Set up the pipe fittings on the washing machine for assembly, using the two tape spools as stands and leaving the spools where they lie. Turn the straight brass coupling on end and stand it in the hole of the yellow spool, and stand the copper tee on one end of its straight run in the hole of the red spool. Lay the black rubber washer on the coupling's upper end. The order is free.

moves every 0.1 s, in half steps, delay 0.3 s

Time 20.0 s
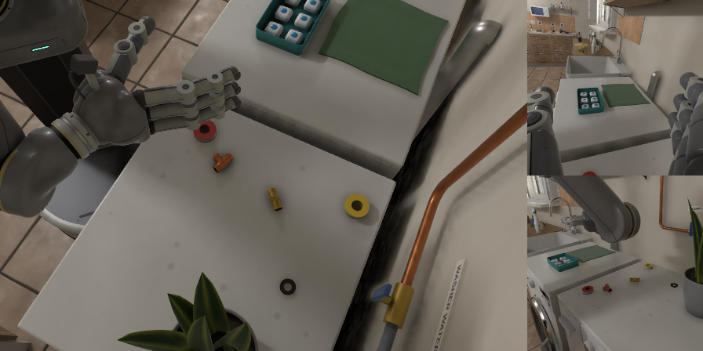C567 R472626353568507573573495432152t500408676i530590678m500590678r470590678e388550362

hold
Ri500503499r500503499
Ri500513494r500513494
Ri500520490r500520490
Ri500527483r500527483
Ri500521485r500521485
Ri500513489r500513489
Ri500507494r500507494
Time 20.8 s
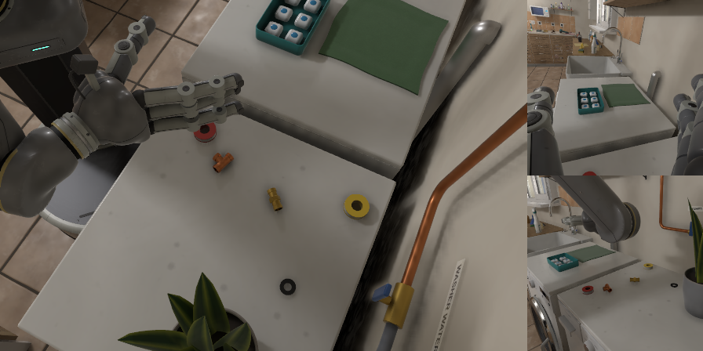C567 R472626353568507573573495432152t500408676i530606671m500590678r470606671e388550362

hold
Rt500501500m500499500
R500506500t500509500m500491500
R501516499t500512500m500488500
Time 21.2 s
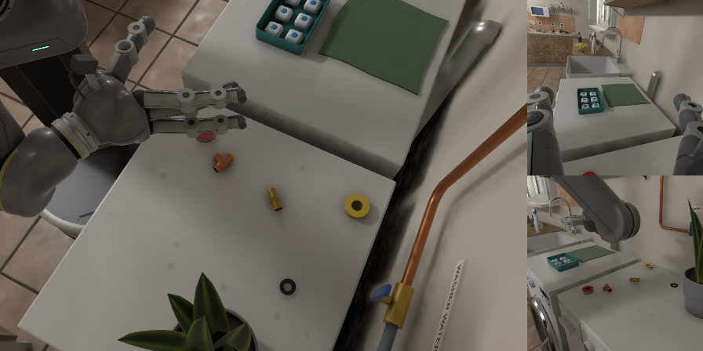C567 R472626353568507573573495432152t500407676i530625657m500590678r470625657e388550362

R503534494497500503500t500511499m500489499
R504554490494500506500t500509499m500490499
R506566489491500511500t500507500m500489500
R504570487489500514500t500507500m500488500
R504568487484500515500t500507500m500488500
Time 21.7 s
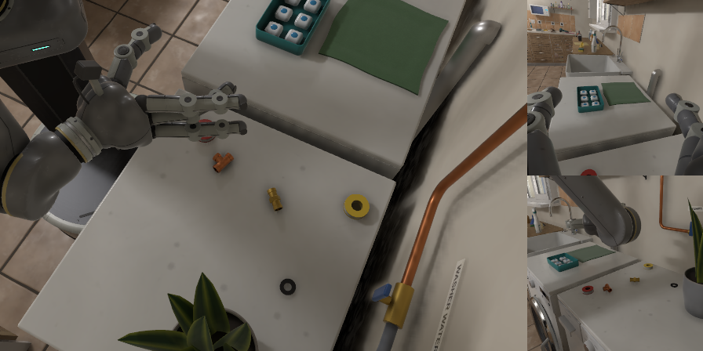C567 R472630353568508573573495432136t500419676i530625657m500578678r470625657e389552360

R503566486481500518500t500507500m500488500
R504564487481500521500t500508500m500488500
R503564489480502522500t500508499m500488500e529502516
R504564490478502524500t500509500m500488500
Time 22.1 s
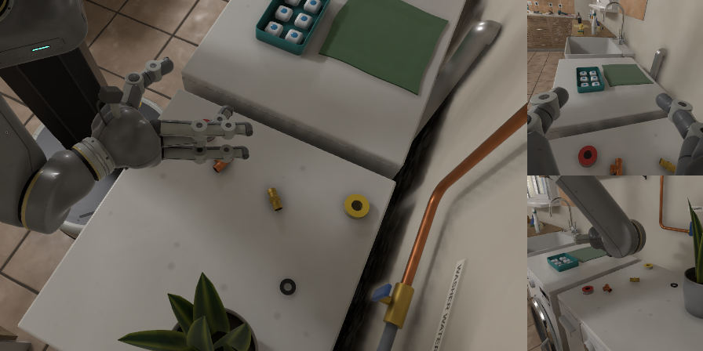C567 R473645350566520572574496433113t500427676i530625657m500564678r470625657e394557356

R507562490477500522500t500509500m500488500
R507562490477500522500t500510500m500488500
R504562490476502524500t500510500m500489500
R506564494477502522500t500510500m500495500
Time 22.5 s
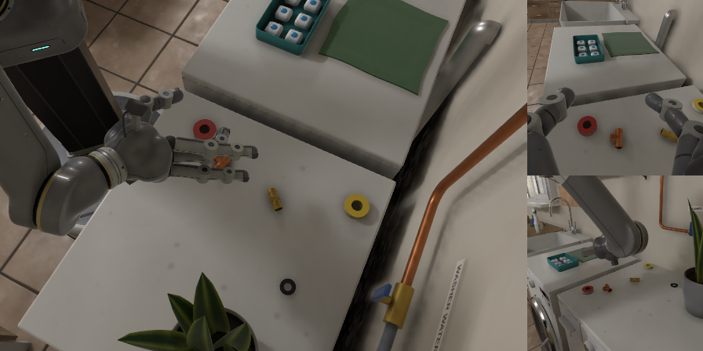C567 R474660347561541568574499433090t500436676i530625657m500549678r470625657e400558358

R509564497479502521500t500510500m500496500
R510562499480502520500t500511500
R511556503483500517500t500512500
R510544504489500511500t500503500e529510516
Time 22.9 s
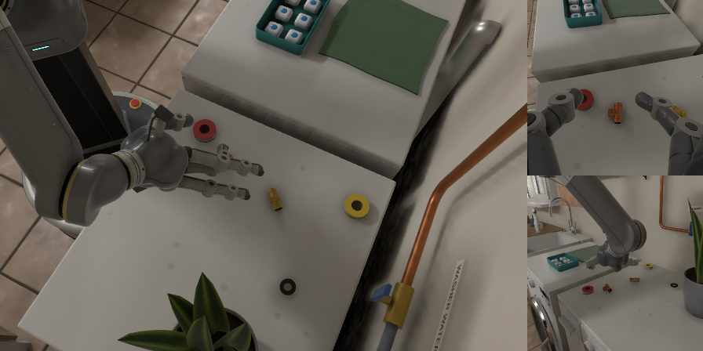C567 R475675345553561559574500433066t500447676i530625657m500537678r470625657e406559361

R508530506t500506499i500497503m500488498r500497503
R503516506t500505500i500500501m500499500r500500501
R499504501497502500500
Rt500504500
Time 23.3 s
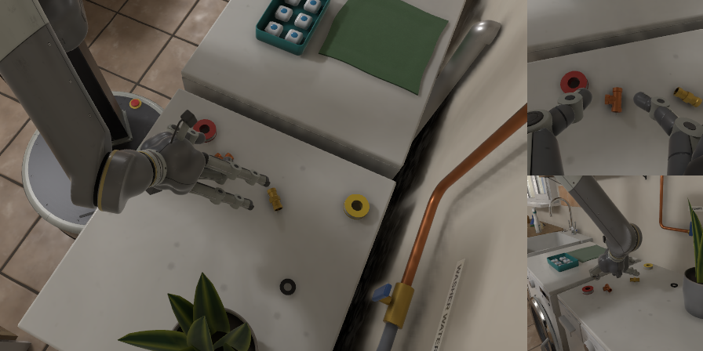C567 R478688345545573552574501433053t500458676i530625657m500535678r470625657e413562364

Rt500502500
Ri500501499r500501499
R501508501m500501500
R506522506
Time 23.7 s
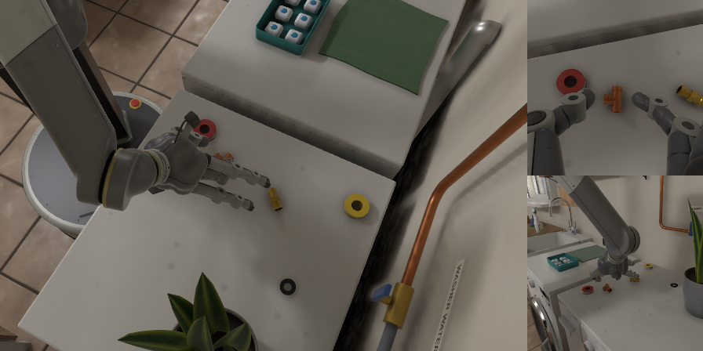C567 R478690346545574550574501432047t500462676i530624658m500533678r470624658e414562365

R506536509
R506546509i500502498r500502498
R504546507
R504540504
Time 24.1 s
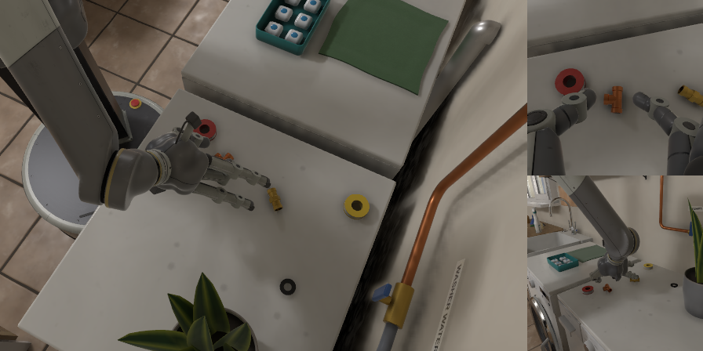C567 R479692346545574550574501432047t500463676i530623658m500534678r470623658e415564364

R501530501
R499520501
R497510500
hold
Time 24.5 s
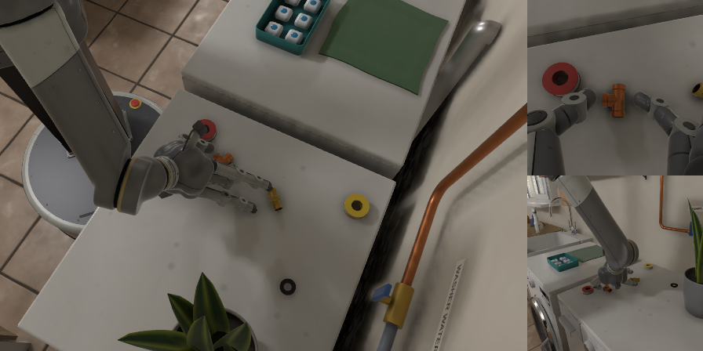C567 R480702348545574550574501432047t500463676i530623659m500534678r470623659e419569360

hold
R500508500t500505500i500502498m500495500
hold
Rm500495500
Rt500505500m500495500r500501499
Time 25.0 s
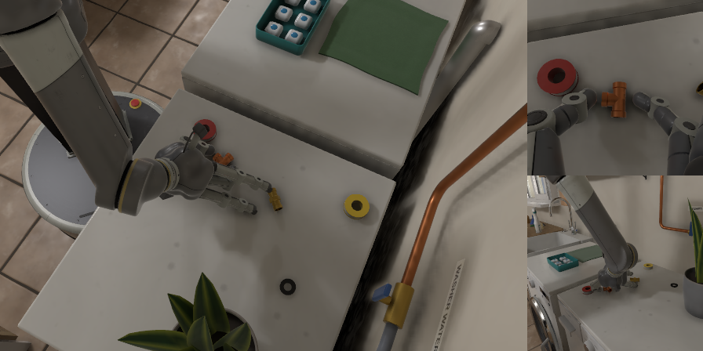C567 R480704348546574550574500432047t500464676i530623659m500534678r470623658e419570360

Rt500505500m500495500
Rt500506500m500495500
Rm500495500
Rt500506499m500495500
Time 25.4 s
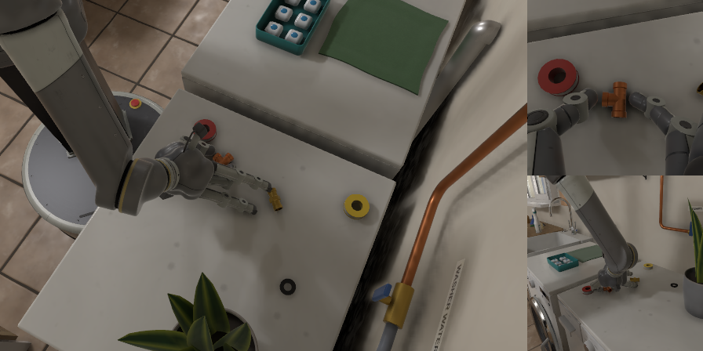C567 R480703348546574550574500433040t500465676i530622659m500528678r470624658e419570360

Rt500507499m500495500
Rm500495500
Rt500502499m500498499
Rt500505498i500501499m500494497r500499501
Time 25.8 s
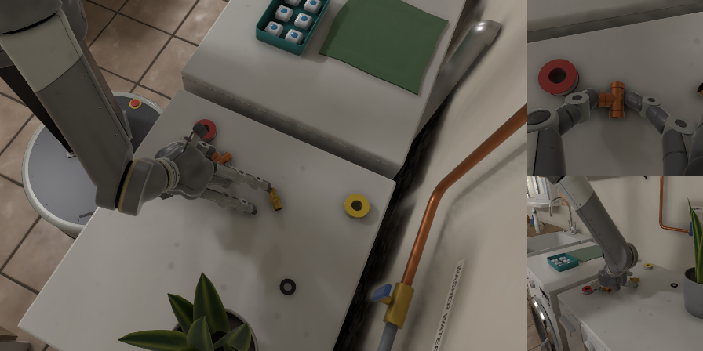C567 R480703348545574550574500433032t500467676i530622659m500522678r470624658e419570360

Rt500508498i500497502m500489496r500495504
Rt500510498i500493506m500488496r500491507
Ri500492506
Ri500494504m500490497r500492506
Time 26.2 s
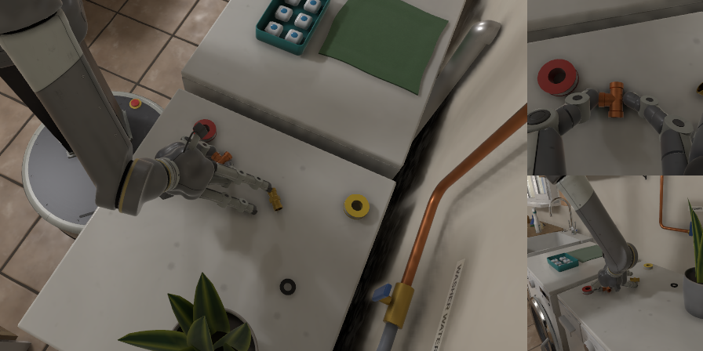C567 R480703348546574550574500432030t500467676i530622660m500520678r470624658e419570360

Ri500495503
Ri500494504r500492506
Ri500493505
hold
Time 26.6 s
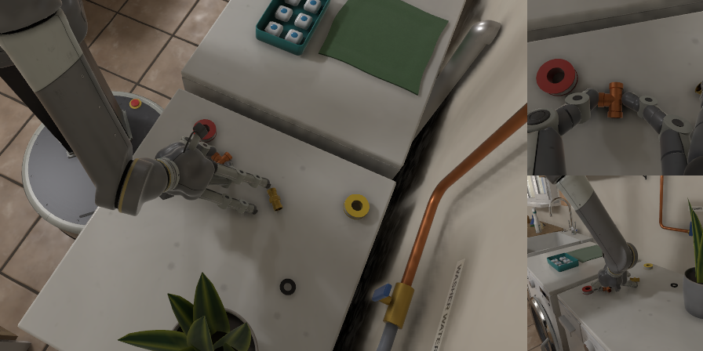C567 R480703348546574549574500432028t500468676i530611668m500519678r470622659e419570360

Ri500498501
Ri500503498e490504484
Re480504477
R499504501e482502481
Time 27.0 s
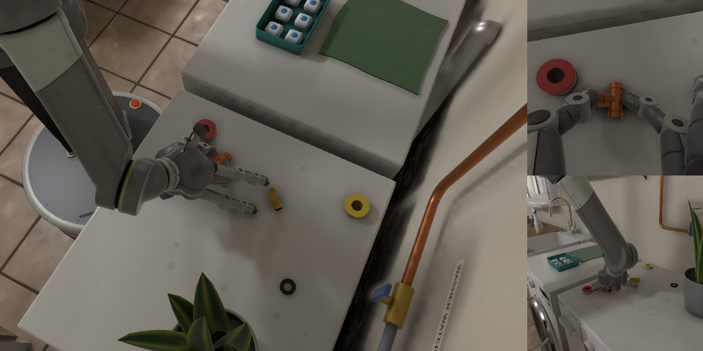C567 R480703348546574549574499432028t500468676i530604673m500519678r470622659e419570360

R499490501
R497468503501504501500
R497440508490516498500m500488496r500492506
R496422513479526495500t500505499m500494498r500492505
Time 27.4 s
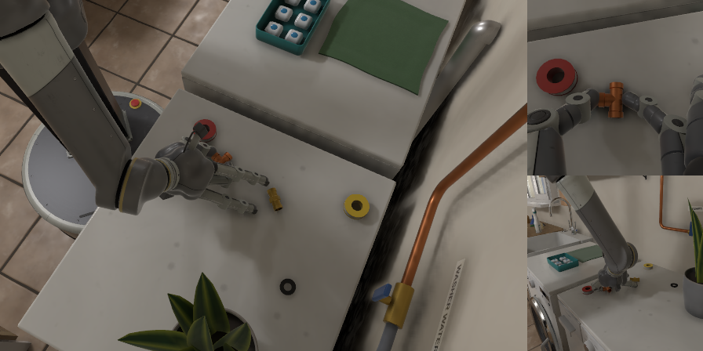C567 R480703348546574549574499432028t500469676i530605672m500519678r470621660e416570357

R493436518475530497500i500503498m500492497r500492505
R494462517473532501500t500506498m500491496r500492505
R496476516472534502500t500507498m500489496r500492505
R494480517472532505500t500508498m500488496r500492505
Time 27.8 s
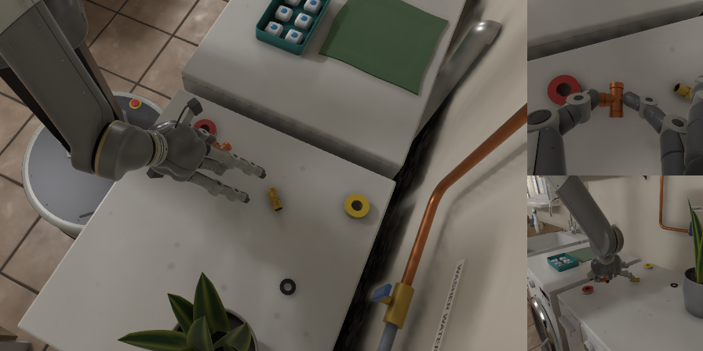C567 R479690350554577534563490423028t500469676i530606672m500520678r470610668e408557366

R493482518472530511500r500491504
R496484518473528515500i500501499
R498486518474528517500t500508498r500496502
R498488516479522515500
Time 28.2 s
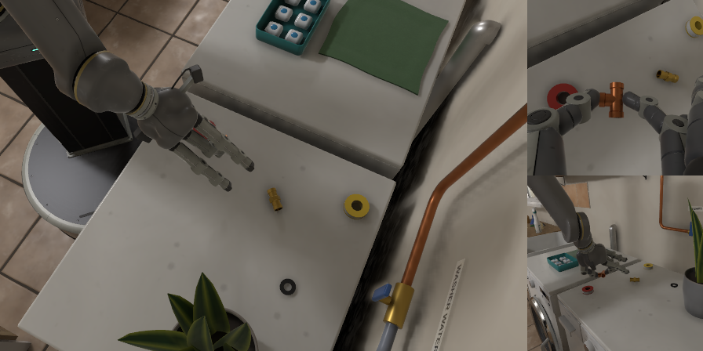C567 R478685352556583504543475413028t500469676i530607671m500520678r470600674e399546383

R498492513486514514500e489494503
R500494508491508514500
R498496507493506513500
R500496508494504511500
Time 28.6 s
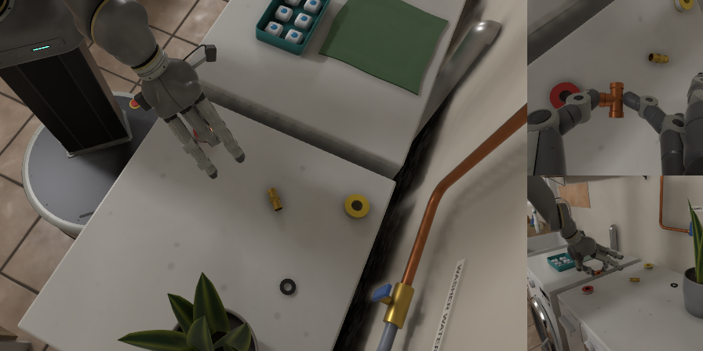C567 R477682356545587480530464412028t500469676i530603673m500520678r470595676e395541395

R500496511494504511500
R498496507494506511500t500507498m500489496
R500494508494506511500t500506499m500491497
R500494508493506513500t500507498m500489496
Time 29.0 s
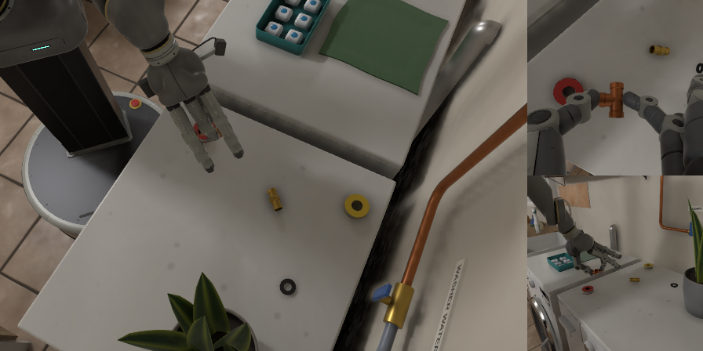C567 R476681357536590473530462412028t500469676i530603674m500520678r470595676e393541392

R498496507493506513500t500508498m500488496
R498496510493504513500m500487495
R494496520487486530500t500506499m500491497r500499500
R490494532482466548500t500504499i500507496m500495498r500502499
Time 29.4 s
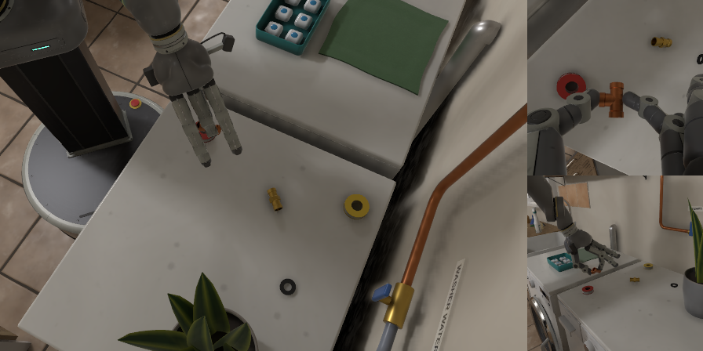C567 R476680359526591467529460413028t500469676i530603674m500520678r470595676e395541393

R490498535482450551500i500508495m500493498r500505497
R490504530484438546500t500506499m500492497r500505498
R490508521484432541500i500504497m500490496r500501499
R491512520485432537500t500507498i500500499m500489496r500498501
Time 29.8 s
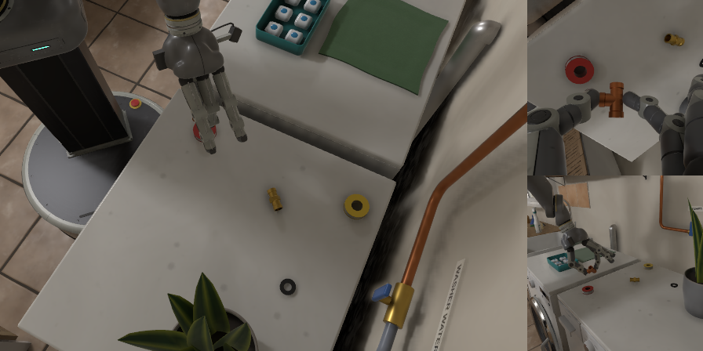C567 R474679364509591460552462424028t500469676i530604673m500520678r470595676e399543393

R493518518485432537500t500508498i500499500m500488496r500497502
R493524515485432534500i500495503r500498501
R493530513484438529500i500492505m500487496r500498501
R491536508486446525500
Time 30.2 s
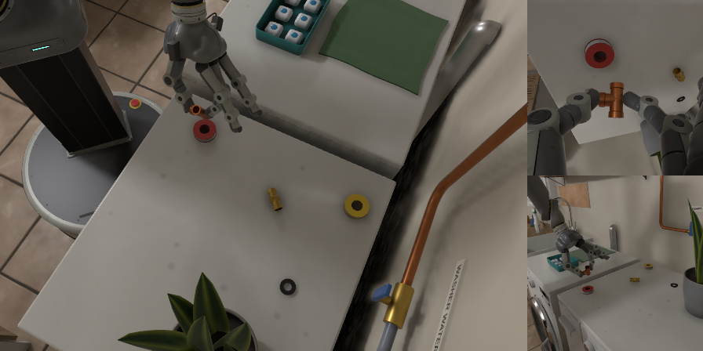C567 R471681369504588452591477467028t500469676i530608670m500520678r470597675e404545392

R497536503490464518500
R499530499496482510500
R499518499
Rt500506499m500491497r500499500
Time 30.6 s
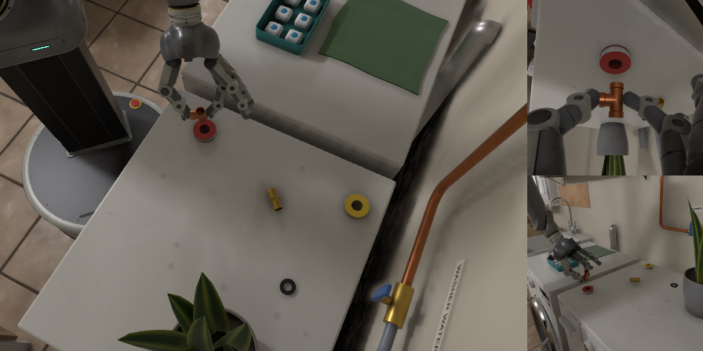C567 R470688371508583445599498512027t500469676i530601674m500520678r470595676e410549391

Rt500504499i500501499m500495498r500502499
Ri500503498r500506497
Ri500504497r500508496
R500512500500502497500t500504499m500494498r500507496
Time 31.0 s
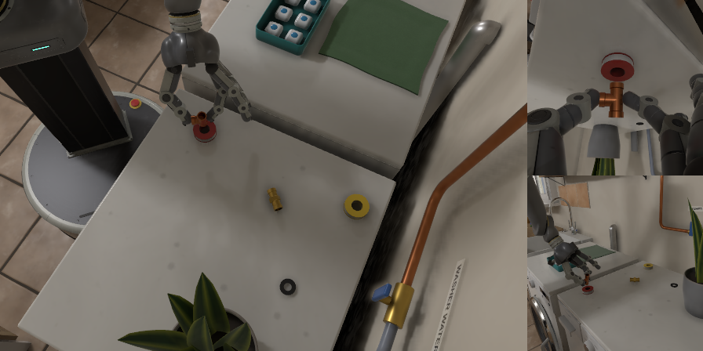C567 R470691370509583445599501517028t500469676i530600674m500520678r470595676e414551390

R499524499499506496500
R499524499i500502499r500503498
R500518500m500493498r500502499
R500512500m500494498
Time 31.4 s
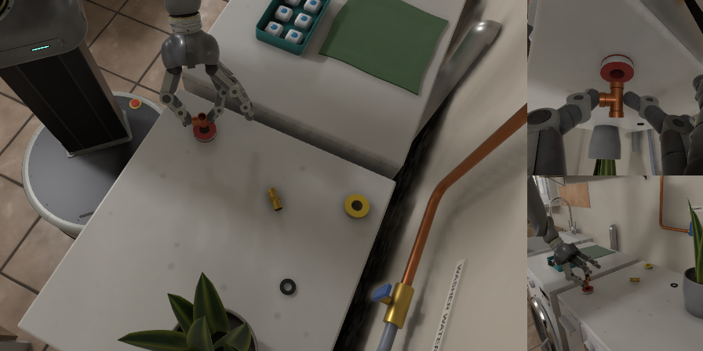C567 R470693370509583445599499515029t500469676i530604672m500521678r470603672e414551390

R500506500r500501500
R500504497
R499502496
R501500496
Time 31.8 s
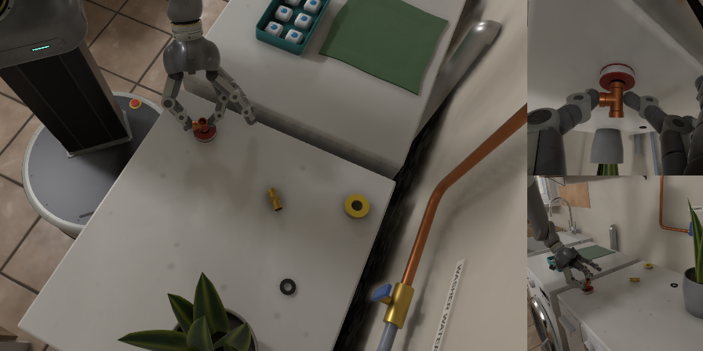C567 R470697370509582444599499514029t500469676i530606671m500521678r470605671e418554389

R500500497
R499504501496500499500
R499506504489500497500
R498506507482500498500m500493498
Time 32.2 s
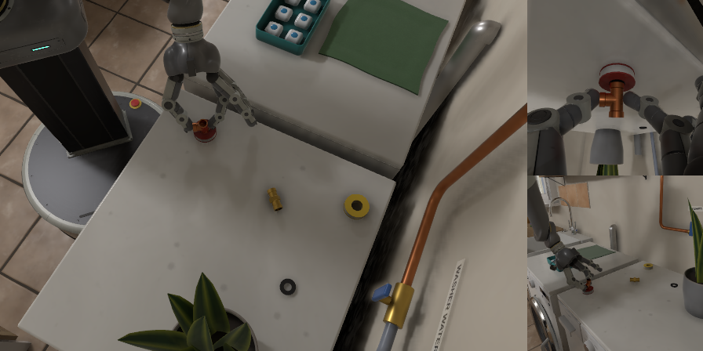C567 R470697369509582444599499514029t500469676i530606671m500521678r470606671e419555389

R500508508477500497500t500505499i500499501m500492497r500498501
R500508508476500495500t500506498i500496502m500490496r500496502
R498506507479500495500t500507498i500495503m500489496r500493503
R498504507487498498500t500508498i500495502m500488496r500493504
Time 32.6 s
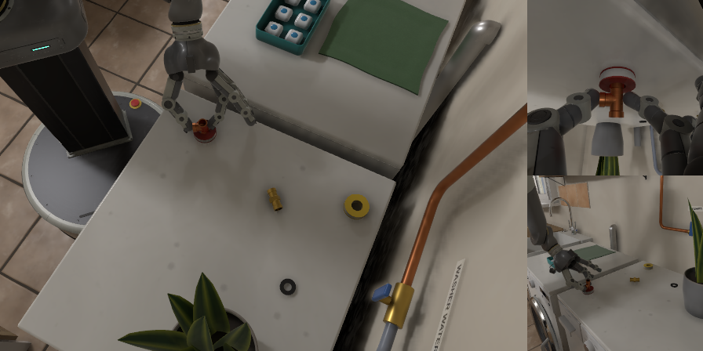C567 R470698370510576436599498514028t500469676i530606671m500520678r470606671e423557392

Rt500508498i500495502m500487496r500494503
Rt500506499i500495502m500491497r500496502
Rt500503499i500499501m500494498r500499500
R500500500i500502499m500495498r500503499
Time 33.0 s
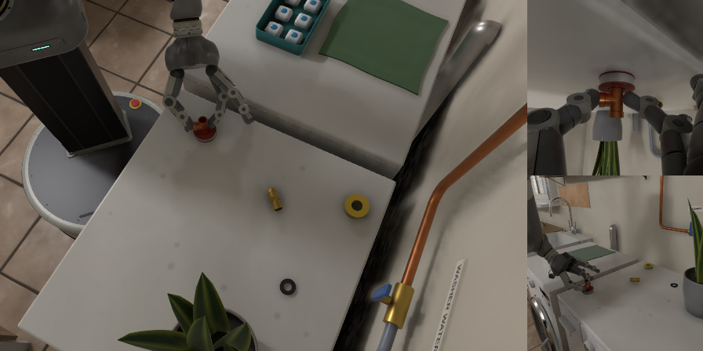C567 R470700372512568427599498515028t500469676i530600674m500520678r470599674e430562399

Rt500501500i500501499m500498500r500502499
Rt500500499m500501500r500499500
Rt500498500m500502500r500498501
Rt500497500m500503500
Rt500496500m500504499
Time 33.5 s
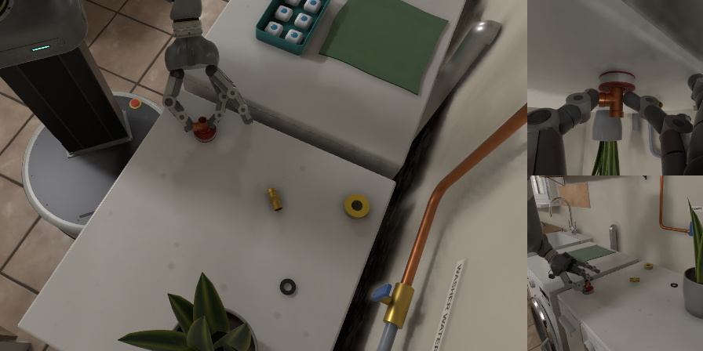C567 R470700371512568427599498515029t500468676i530599674m500521678r470598675e430562399

Rt500495500i500511494m500510500r500513493
Rt500499500i500518489r500519489
Rt500501500i500516490r500519488
Ri500512492r500515489
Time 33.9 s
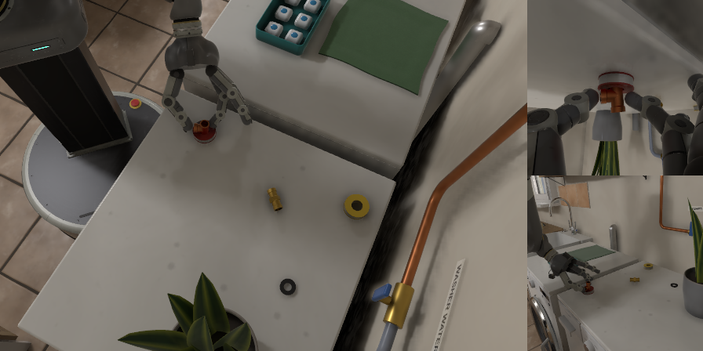C567 R470700371512568428599498515035t500466676i530598674m500524678r470597675e430562399

Ri500508494r500510492
Ri500507495
Ri500506496r500503497
Rr500502498
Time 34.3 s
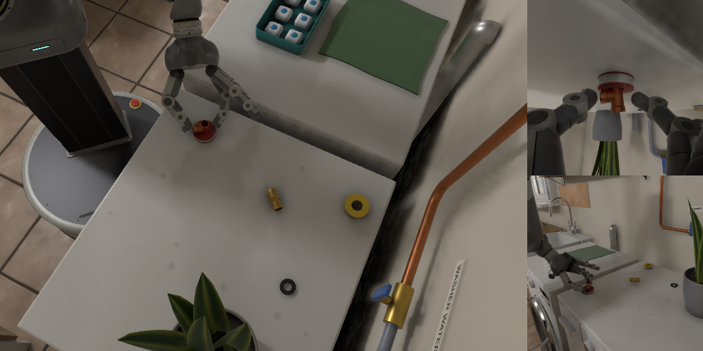C567 R470700371512568428599498515044t500465676i530616663m500532678r470618663e430562399

hold
R499498501t500498500m500502500
R497490511i500501499
R497478523499502499500
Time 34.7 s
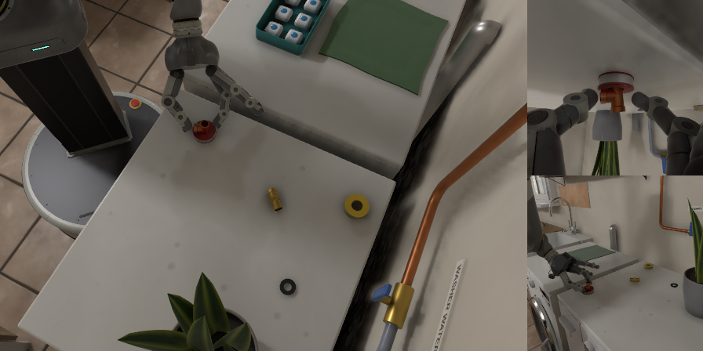C567 R470700371512568428599498515044t500465676i530624658m500532678r470624657e430562399

R500452528500508492500
R505430526504518482500i500502498
R513440504508532465500
R524464482509542452500
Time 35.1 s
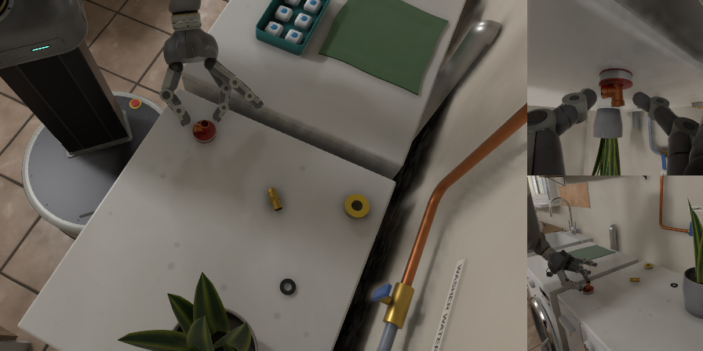C567 R469696375512568427599497513047t500463676i530623659m500534678r470624657e428560400

R533480471511548448500i500503497
R533484468511550445500
R530486468512550444500
R530490465512548444500
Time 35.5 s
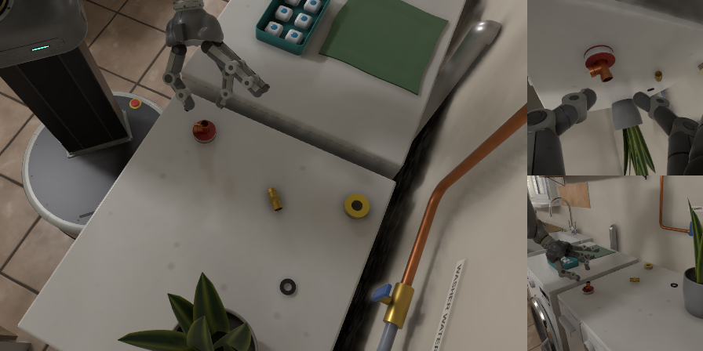C567 R474685374513568428594468487048t500463676i530623659m500534678r470624657e419553403

R532494464513548445500
R532494464513548445500
R532494464513548445500
R533496462515548446500
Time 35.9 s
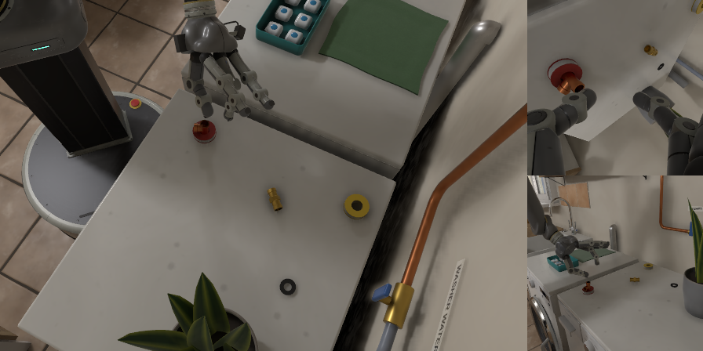C567 R481682367515569429560437451048t500463676i530623659m500534678r470624657e418552402

R532498461515550446500
R532500461515550446500
R532500461513550448500
R532500461513550448500
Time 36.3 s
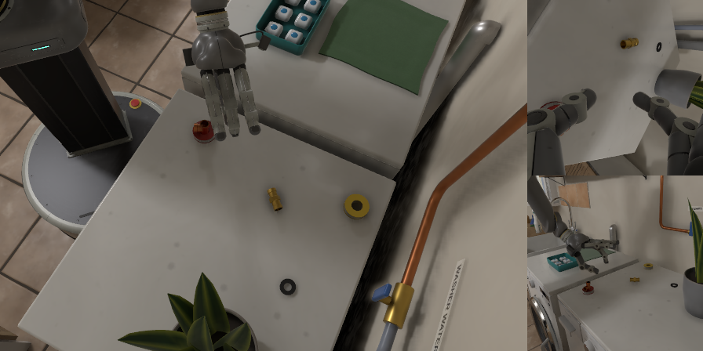C567 R488681359517570431507429430048t500463676i530623659m500534678r470624657e419552401

R533504462516548448500
R533506459516548448500
R532508458516550448500
R533510457518550449500
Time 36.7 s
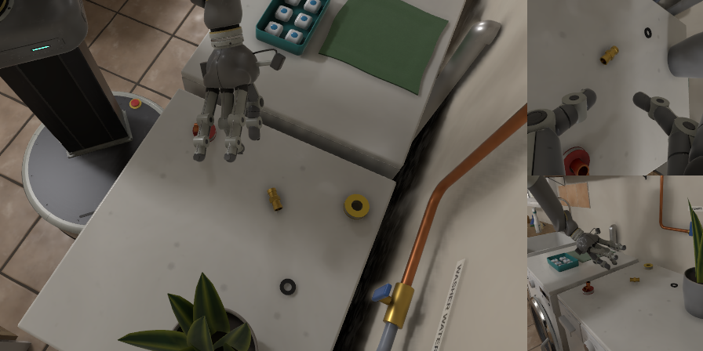C567 R496682350519571432453446430048t500463676i530623659m500534678r470624657e421555399

R532514458516544454500
R529520461512538461500e525524500
R520522469507526473500
R513520482504514484500
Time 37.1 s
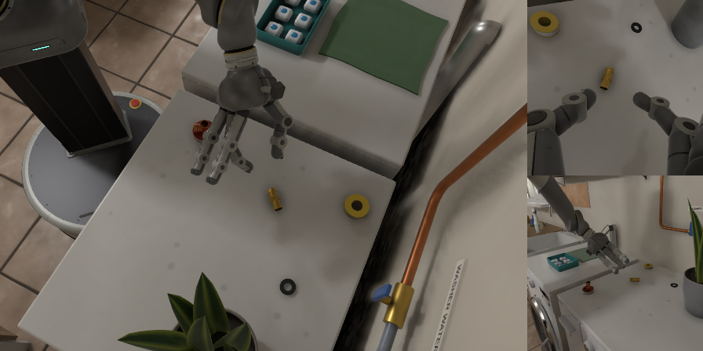C567 R503684341521572434415481452048t500463676i530623659m500534678r470624657e425558397

R503510489502506493500
hold
hold
hold
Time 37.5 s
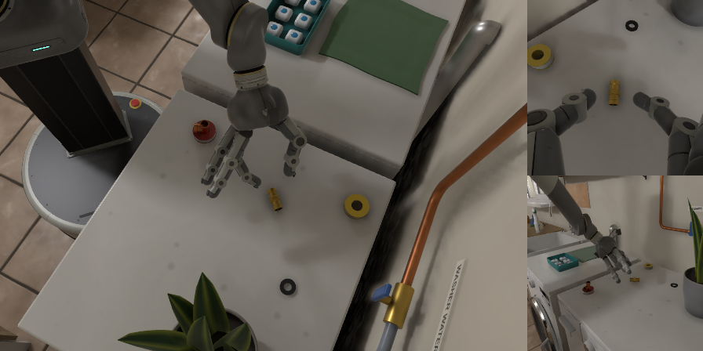C567 R507689335522572434405499468048t500463676i530623659m500534678r470624657e430563396

R501514496t500504500i500502498m500496500
R503530489t500505500m500495500
R503544486t500505500m500495500
R504550487t500505500m500495500
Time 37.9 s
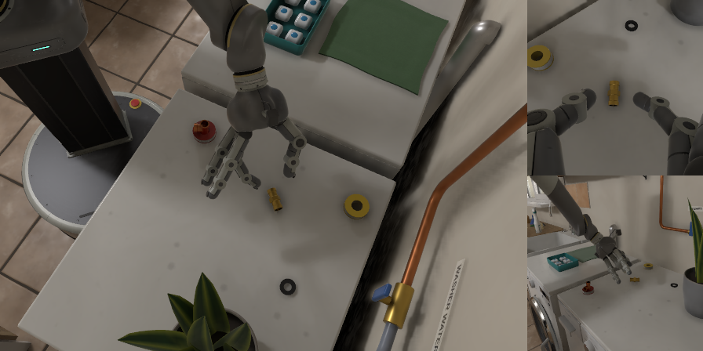C567 R507689335522572434405500467047t500463676i530623659m500534678r470624657e430563396

R503546492t500502499m500496499r500499501
R500536494t500505499i500500499m500491498r500495504
R499524499t500501500i500503497m500498500r500500501
R500516500t500504499i500502498m500495499r500498502
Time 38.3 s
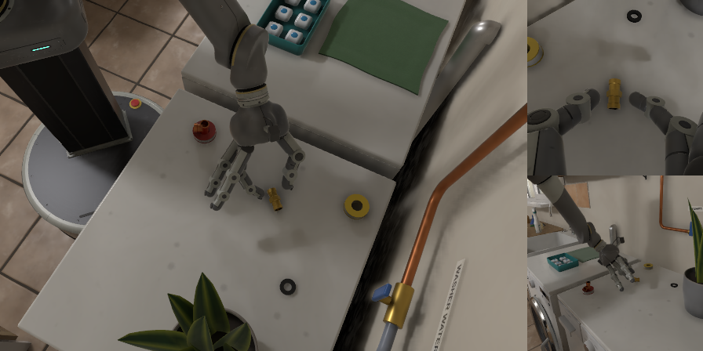C567 R508699332522572434405499468035t500469676i530622660m500528678r470624657e436569395

R501508501t500500501i500503497m500504501r500503498
R499504501i500503497
Ri500503497m500504501r500502498
Ri500503497r500502498
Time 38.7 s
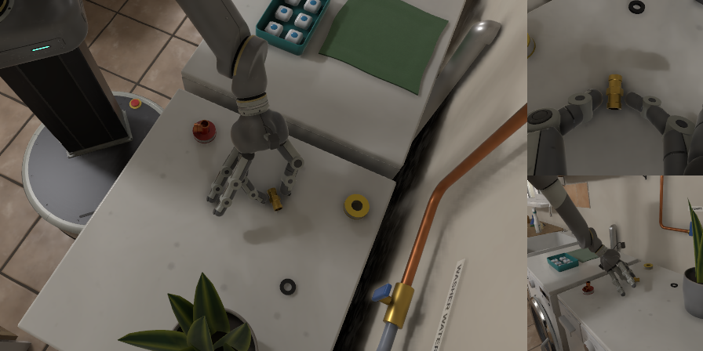C567 R508704331522572434405499467027t500472675i530619662m500523677r470623658e439573395

Rt500504500i500507494m500496500r500500499
Rt500505500i500508493m500495500r500499500
Rt500505500m500495500r500499501
Rt500505500m500495500
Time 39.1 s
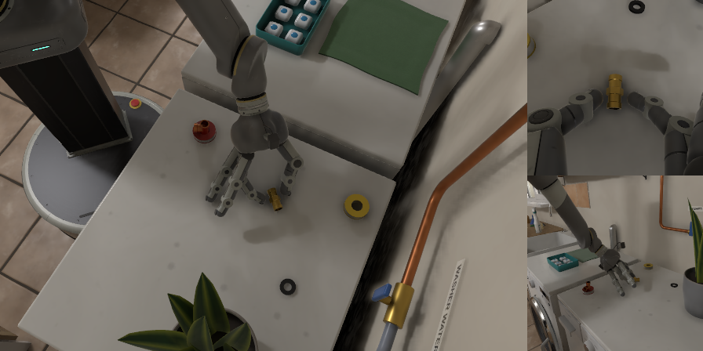C567 R508703331522572434405499467031t500472676i530617664m500526678r470626656e439573395

Rt500505500m500495500
Rt500506500m500495500
Rt500506500m500495500
Rt500501500m500499500
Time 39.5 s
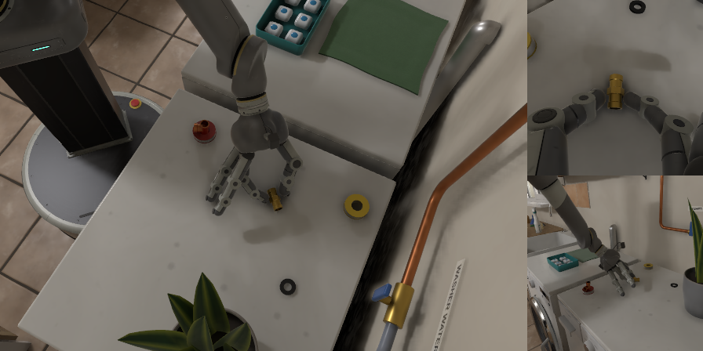C567 R508703332523572434406500467021t500476676i530621660m500520678r470625656e439573395

Rt500504498i500502498m500494497r500498502
Rt500508497i500499501m500488495r500493506
Rt500511496i500494505m500485494
Rt500510496i500492506r500493506
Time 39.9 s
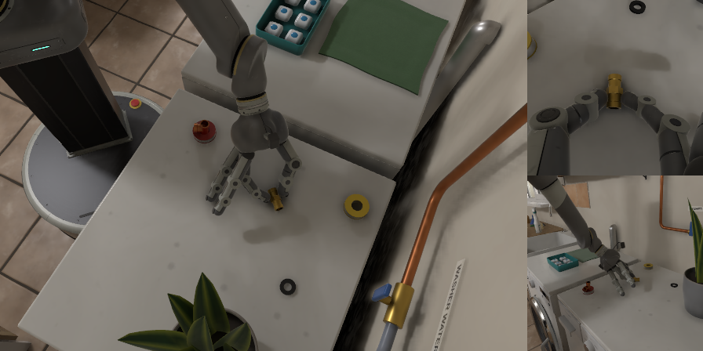C567 R508703332523572434406500467016t500478677i530621660m500518679r470625656e439573395

Rt500511496i500492506r500493506
Ri500493505r500492506
Ri500493505
R500502500i500494504r500492506
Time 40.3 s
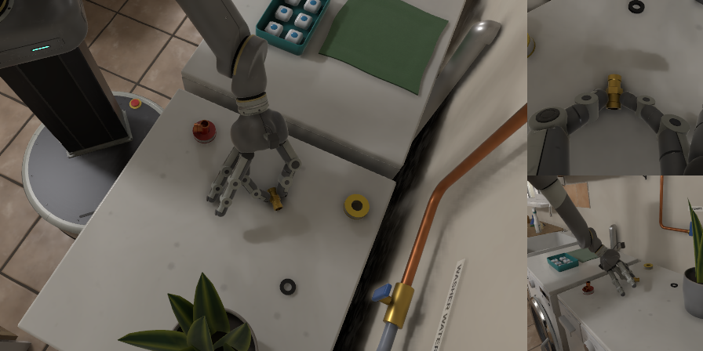C567 R508703332522572434405499467014t500479676i530614666m500516678r470623659e439573395

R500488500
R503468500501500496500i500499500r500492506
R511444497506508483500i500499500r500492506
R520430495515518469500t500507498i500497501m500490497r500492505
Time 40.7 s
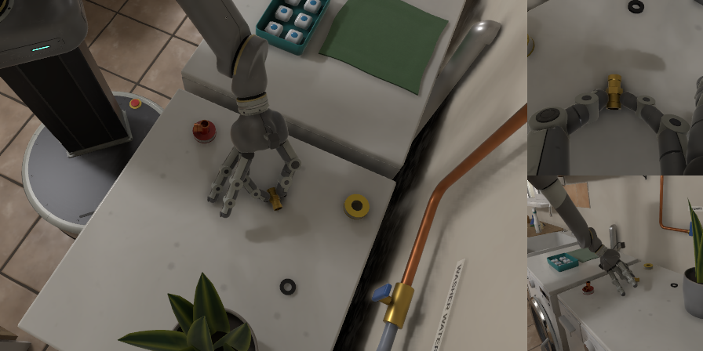C567 R508703332521572434405498467013t500479676i530607671m500516678r470620661e439573395

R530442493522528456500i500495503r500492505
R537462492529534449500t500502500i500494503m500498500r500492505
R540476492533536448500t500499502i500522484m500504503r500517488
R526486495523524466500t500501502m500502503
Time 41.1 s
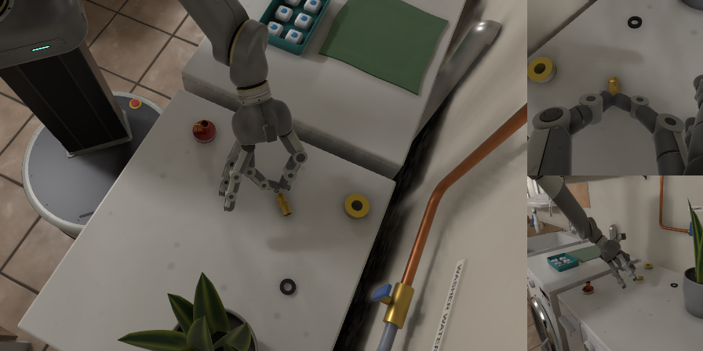C567 R512691331528573438404517477000t500486674i530603672m500507674r470609669e433566395

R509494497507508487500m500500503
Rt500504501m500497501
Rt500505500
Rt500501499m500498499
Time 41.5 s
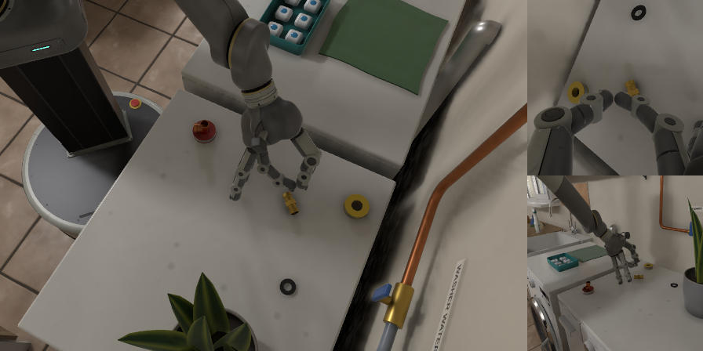C567 R518687330537575445412546504001t500485676i530621660m500509678r470622660e430563393

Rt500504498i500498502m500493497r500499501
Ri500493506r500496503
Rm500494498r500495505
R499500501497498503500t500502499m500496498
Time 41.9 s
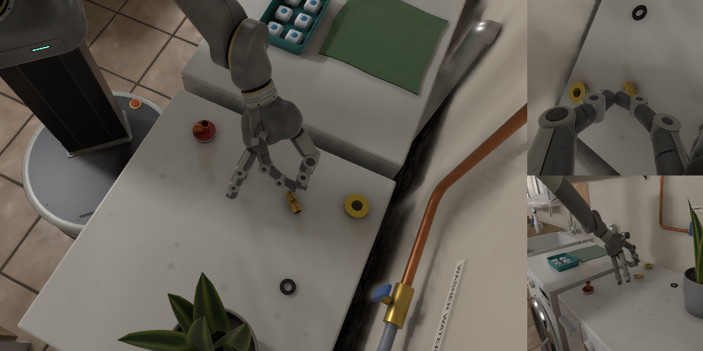C567 R518687330537574445412547503000t500488676i530624657m500508678r470624657e430563393

R496498507494492508500t500495500i500501499m500505500r500501500
R494498511487484521500t500487500i500505496m500515500r500504497
R491496514476472535500t500484500i500507494m500518500r500504496
R493498515473466543500t500488500r500503497
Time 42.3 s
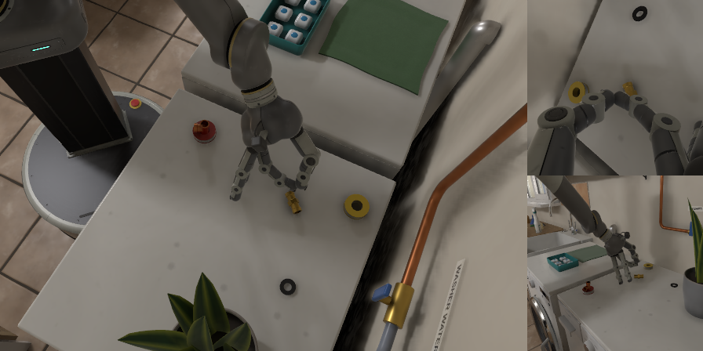C567 R518687330537574444411545501000t500487676i530618663m500507678r470620661e430563394

R496502513474466545500i500502498
R497508506478474538500m500503500
R500516497487484524500
R501516496496492513500
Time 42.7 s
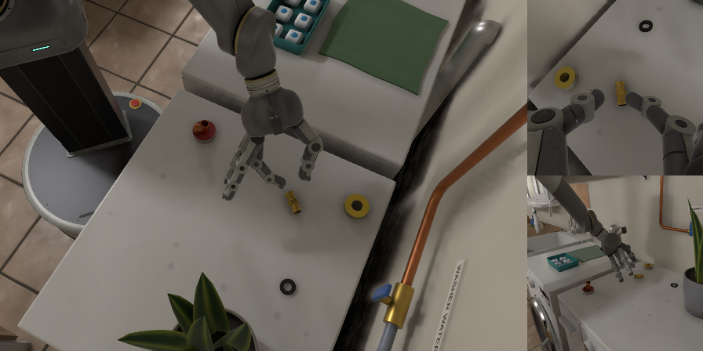C567 R517686333530573438405518475028t500473676i530624657m500525678r470624658e430563394

hold
R500500500500500500500
hold
R500500500
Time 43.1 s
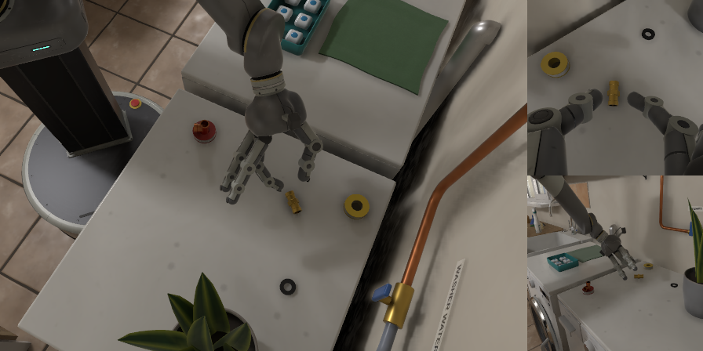C567 R516689333525572435407499463031t500472676i530625657m500526678r470624657e433567393

R500506497
R502520493
R504534487
R506546486
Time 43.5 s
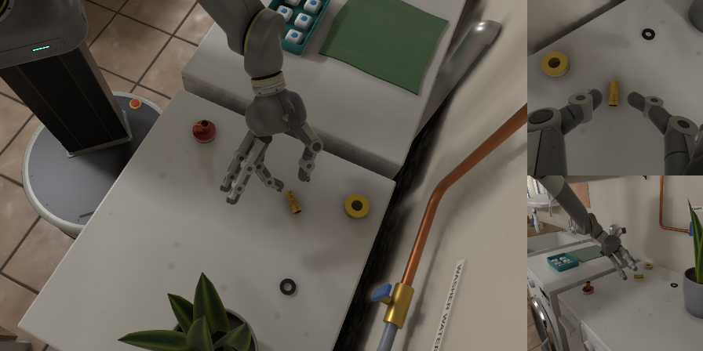C567 R516689333525572435407499463031t500472676i530625657m500526678r470624657e433567393

R503550489
R503542494
R501532499
R500522497
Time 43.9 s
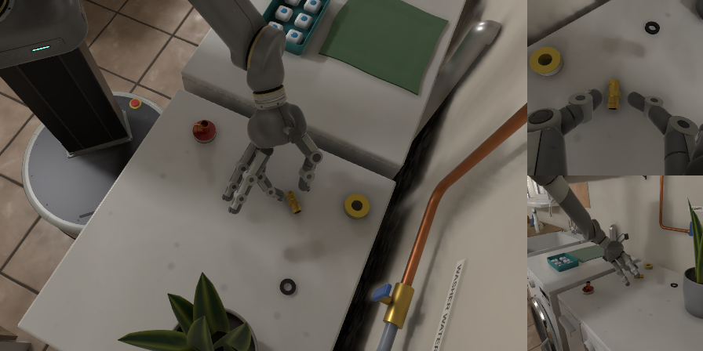C567 R517697330525572435407499464031t500472676i530625657m500526678r470624657e437572392

R499512499
R500504500
hold
hold
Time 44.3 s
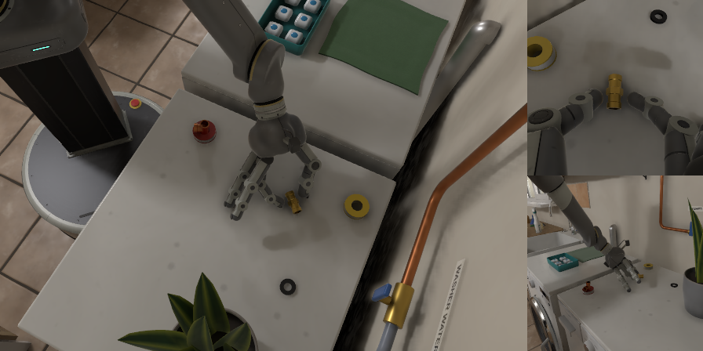C567 R518703330525572435407499464031t500472676i530625657m500526678r470625657e441577392

Rt500504500m500495500
hold
Rt500504500m500495500
Rt500505500m500495500
Rt500505500m500495500
Rt500505500m500495500
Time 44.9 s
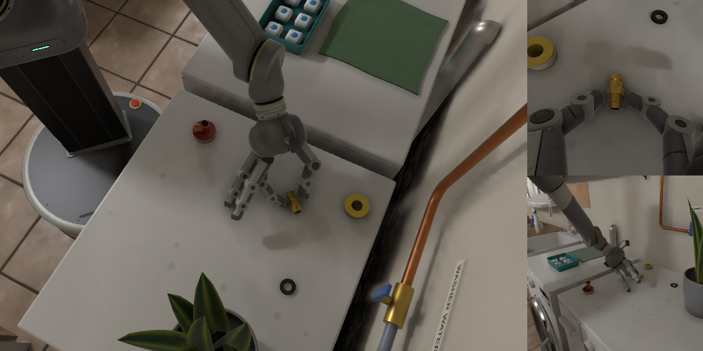C567 R518703330525572435407500463026t500474676i530625657m500522678r470625656e441577392

Rt500505500m500495500
Rt500506500m500499500
Rt500503499i500499501m500496498r500498502
Rt500506497i500494505m500490496r500493506
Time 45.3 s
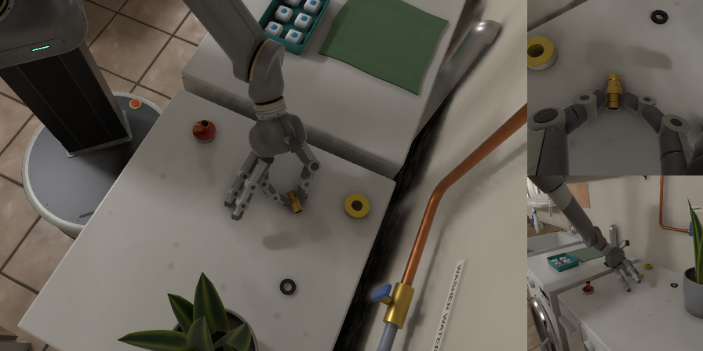C567 R518703330525572435407500463017t500477676i530625657m500517678r470625656e441577392

Rt500509496i500493506m500484494
Ri500492506m500486494r500493506
Rt500510497i500492506r500493506
Ri500492506r500492506
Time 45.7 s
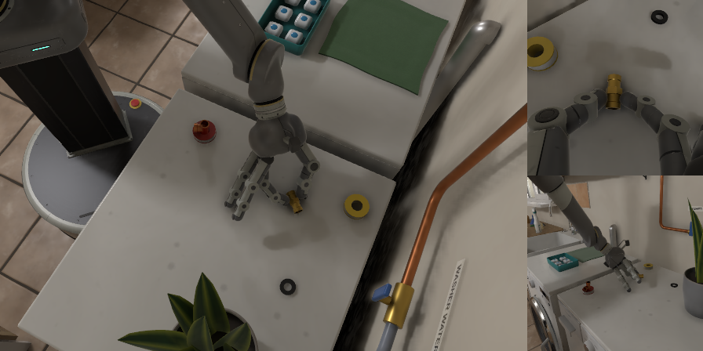C567 R518703330525572435407500463015t500478676i530621660m500516678r470624657e441577392

Ri500492505
Ri500492505r500492506
Ri500492505
R500498500i500492505r500492506
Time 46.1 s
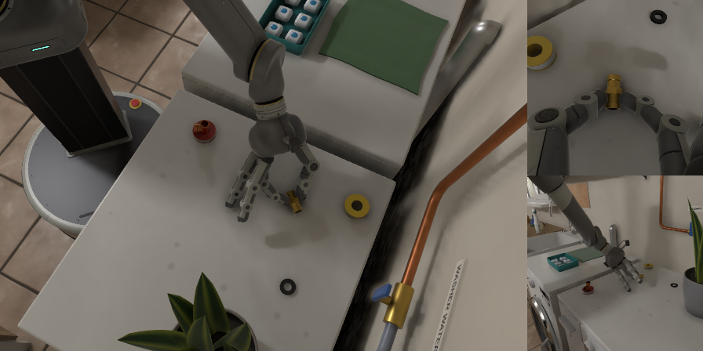C567 R518703330525572435407499464014t500478676i530612667m500515677r470622659e441577392

R500482500i500492504
R504458499502506493500
R507434499504518484500t500508497i500495502m500488496r500492505
R513428499510532476500t500505498i500496502m500493497r500492505
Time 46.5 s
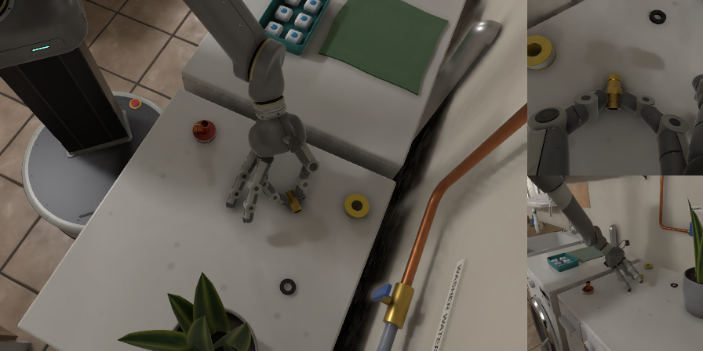C567 R518703330524572435407498463014t500479676i530602673m500516677r470618662e441577392

R517444497515546466500t500506498m500491497r500492505
R521464496515554461500t500507498m500489496r500492505
R525472497516556459500t500508497m500487495r500492504
R524478499515556458500t500509497m500486495r500493504
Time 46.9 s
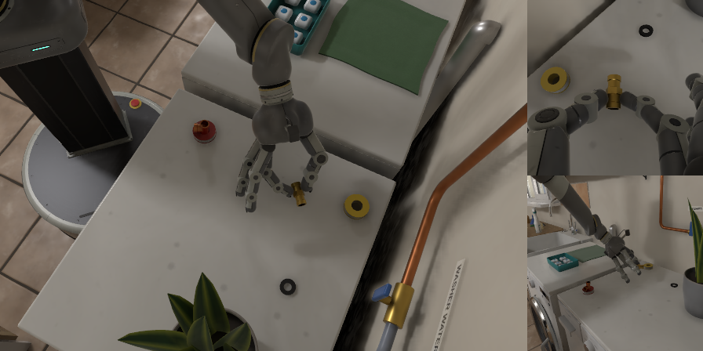C567 R520689330523572435403514481014t500478676i530595676m500516678r470608669e436570392

R523480495513554456500m500486494r500494503
R524484496515552455500r500495503
R525484497516550454500r500496502
R526486495518548452500
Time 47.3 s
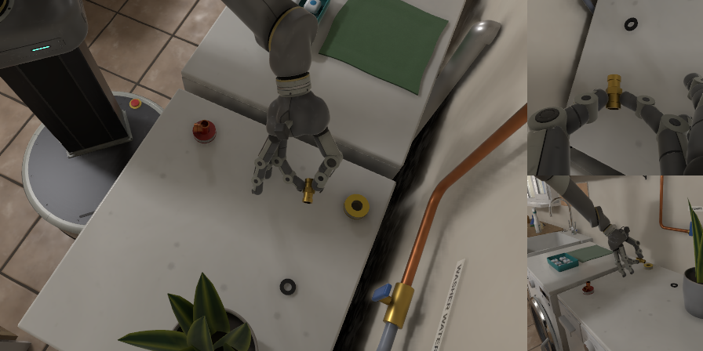C567 R525684329518574435414544526014t500479676i530594677m500516678r470599674e437571394

R527488496519546451500
R528490495523544449500
R530492493528538448500e496494501
R530494490532532447500e488488481
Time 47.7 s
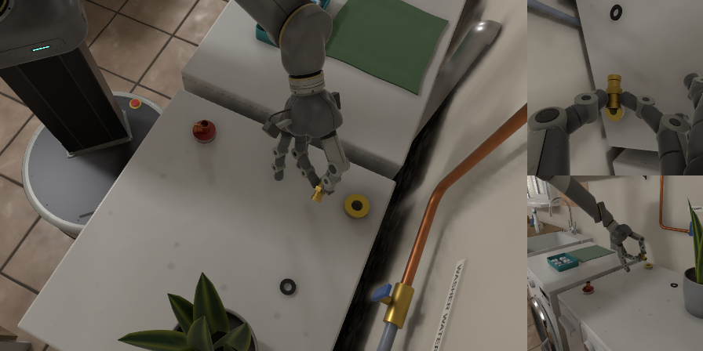C567 R531681328521575438451563560014t500479676i530594677m500516678r470595676e438572396

R533498493540526447500e477486450
R531504489542518454500e468490422
R527506490540508464500
R526508492539502474500
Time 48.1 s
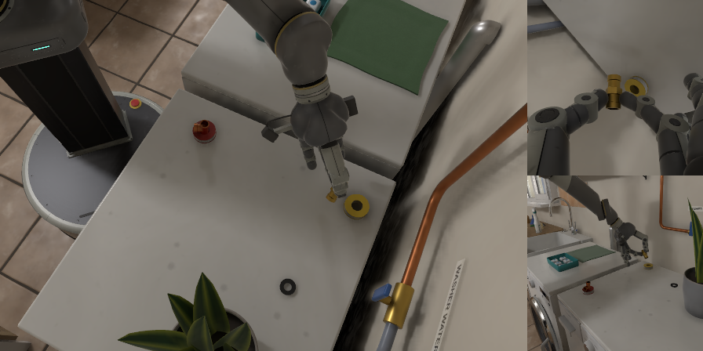C567 R538679327535578448497556582014t500479676i530594677m500516678r470595676e437571394

R524512493537500478500
R526522492538498482500
R528528492540496486500
R521528490530496490500
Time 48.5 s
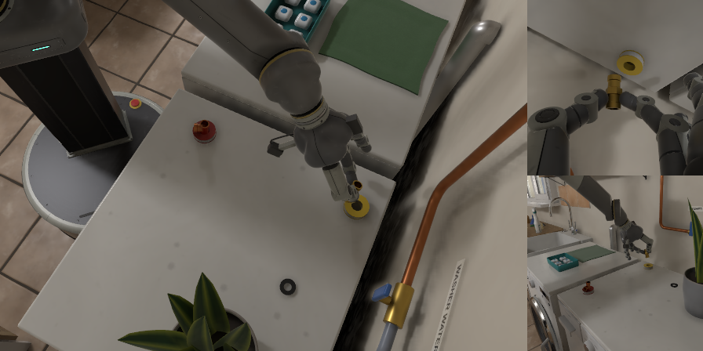C567 R545681326551580468516528595014t500479676i530594677m500516678r470595676e431572376

R514524495517498495500e484552438
R508518500509498497500t500508497m500488496
Rt500505498m500493497
Rt500504498i500503498m500494498r500503499
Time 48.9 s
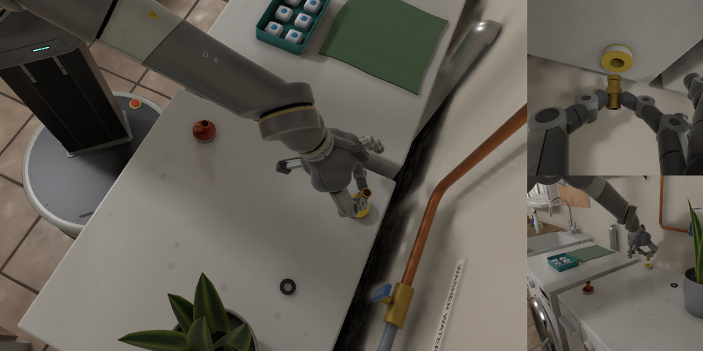C567 R550687325558581488517503599014t500479676i530594677m500516678r470595676e426583355

Rt500504499i500505497r500505498
Ri500506497r500505498
Ri500505498r500504498
R499502501501500499500
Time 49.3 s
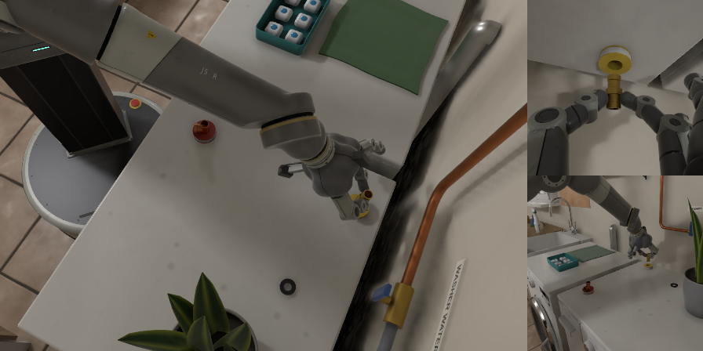C567 R551689325559580490516500599015t500478676i530596676m500516678r470597675e425587350

R500512500504504501500
R499522499504506504500e504520490
R499522499503504503500e502520487
R499516496e502514490
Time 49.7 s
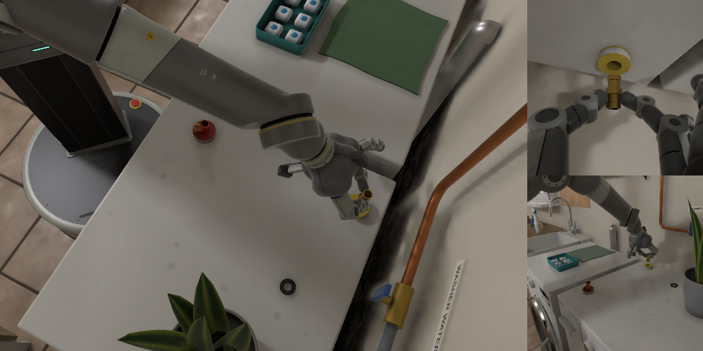C567 R551689325559580491517499599015t500478676i530602673m500516678r470601673e425587350

R500510500e500510492
R501508501e499510493
R503504500e497508494
R503500500e499508493
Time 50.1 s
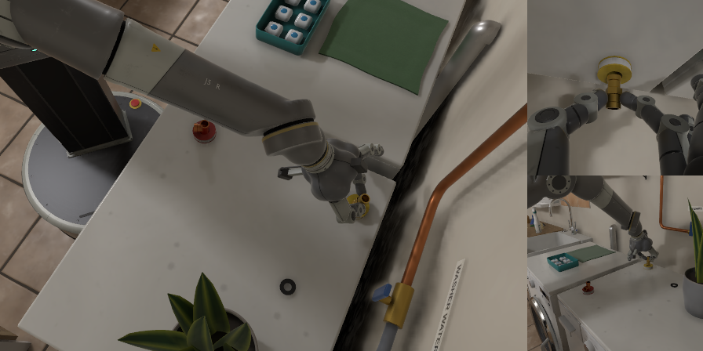C567 R551694324557582491519498598015t500478676i530602673m500516678r470601673e425591348

R501500499e499508493
R501502499e497508494
R500502500499500496500
R497504500499500490500
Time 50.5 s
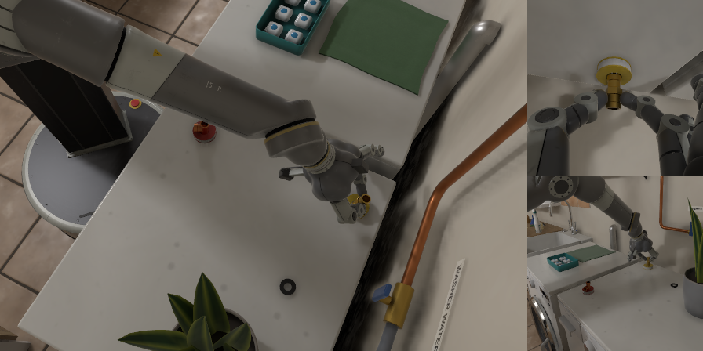C567 R551695324557582491519498598015t500478676i530602673m500516678r470601673e425593346

R493508501497500486500
R493512501497500483500
R491514503497500483500t500505498
R491510503497500486500
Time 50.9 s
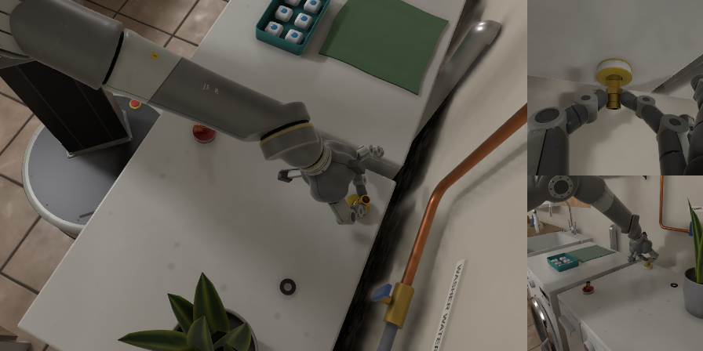C567 R551696324561579490519498598015t500478676i530602673m500516678r470601673e424593345

R494506500
R499502499t500504499i500499500r500499500
R499502499i500500499r500500499
hold
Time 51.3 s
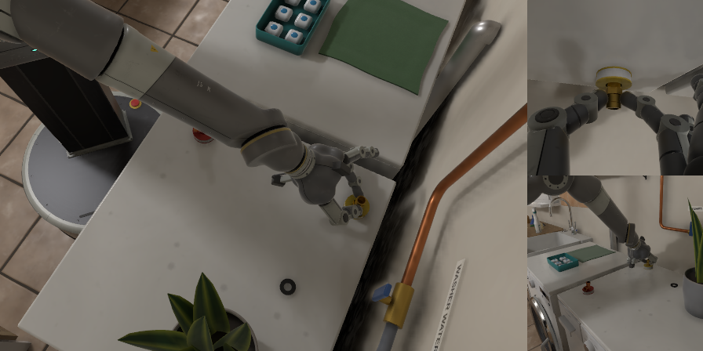C567 R550698325569571489519497598015t500478676i530602673m500516678r470601673e425589348

Rr500502499
hold
R500500500t500503499i500501500m500495499
Rt500501500i500500501m500499500r500499500
Rt500499500i500499500m500501500
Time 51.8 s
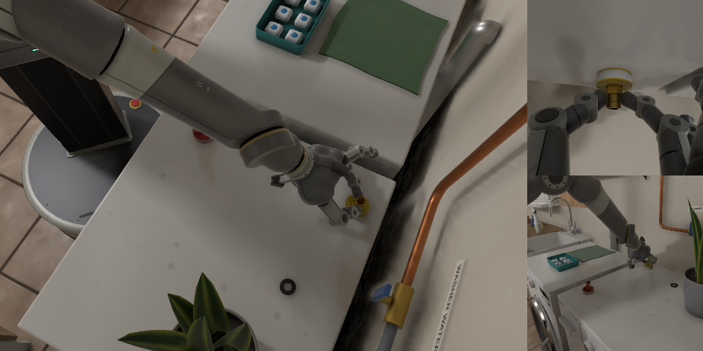C567 R550698325569571489519497598015t500478676i530601672m500516678r470601672e425589348

Rt500497500m500502500
Rt500496500m500503500
Rt500495500i500502499m500505500r500501500
Rt500497500i500510495m500506500r500512493
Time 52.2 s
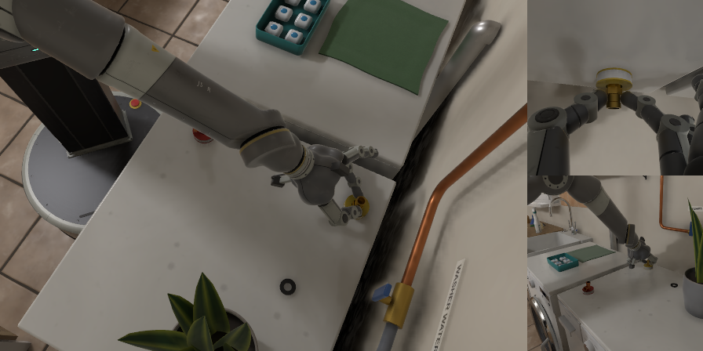C567 R550698325569571489519497598016t500478676i530602673m500518679r470601672e425589349

Rt500499500i500517490r500516490
Rr500516489
Ri500511492r500512492
Ri500509493r500508494
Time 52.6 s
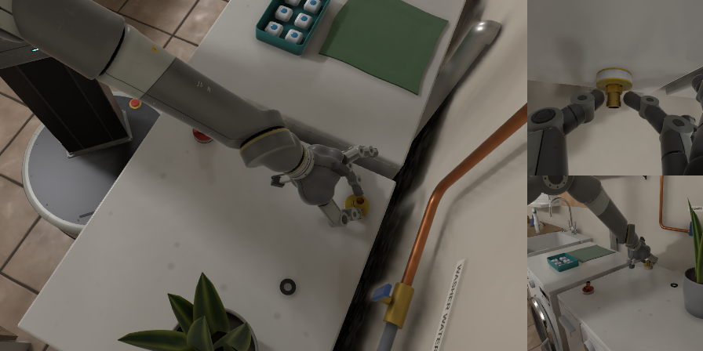C567 R550698325569571489519497598026t500473676i530604671m500522679r470605671e425589349

hold
hold
R489490503t500502500m500498500r500504496
R475474503i500501499r500505496
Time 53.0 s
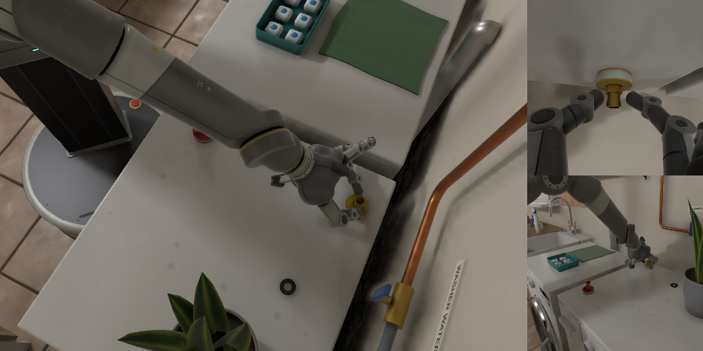C567 R550698325569571489519497598028t500473676i530621660m500525679r470624658e425589349

R460446502491498503500
R455432499480494505500r500503497
R463446494472490508500
R473472487466488514500
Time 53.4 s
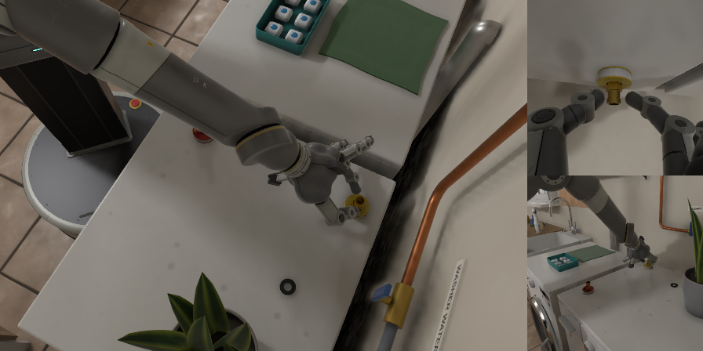C567 R547696325569571489519497598026t500474676i530624657m500523679r470622659e423586349

R479486481462488518500
R479484479454484522500
R476482473446480530500
R474486467443478539500e527492568
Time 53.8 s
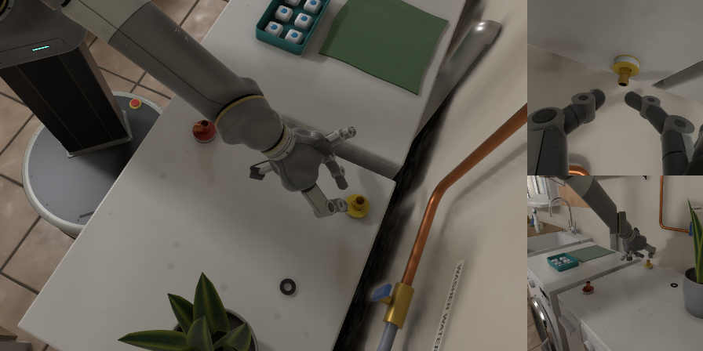C567 R539685323566572479511518598025t500475676i530625657m500523679r470625657e422571363

R475488466446478545500e512500527
R474490461450476549500
R475496466455476555500
R476498464461476557500
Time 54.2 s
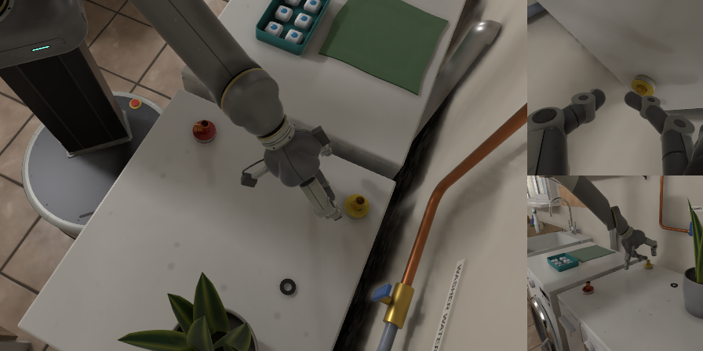C567 R533682317555574461489553584024t500475676i530625657m500523679r470625656e429567380

R479500464468476559500
R476504462474476562500
R476508459479474565500
R478510457486474566500
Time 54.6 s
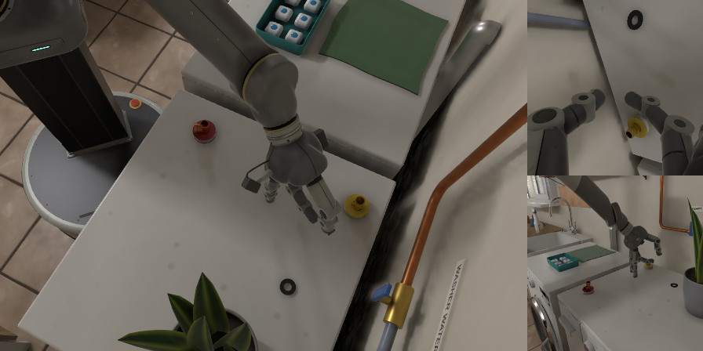C567 R527681308535575444451566557024t500475676i530625657m500523679r470625656e430569377

R477514456494474565500
R478518457501476561500
R479524459504478552500
R486526466504484538500
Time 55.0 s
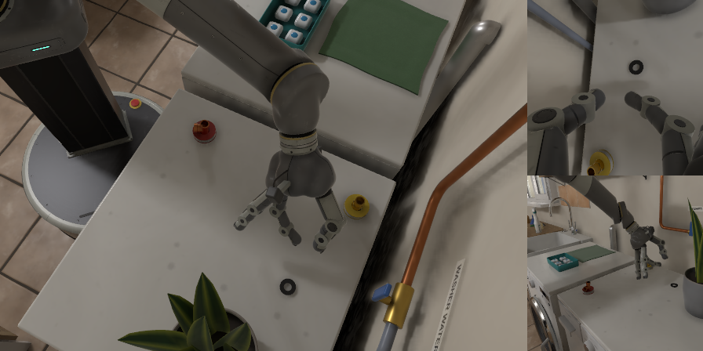C567 R522682299510576436415540534024t500475676i530625657m500523679r470625656e434579370

R490524476503492520500
R494514489500496508500
hold
R500500500
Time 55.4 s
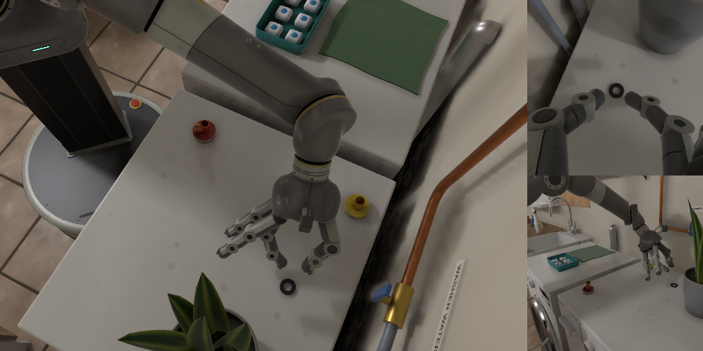C567 R517687290490577437402502518024t500475676i530625657m500523679r470625656e439593363

hold
hold
R500508497
R499522490
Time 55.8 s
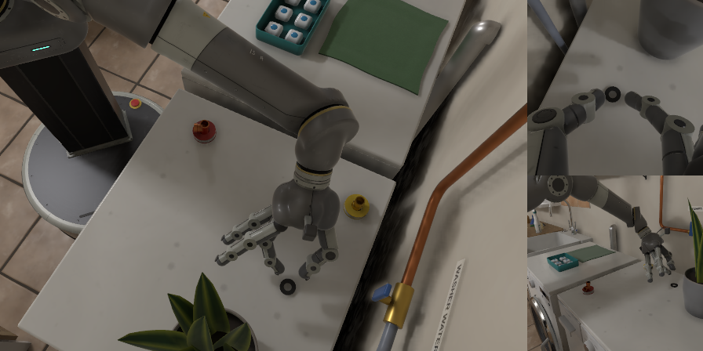C567 R516689289488577437401498516024t500475676i530625657m500523679r470625656e439595362

R497538486
R497550486
R499548490
R499540493
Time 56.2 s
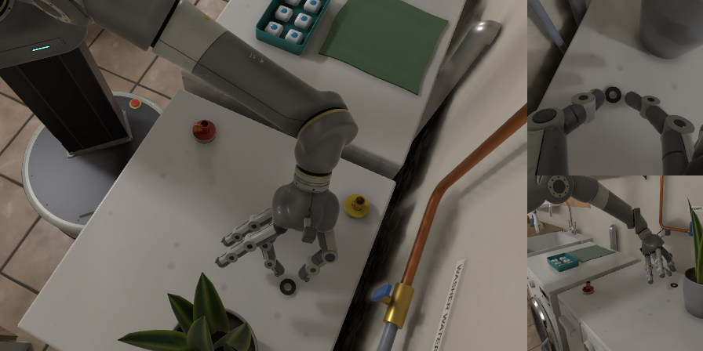C567 R516691288488577437401498516024t500475676i530625657m500523679r470625656e440597362

R499528496
R500518500
R500508500
R499504501
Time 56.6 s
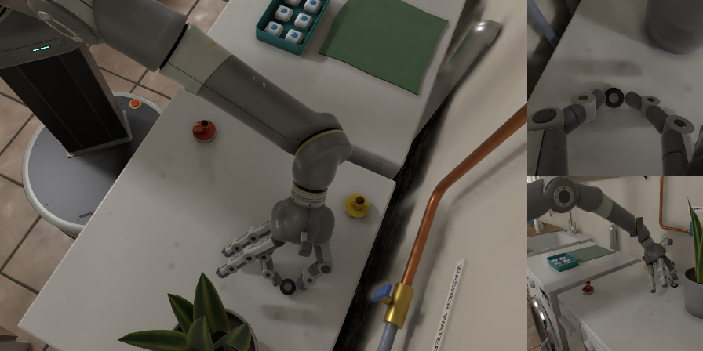C567 R516701285488577437401498517024t500475676i530625657m500523679r470625656e441604360

hold
hold
Rt500505500m500494500
hold
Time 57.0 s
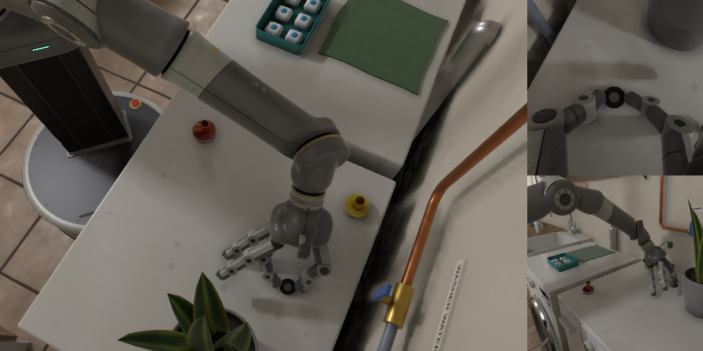C567 R516703285488577437401499516024t500475676i530625657m500523679r470625656e442605360

Rt500506500m500494500
Rt500506499m500494499
Rt500506499m500494499
Rt500506500m500494500
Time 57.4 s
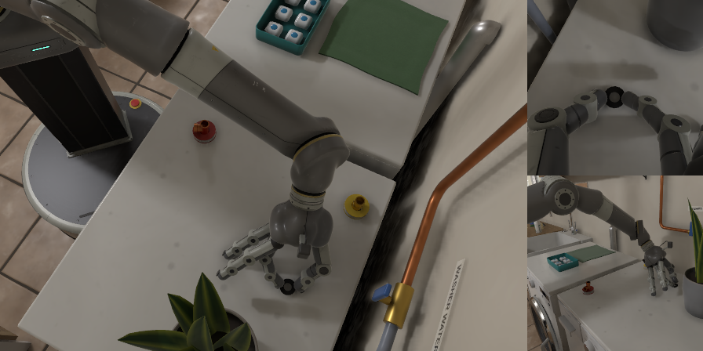C567 R516703285489577437401499516017t500478676i530625657m500518679r470625656e442605360

Rt500505500m500495500
Rt500505500m500500499
Rt500502499m500496498r500499501
Rt500504498i500496504m500492497r500496504
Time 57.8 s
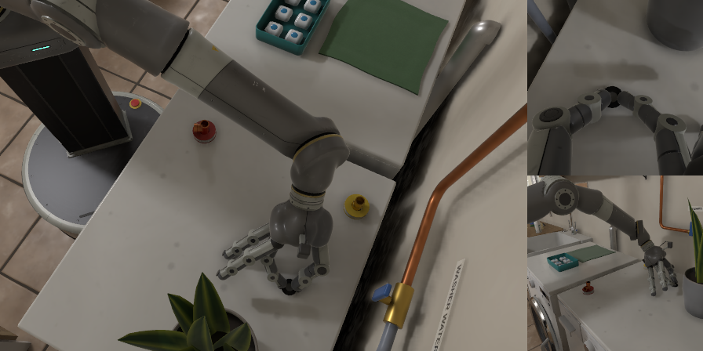C567 R516703285489577437401499516006t500483676i530625657m500513679r470625656e442605360

Rt500506497i500493506m500489496r500493506
Ri500493506m500489496r500493506
Ri500492506r500492506
Ri500492506r500492506
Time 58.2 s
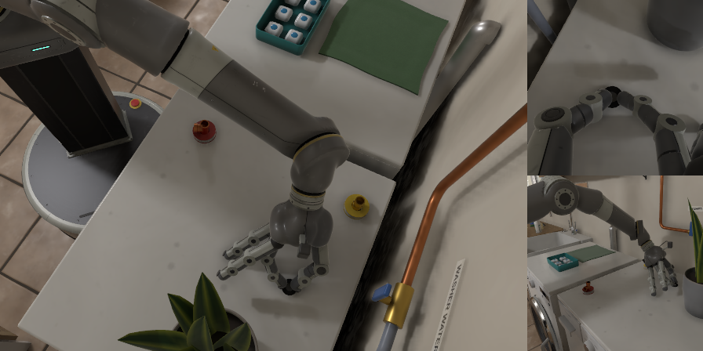C567 R516703285489577437401499516006t500484676i530623658m500512678r470623658e442605360

Ri500492506r500492506
R500502500i500492505r500492506
R500496500i500492505r500492506
R500488500i500492505r500492505
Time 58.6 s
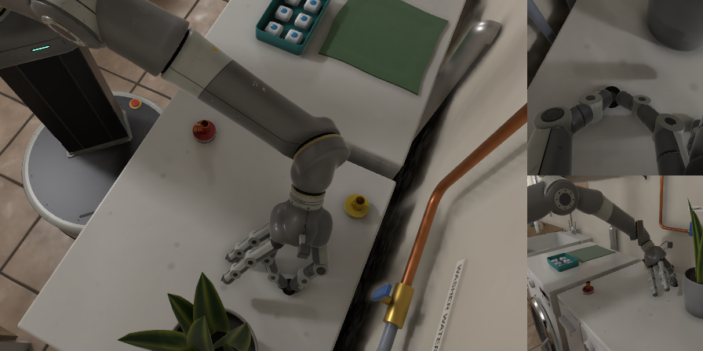C567 R516703285488577437401498516004t500484676i530613666m500511678r470617664e442605360

R500478500i500492504r500492505
R500468500t500505498m500492497r500493505
R500458500t500503499i500498501m500495498r500494504
R500460500i500503498r500499500
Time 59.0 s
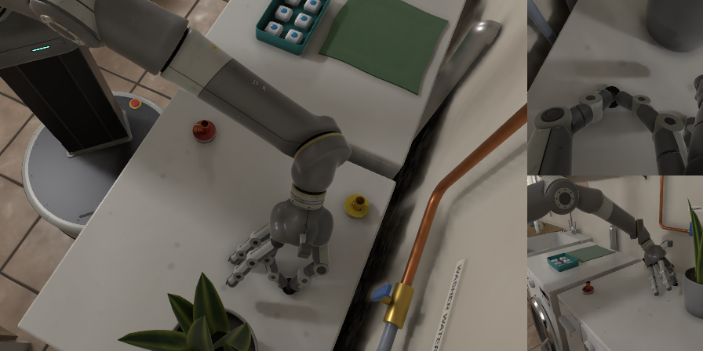C567 R516701285488577437401498516004t500484676i530604672m500511678r470609669e442604360

R499474499i500507496r500507495
Ri500507496r500506496
Ri500506496
hold
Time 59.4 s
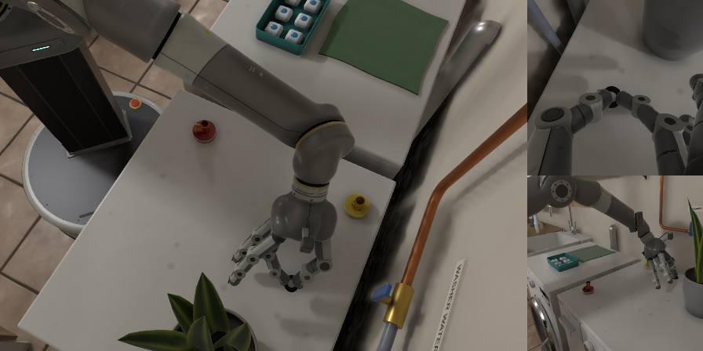C567 R516693286489577437401499516004t500484676i530601673m500511678r470604672e440599361

R501496501i500503498r500501499
R504484507500496500500
R508468520500488500500
R519456546500472500500
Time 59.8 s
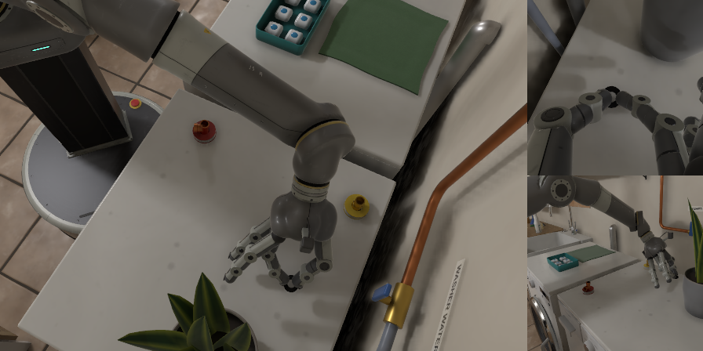C567 R516693285488577437401498516004t500484676i530608669m500511678r470609669e440599360

R530456568501456499500
R537464581501448499500
R540474584500446500500t500504498i500499501m500494497r500498501
R541482585500444500500t500505498i500497502m500493497r500496502
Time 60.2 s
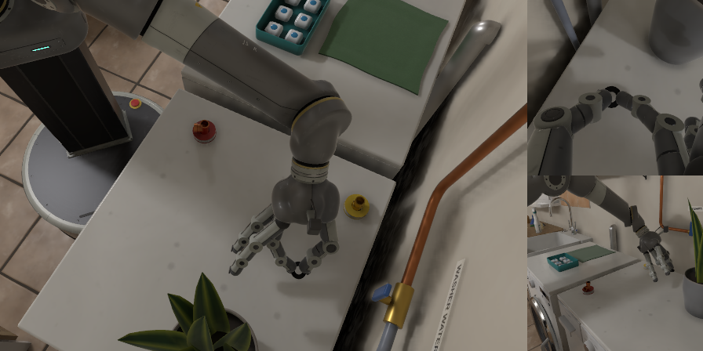C567 R520686293498577436400498501004t500484676i530610668m500511678r470610668e437591362

R544488583501444499500i500494504m500492497r500494503
R547494580503444500500t500506497i500492504m500491496r500493504
R549500576501444501500i500492504r500493504
R550510563501450499500i500493504r500494504
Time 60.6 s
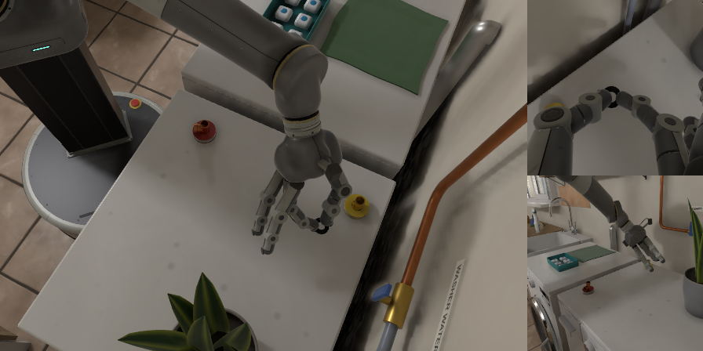C567 R529681311525577441409498460004t500484676i530608669m500511678r470607670e430576366

R548518546501460499500t500506498i500495503r500494503
R535522522501474499500
R523518503501488499500i500497501r500497501
R510510499501496499500
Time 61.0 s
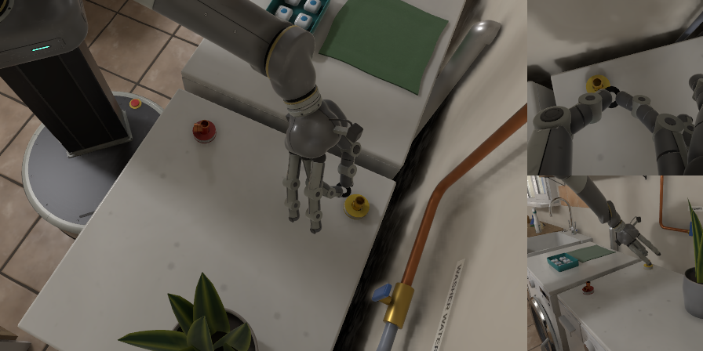C567 R540681327545577455431498428004t500484676i530599674m500511678r470599674e426573365

R503502497t500505498m500493497
Rt500503499i500505498m500496498r500505498
Ri500510495r500509496
R503504494i500511494r500510495
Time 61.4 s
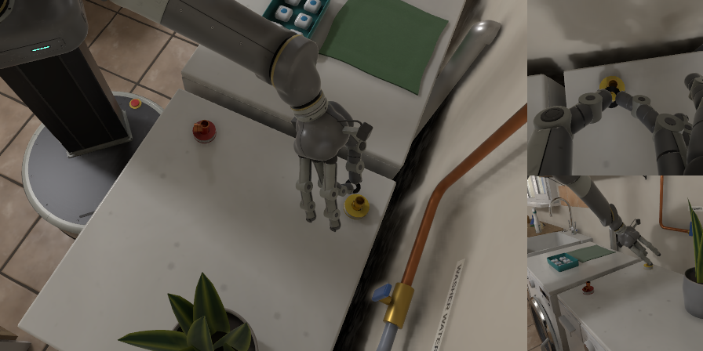C567 R545684329549577459438498422004t500484676i530595676m500511678r470595676e428577363

R514514483i500509495r500508495
R523524475
R521524479i500503498r500504497
R513520487
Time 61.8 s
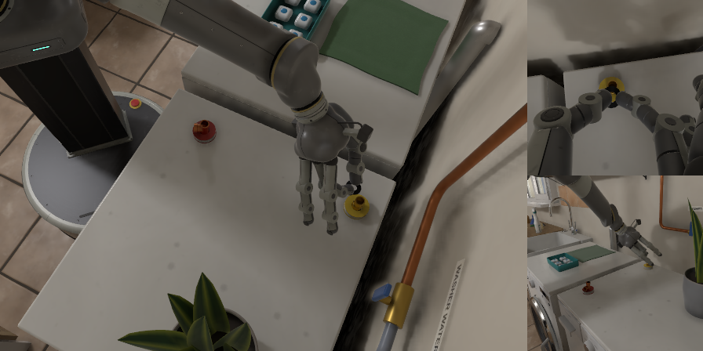C567 R545685328549577459438499422004t500484676i530605671m500511678r470604672e428578362

R506514494
R503510497
R501506499
hold
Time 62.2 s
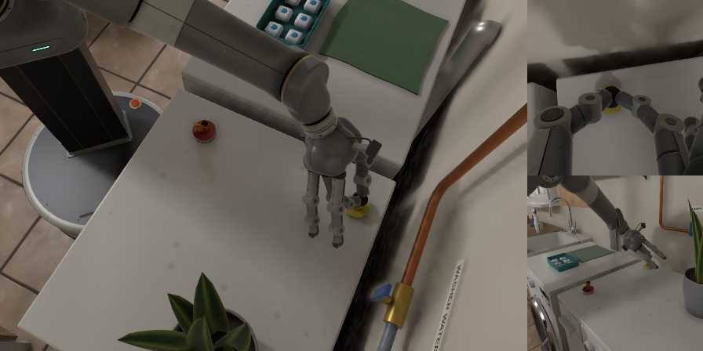C567 R549690324549577460438499422004t500484676i530609669m500511678r470609668e431584360

hold
Ri500501499r500501500
Rt500502499i500504498m500497499r500503498
Rt500498500i500509494m500503500r500508494
Rt500495500i500512491m500508500r500512491
Rt500494500i500511491m500509500r500512491
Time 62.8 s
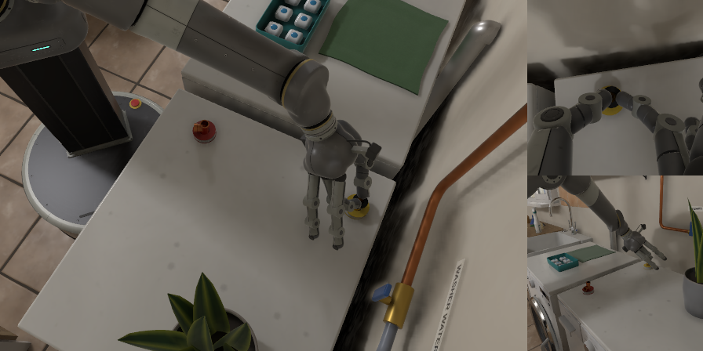C567 R550691324549577459438499422004t500483676i530609668m500511678r470610668e432586360

Rr500507495
Rr500503497
hold
hold
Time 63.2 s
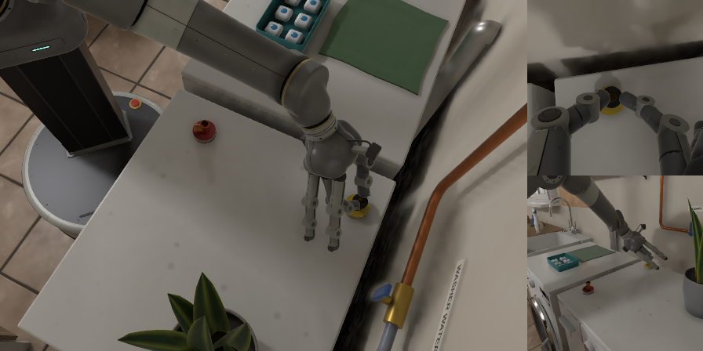C567 R550691324549577459438499422014t500480676i530621660m500517678r470622659e432585360

hold
R499490501t500494500m500506500r500503497
R497478503t500486500m500514500r500503497
R490458510t500478500m500522500r500503497
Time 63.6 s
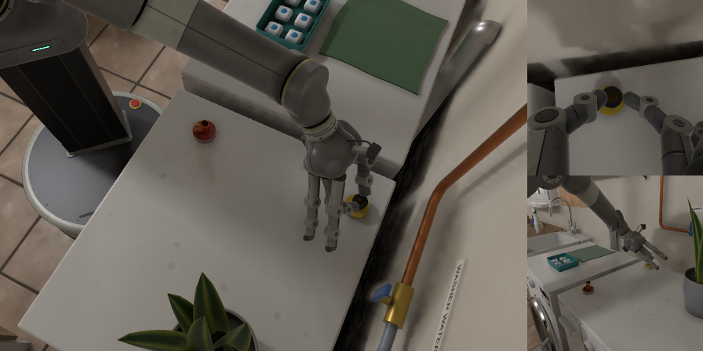C567 R550691324549577459438499422020t500478676i530624657m500520678r470620661e432585360

R480440517t500480500m500520500r500506495
R464424526
R451414536501500501500r500505496
R447412543m500502500r500503497
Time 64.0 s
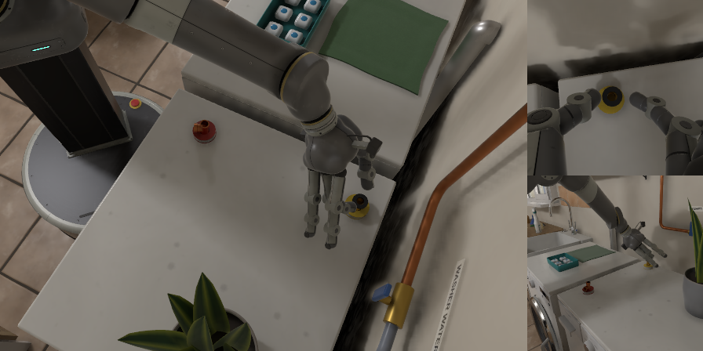C567 R549687325550577460438499422044t500466676i530624657m500533678r470618663e430582360

R447420543
R457440536
R469462525
R484482513
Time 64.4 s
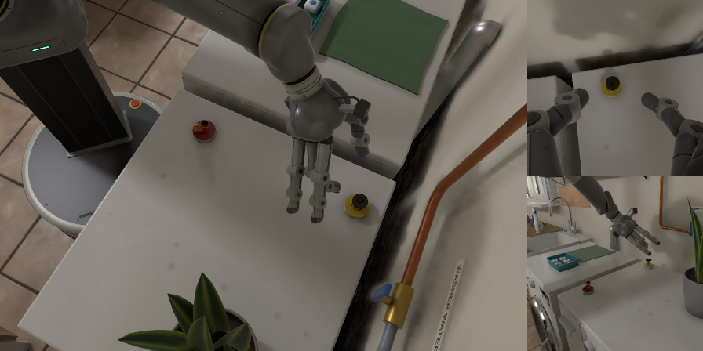C567 R539668332550577460438499422069t500453676i530624657m500545678r470623658e419566365

hold
hold
hold
hold
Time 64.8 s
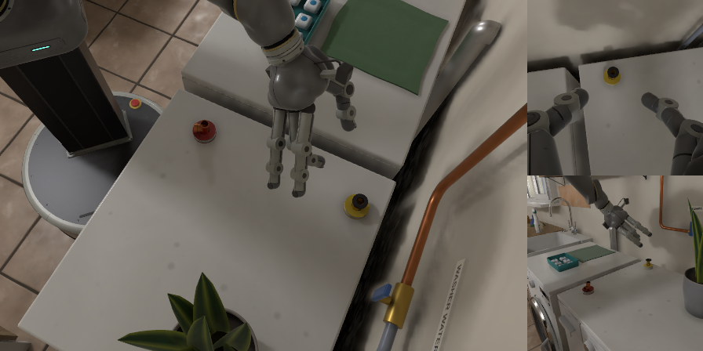C567 R532659338550577460438499422069t500453676i530624657m500545678r470625657e411558369

hold
hold
hold
hold
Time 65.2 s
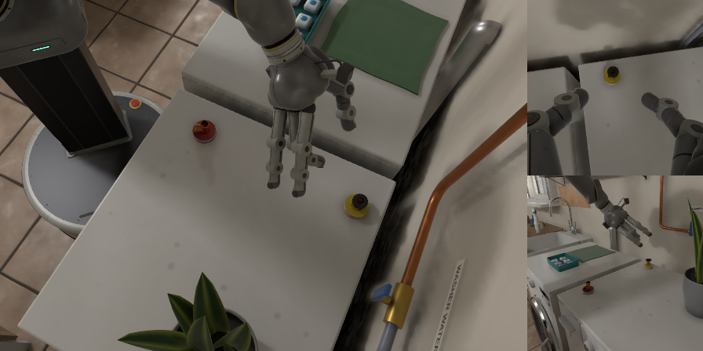C567 R532659338549577460438499422069t500453676i530624657m500545678r470625657e412558369

hold
hold
hold
hold
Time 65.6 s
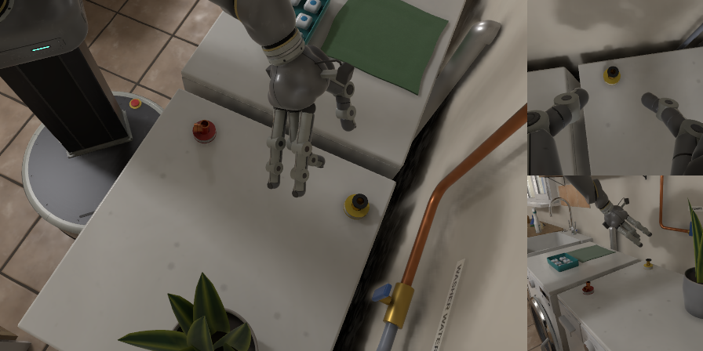C567 R532659338549577460438499422069t500453676i530624657m500545678r470625657e412558369

hold
hold
hold
hold
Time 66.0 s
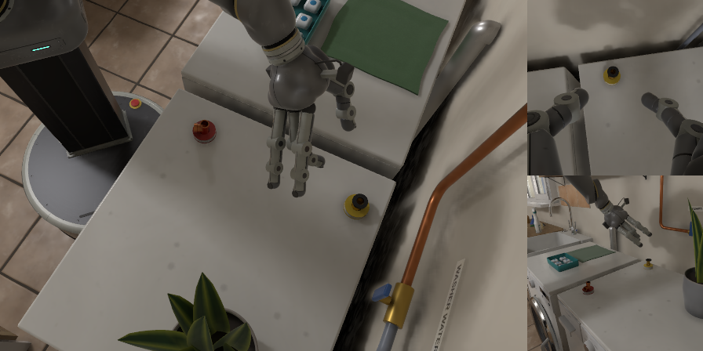C567 R532659338549577460438499422069t500453676i530624657m500545678r470625657e412558369

done
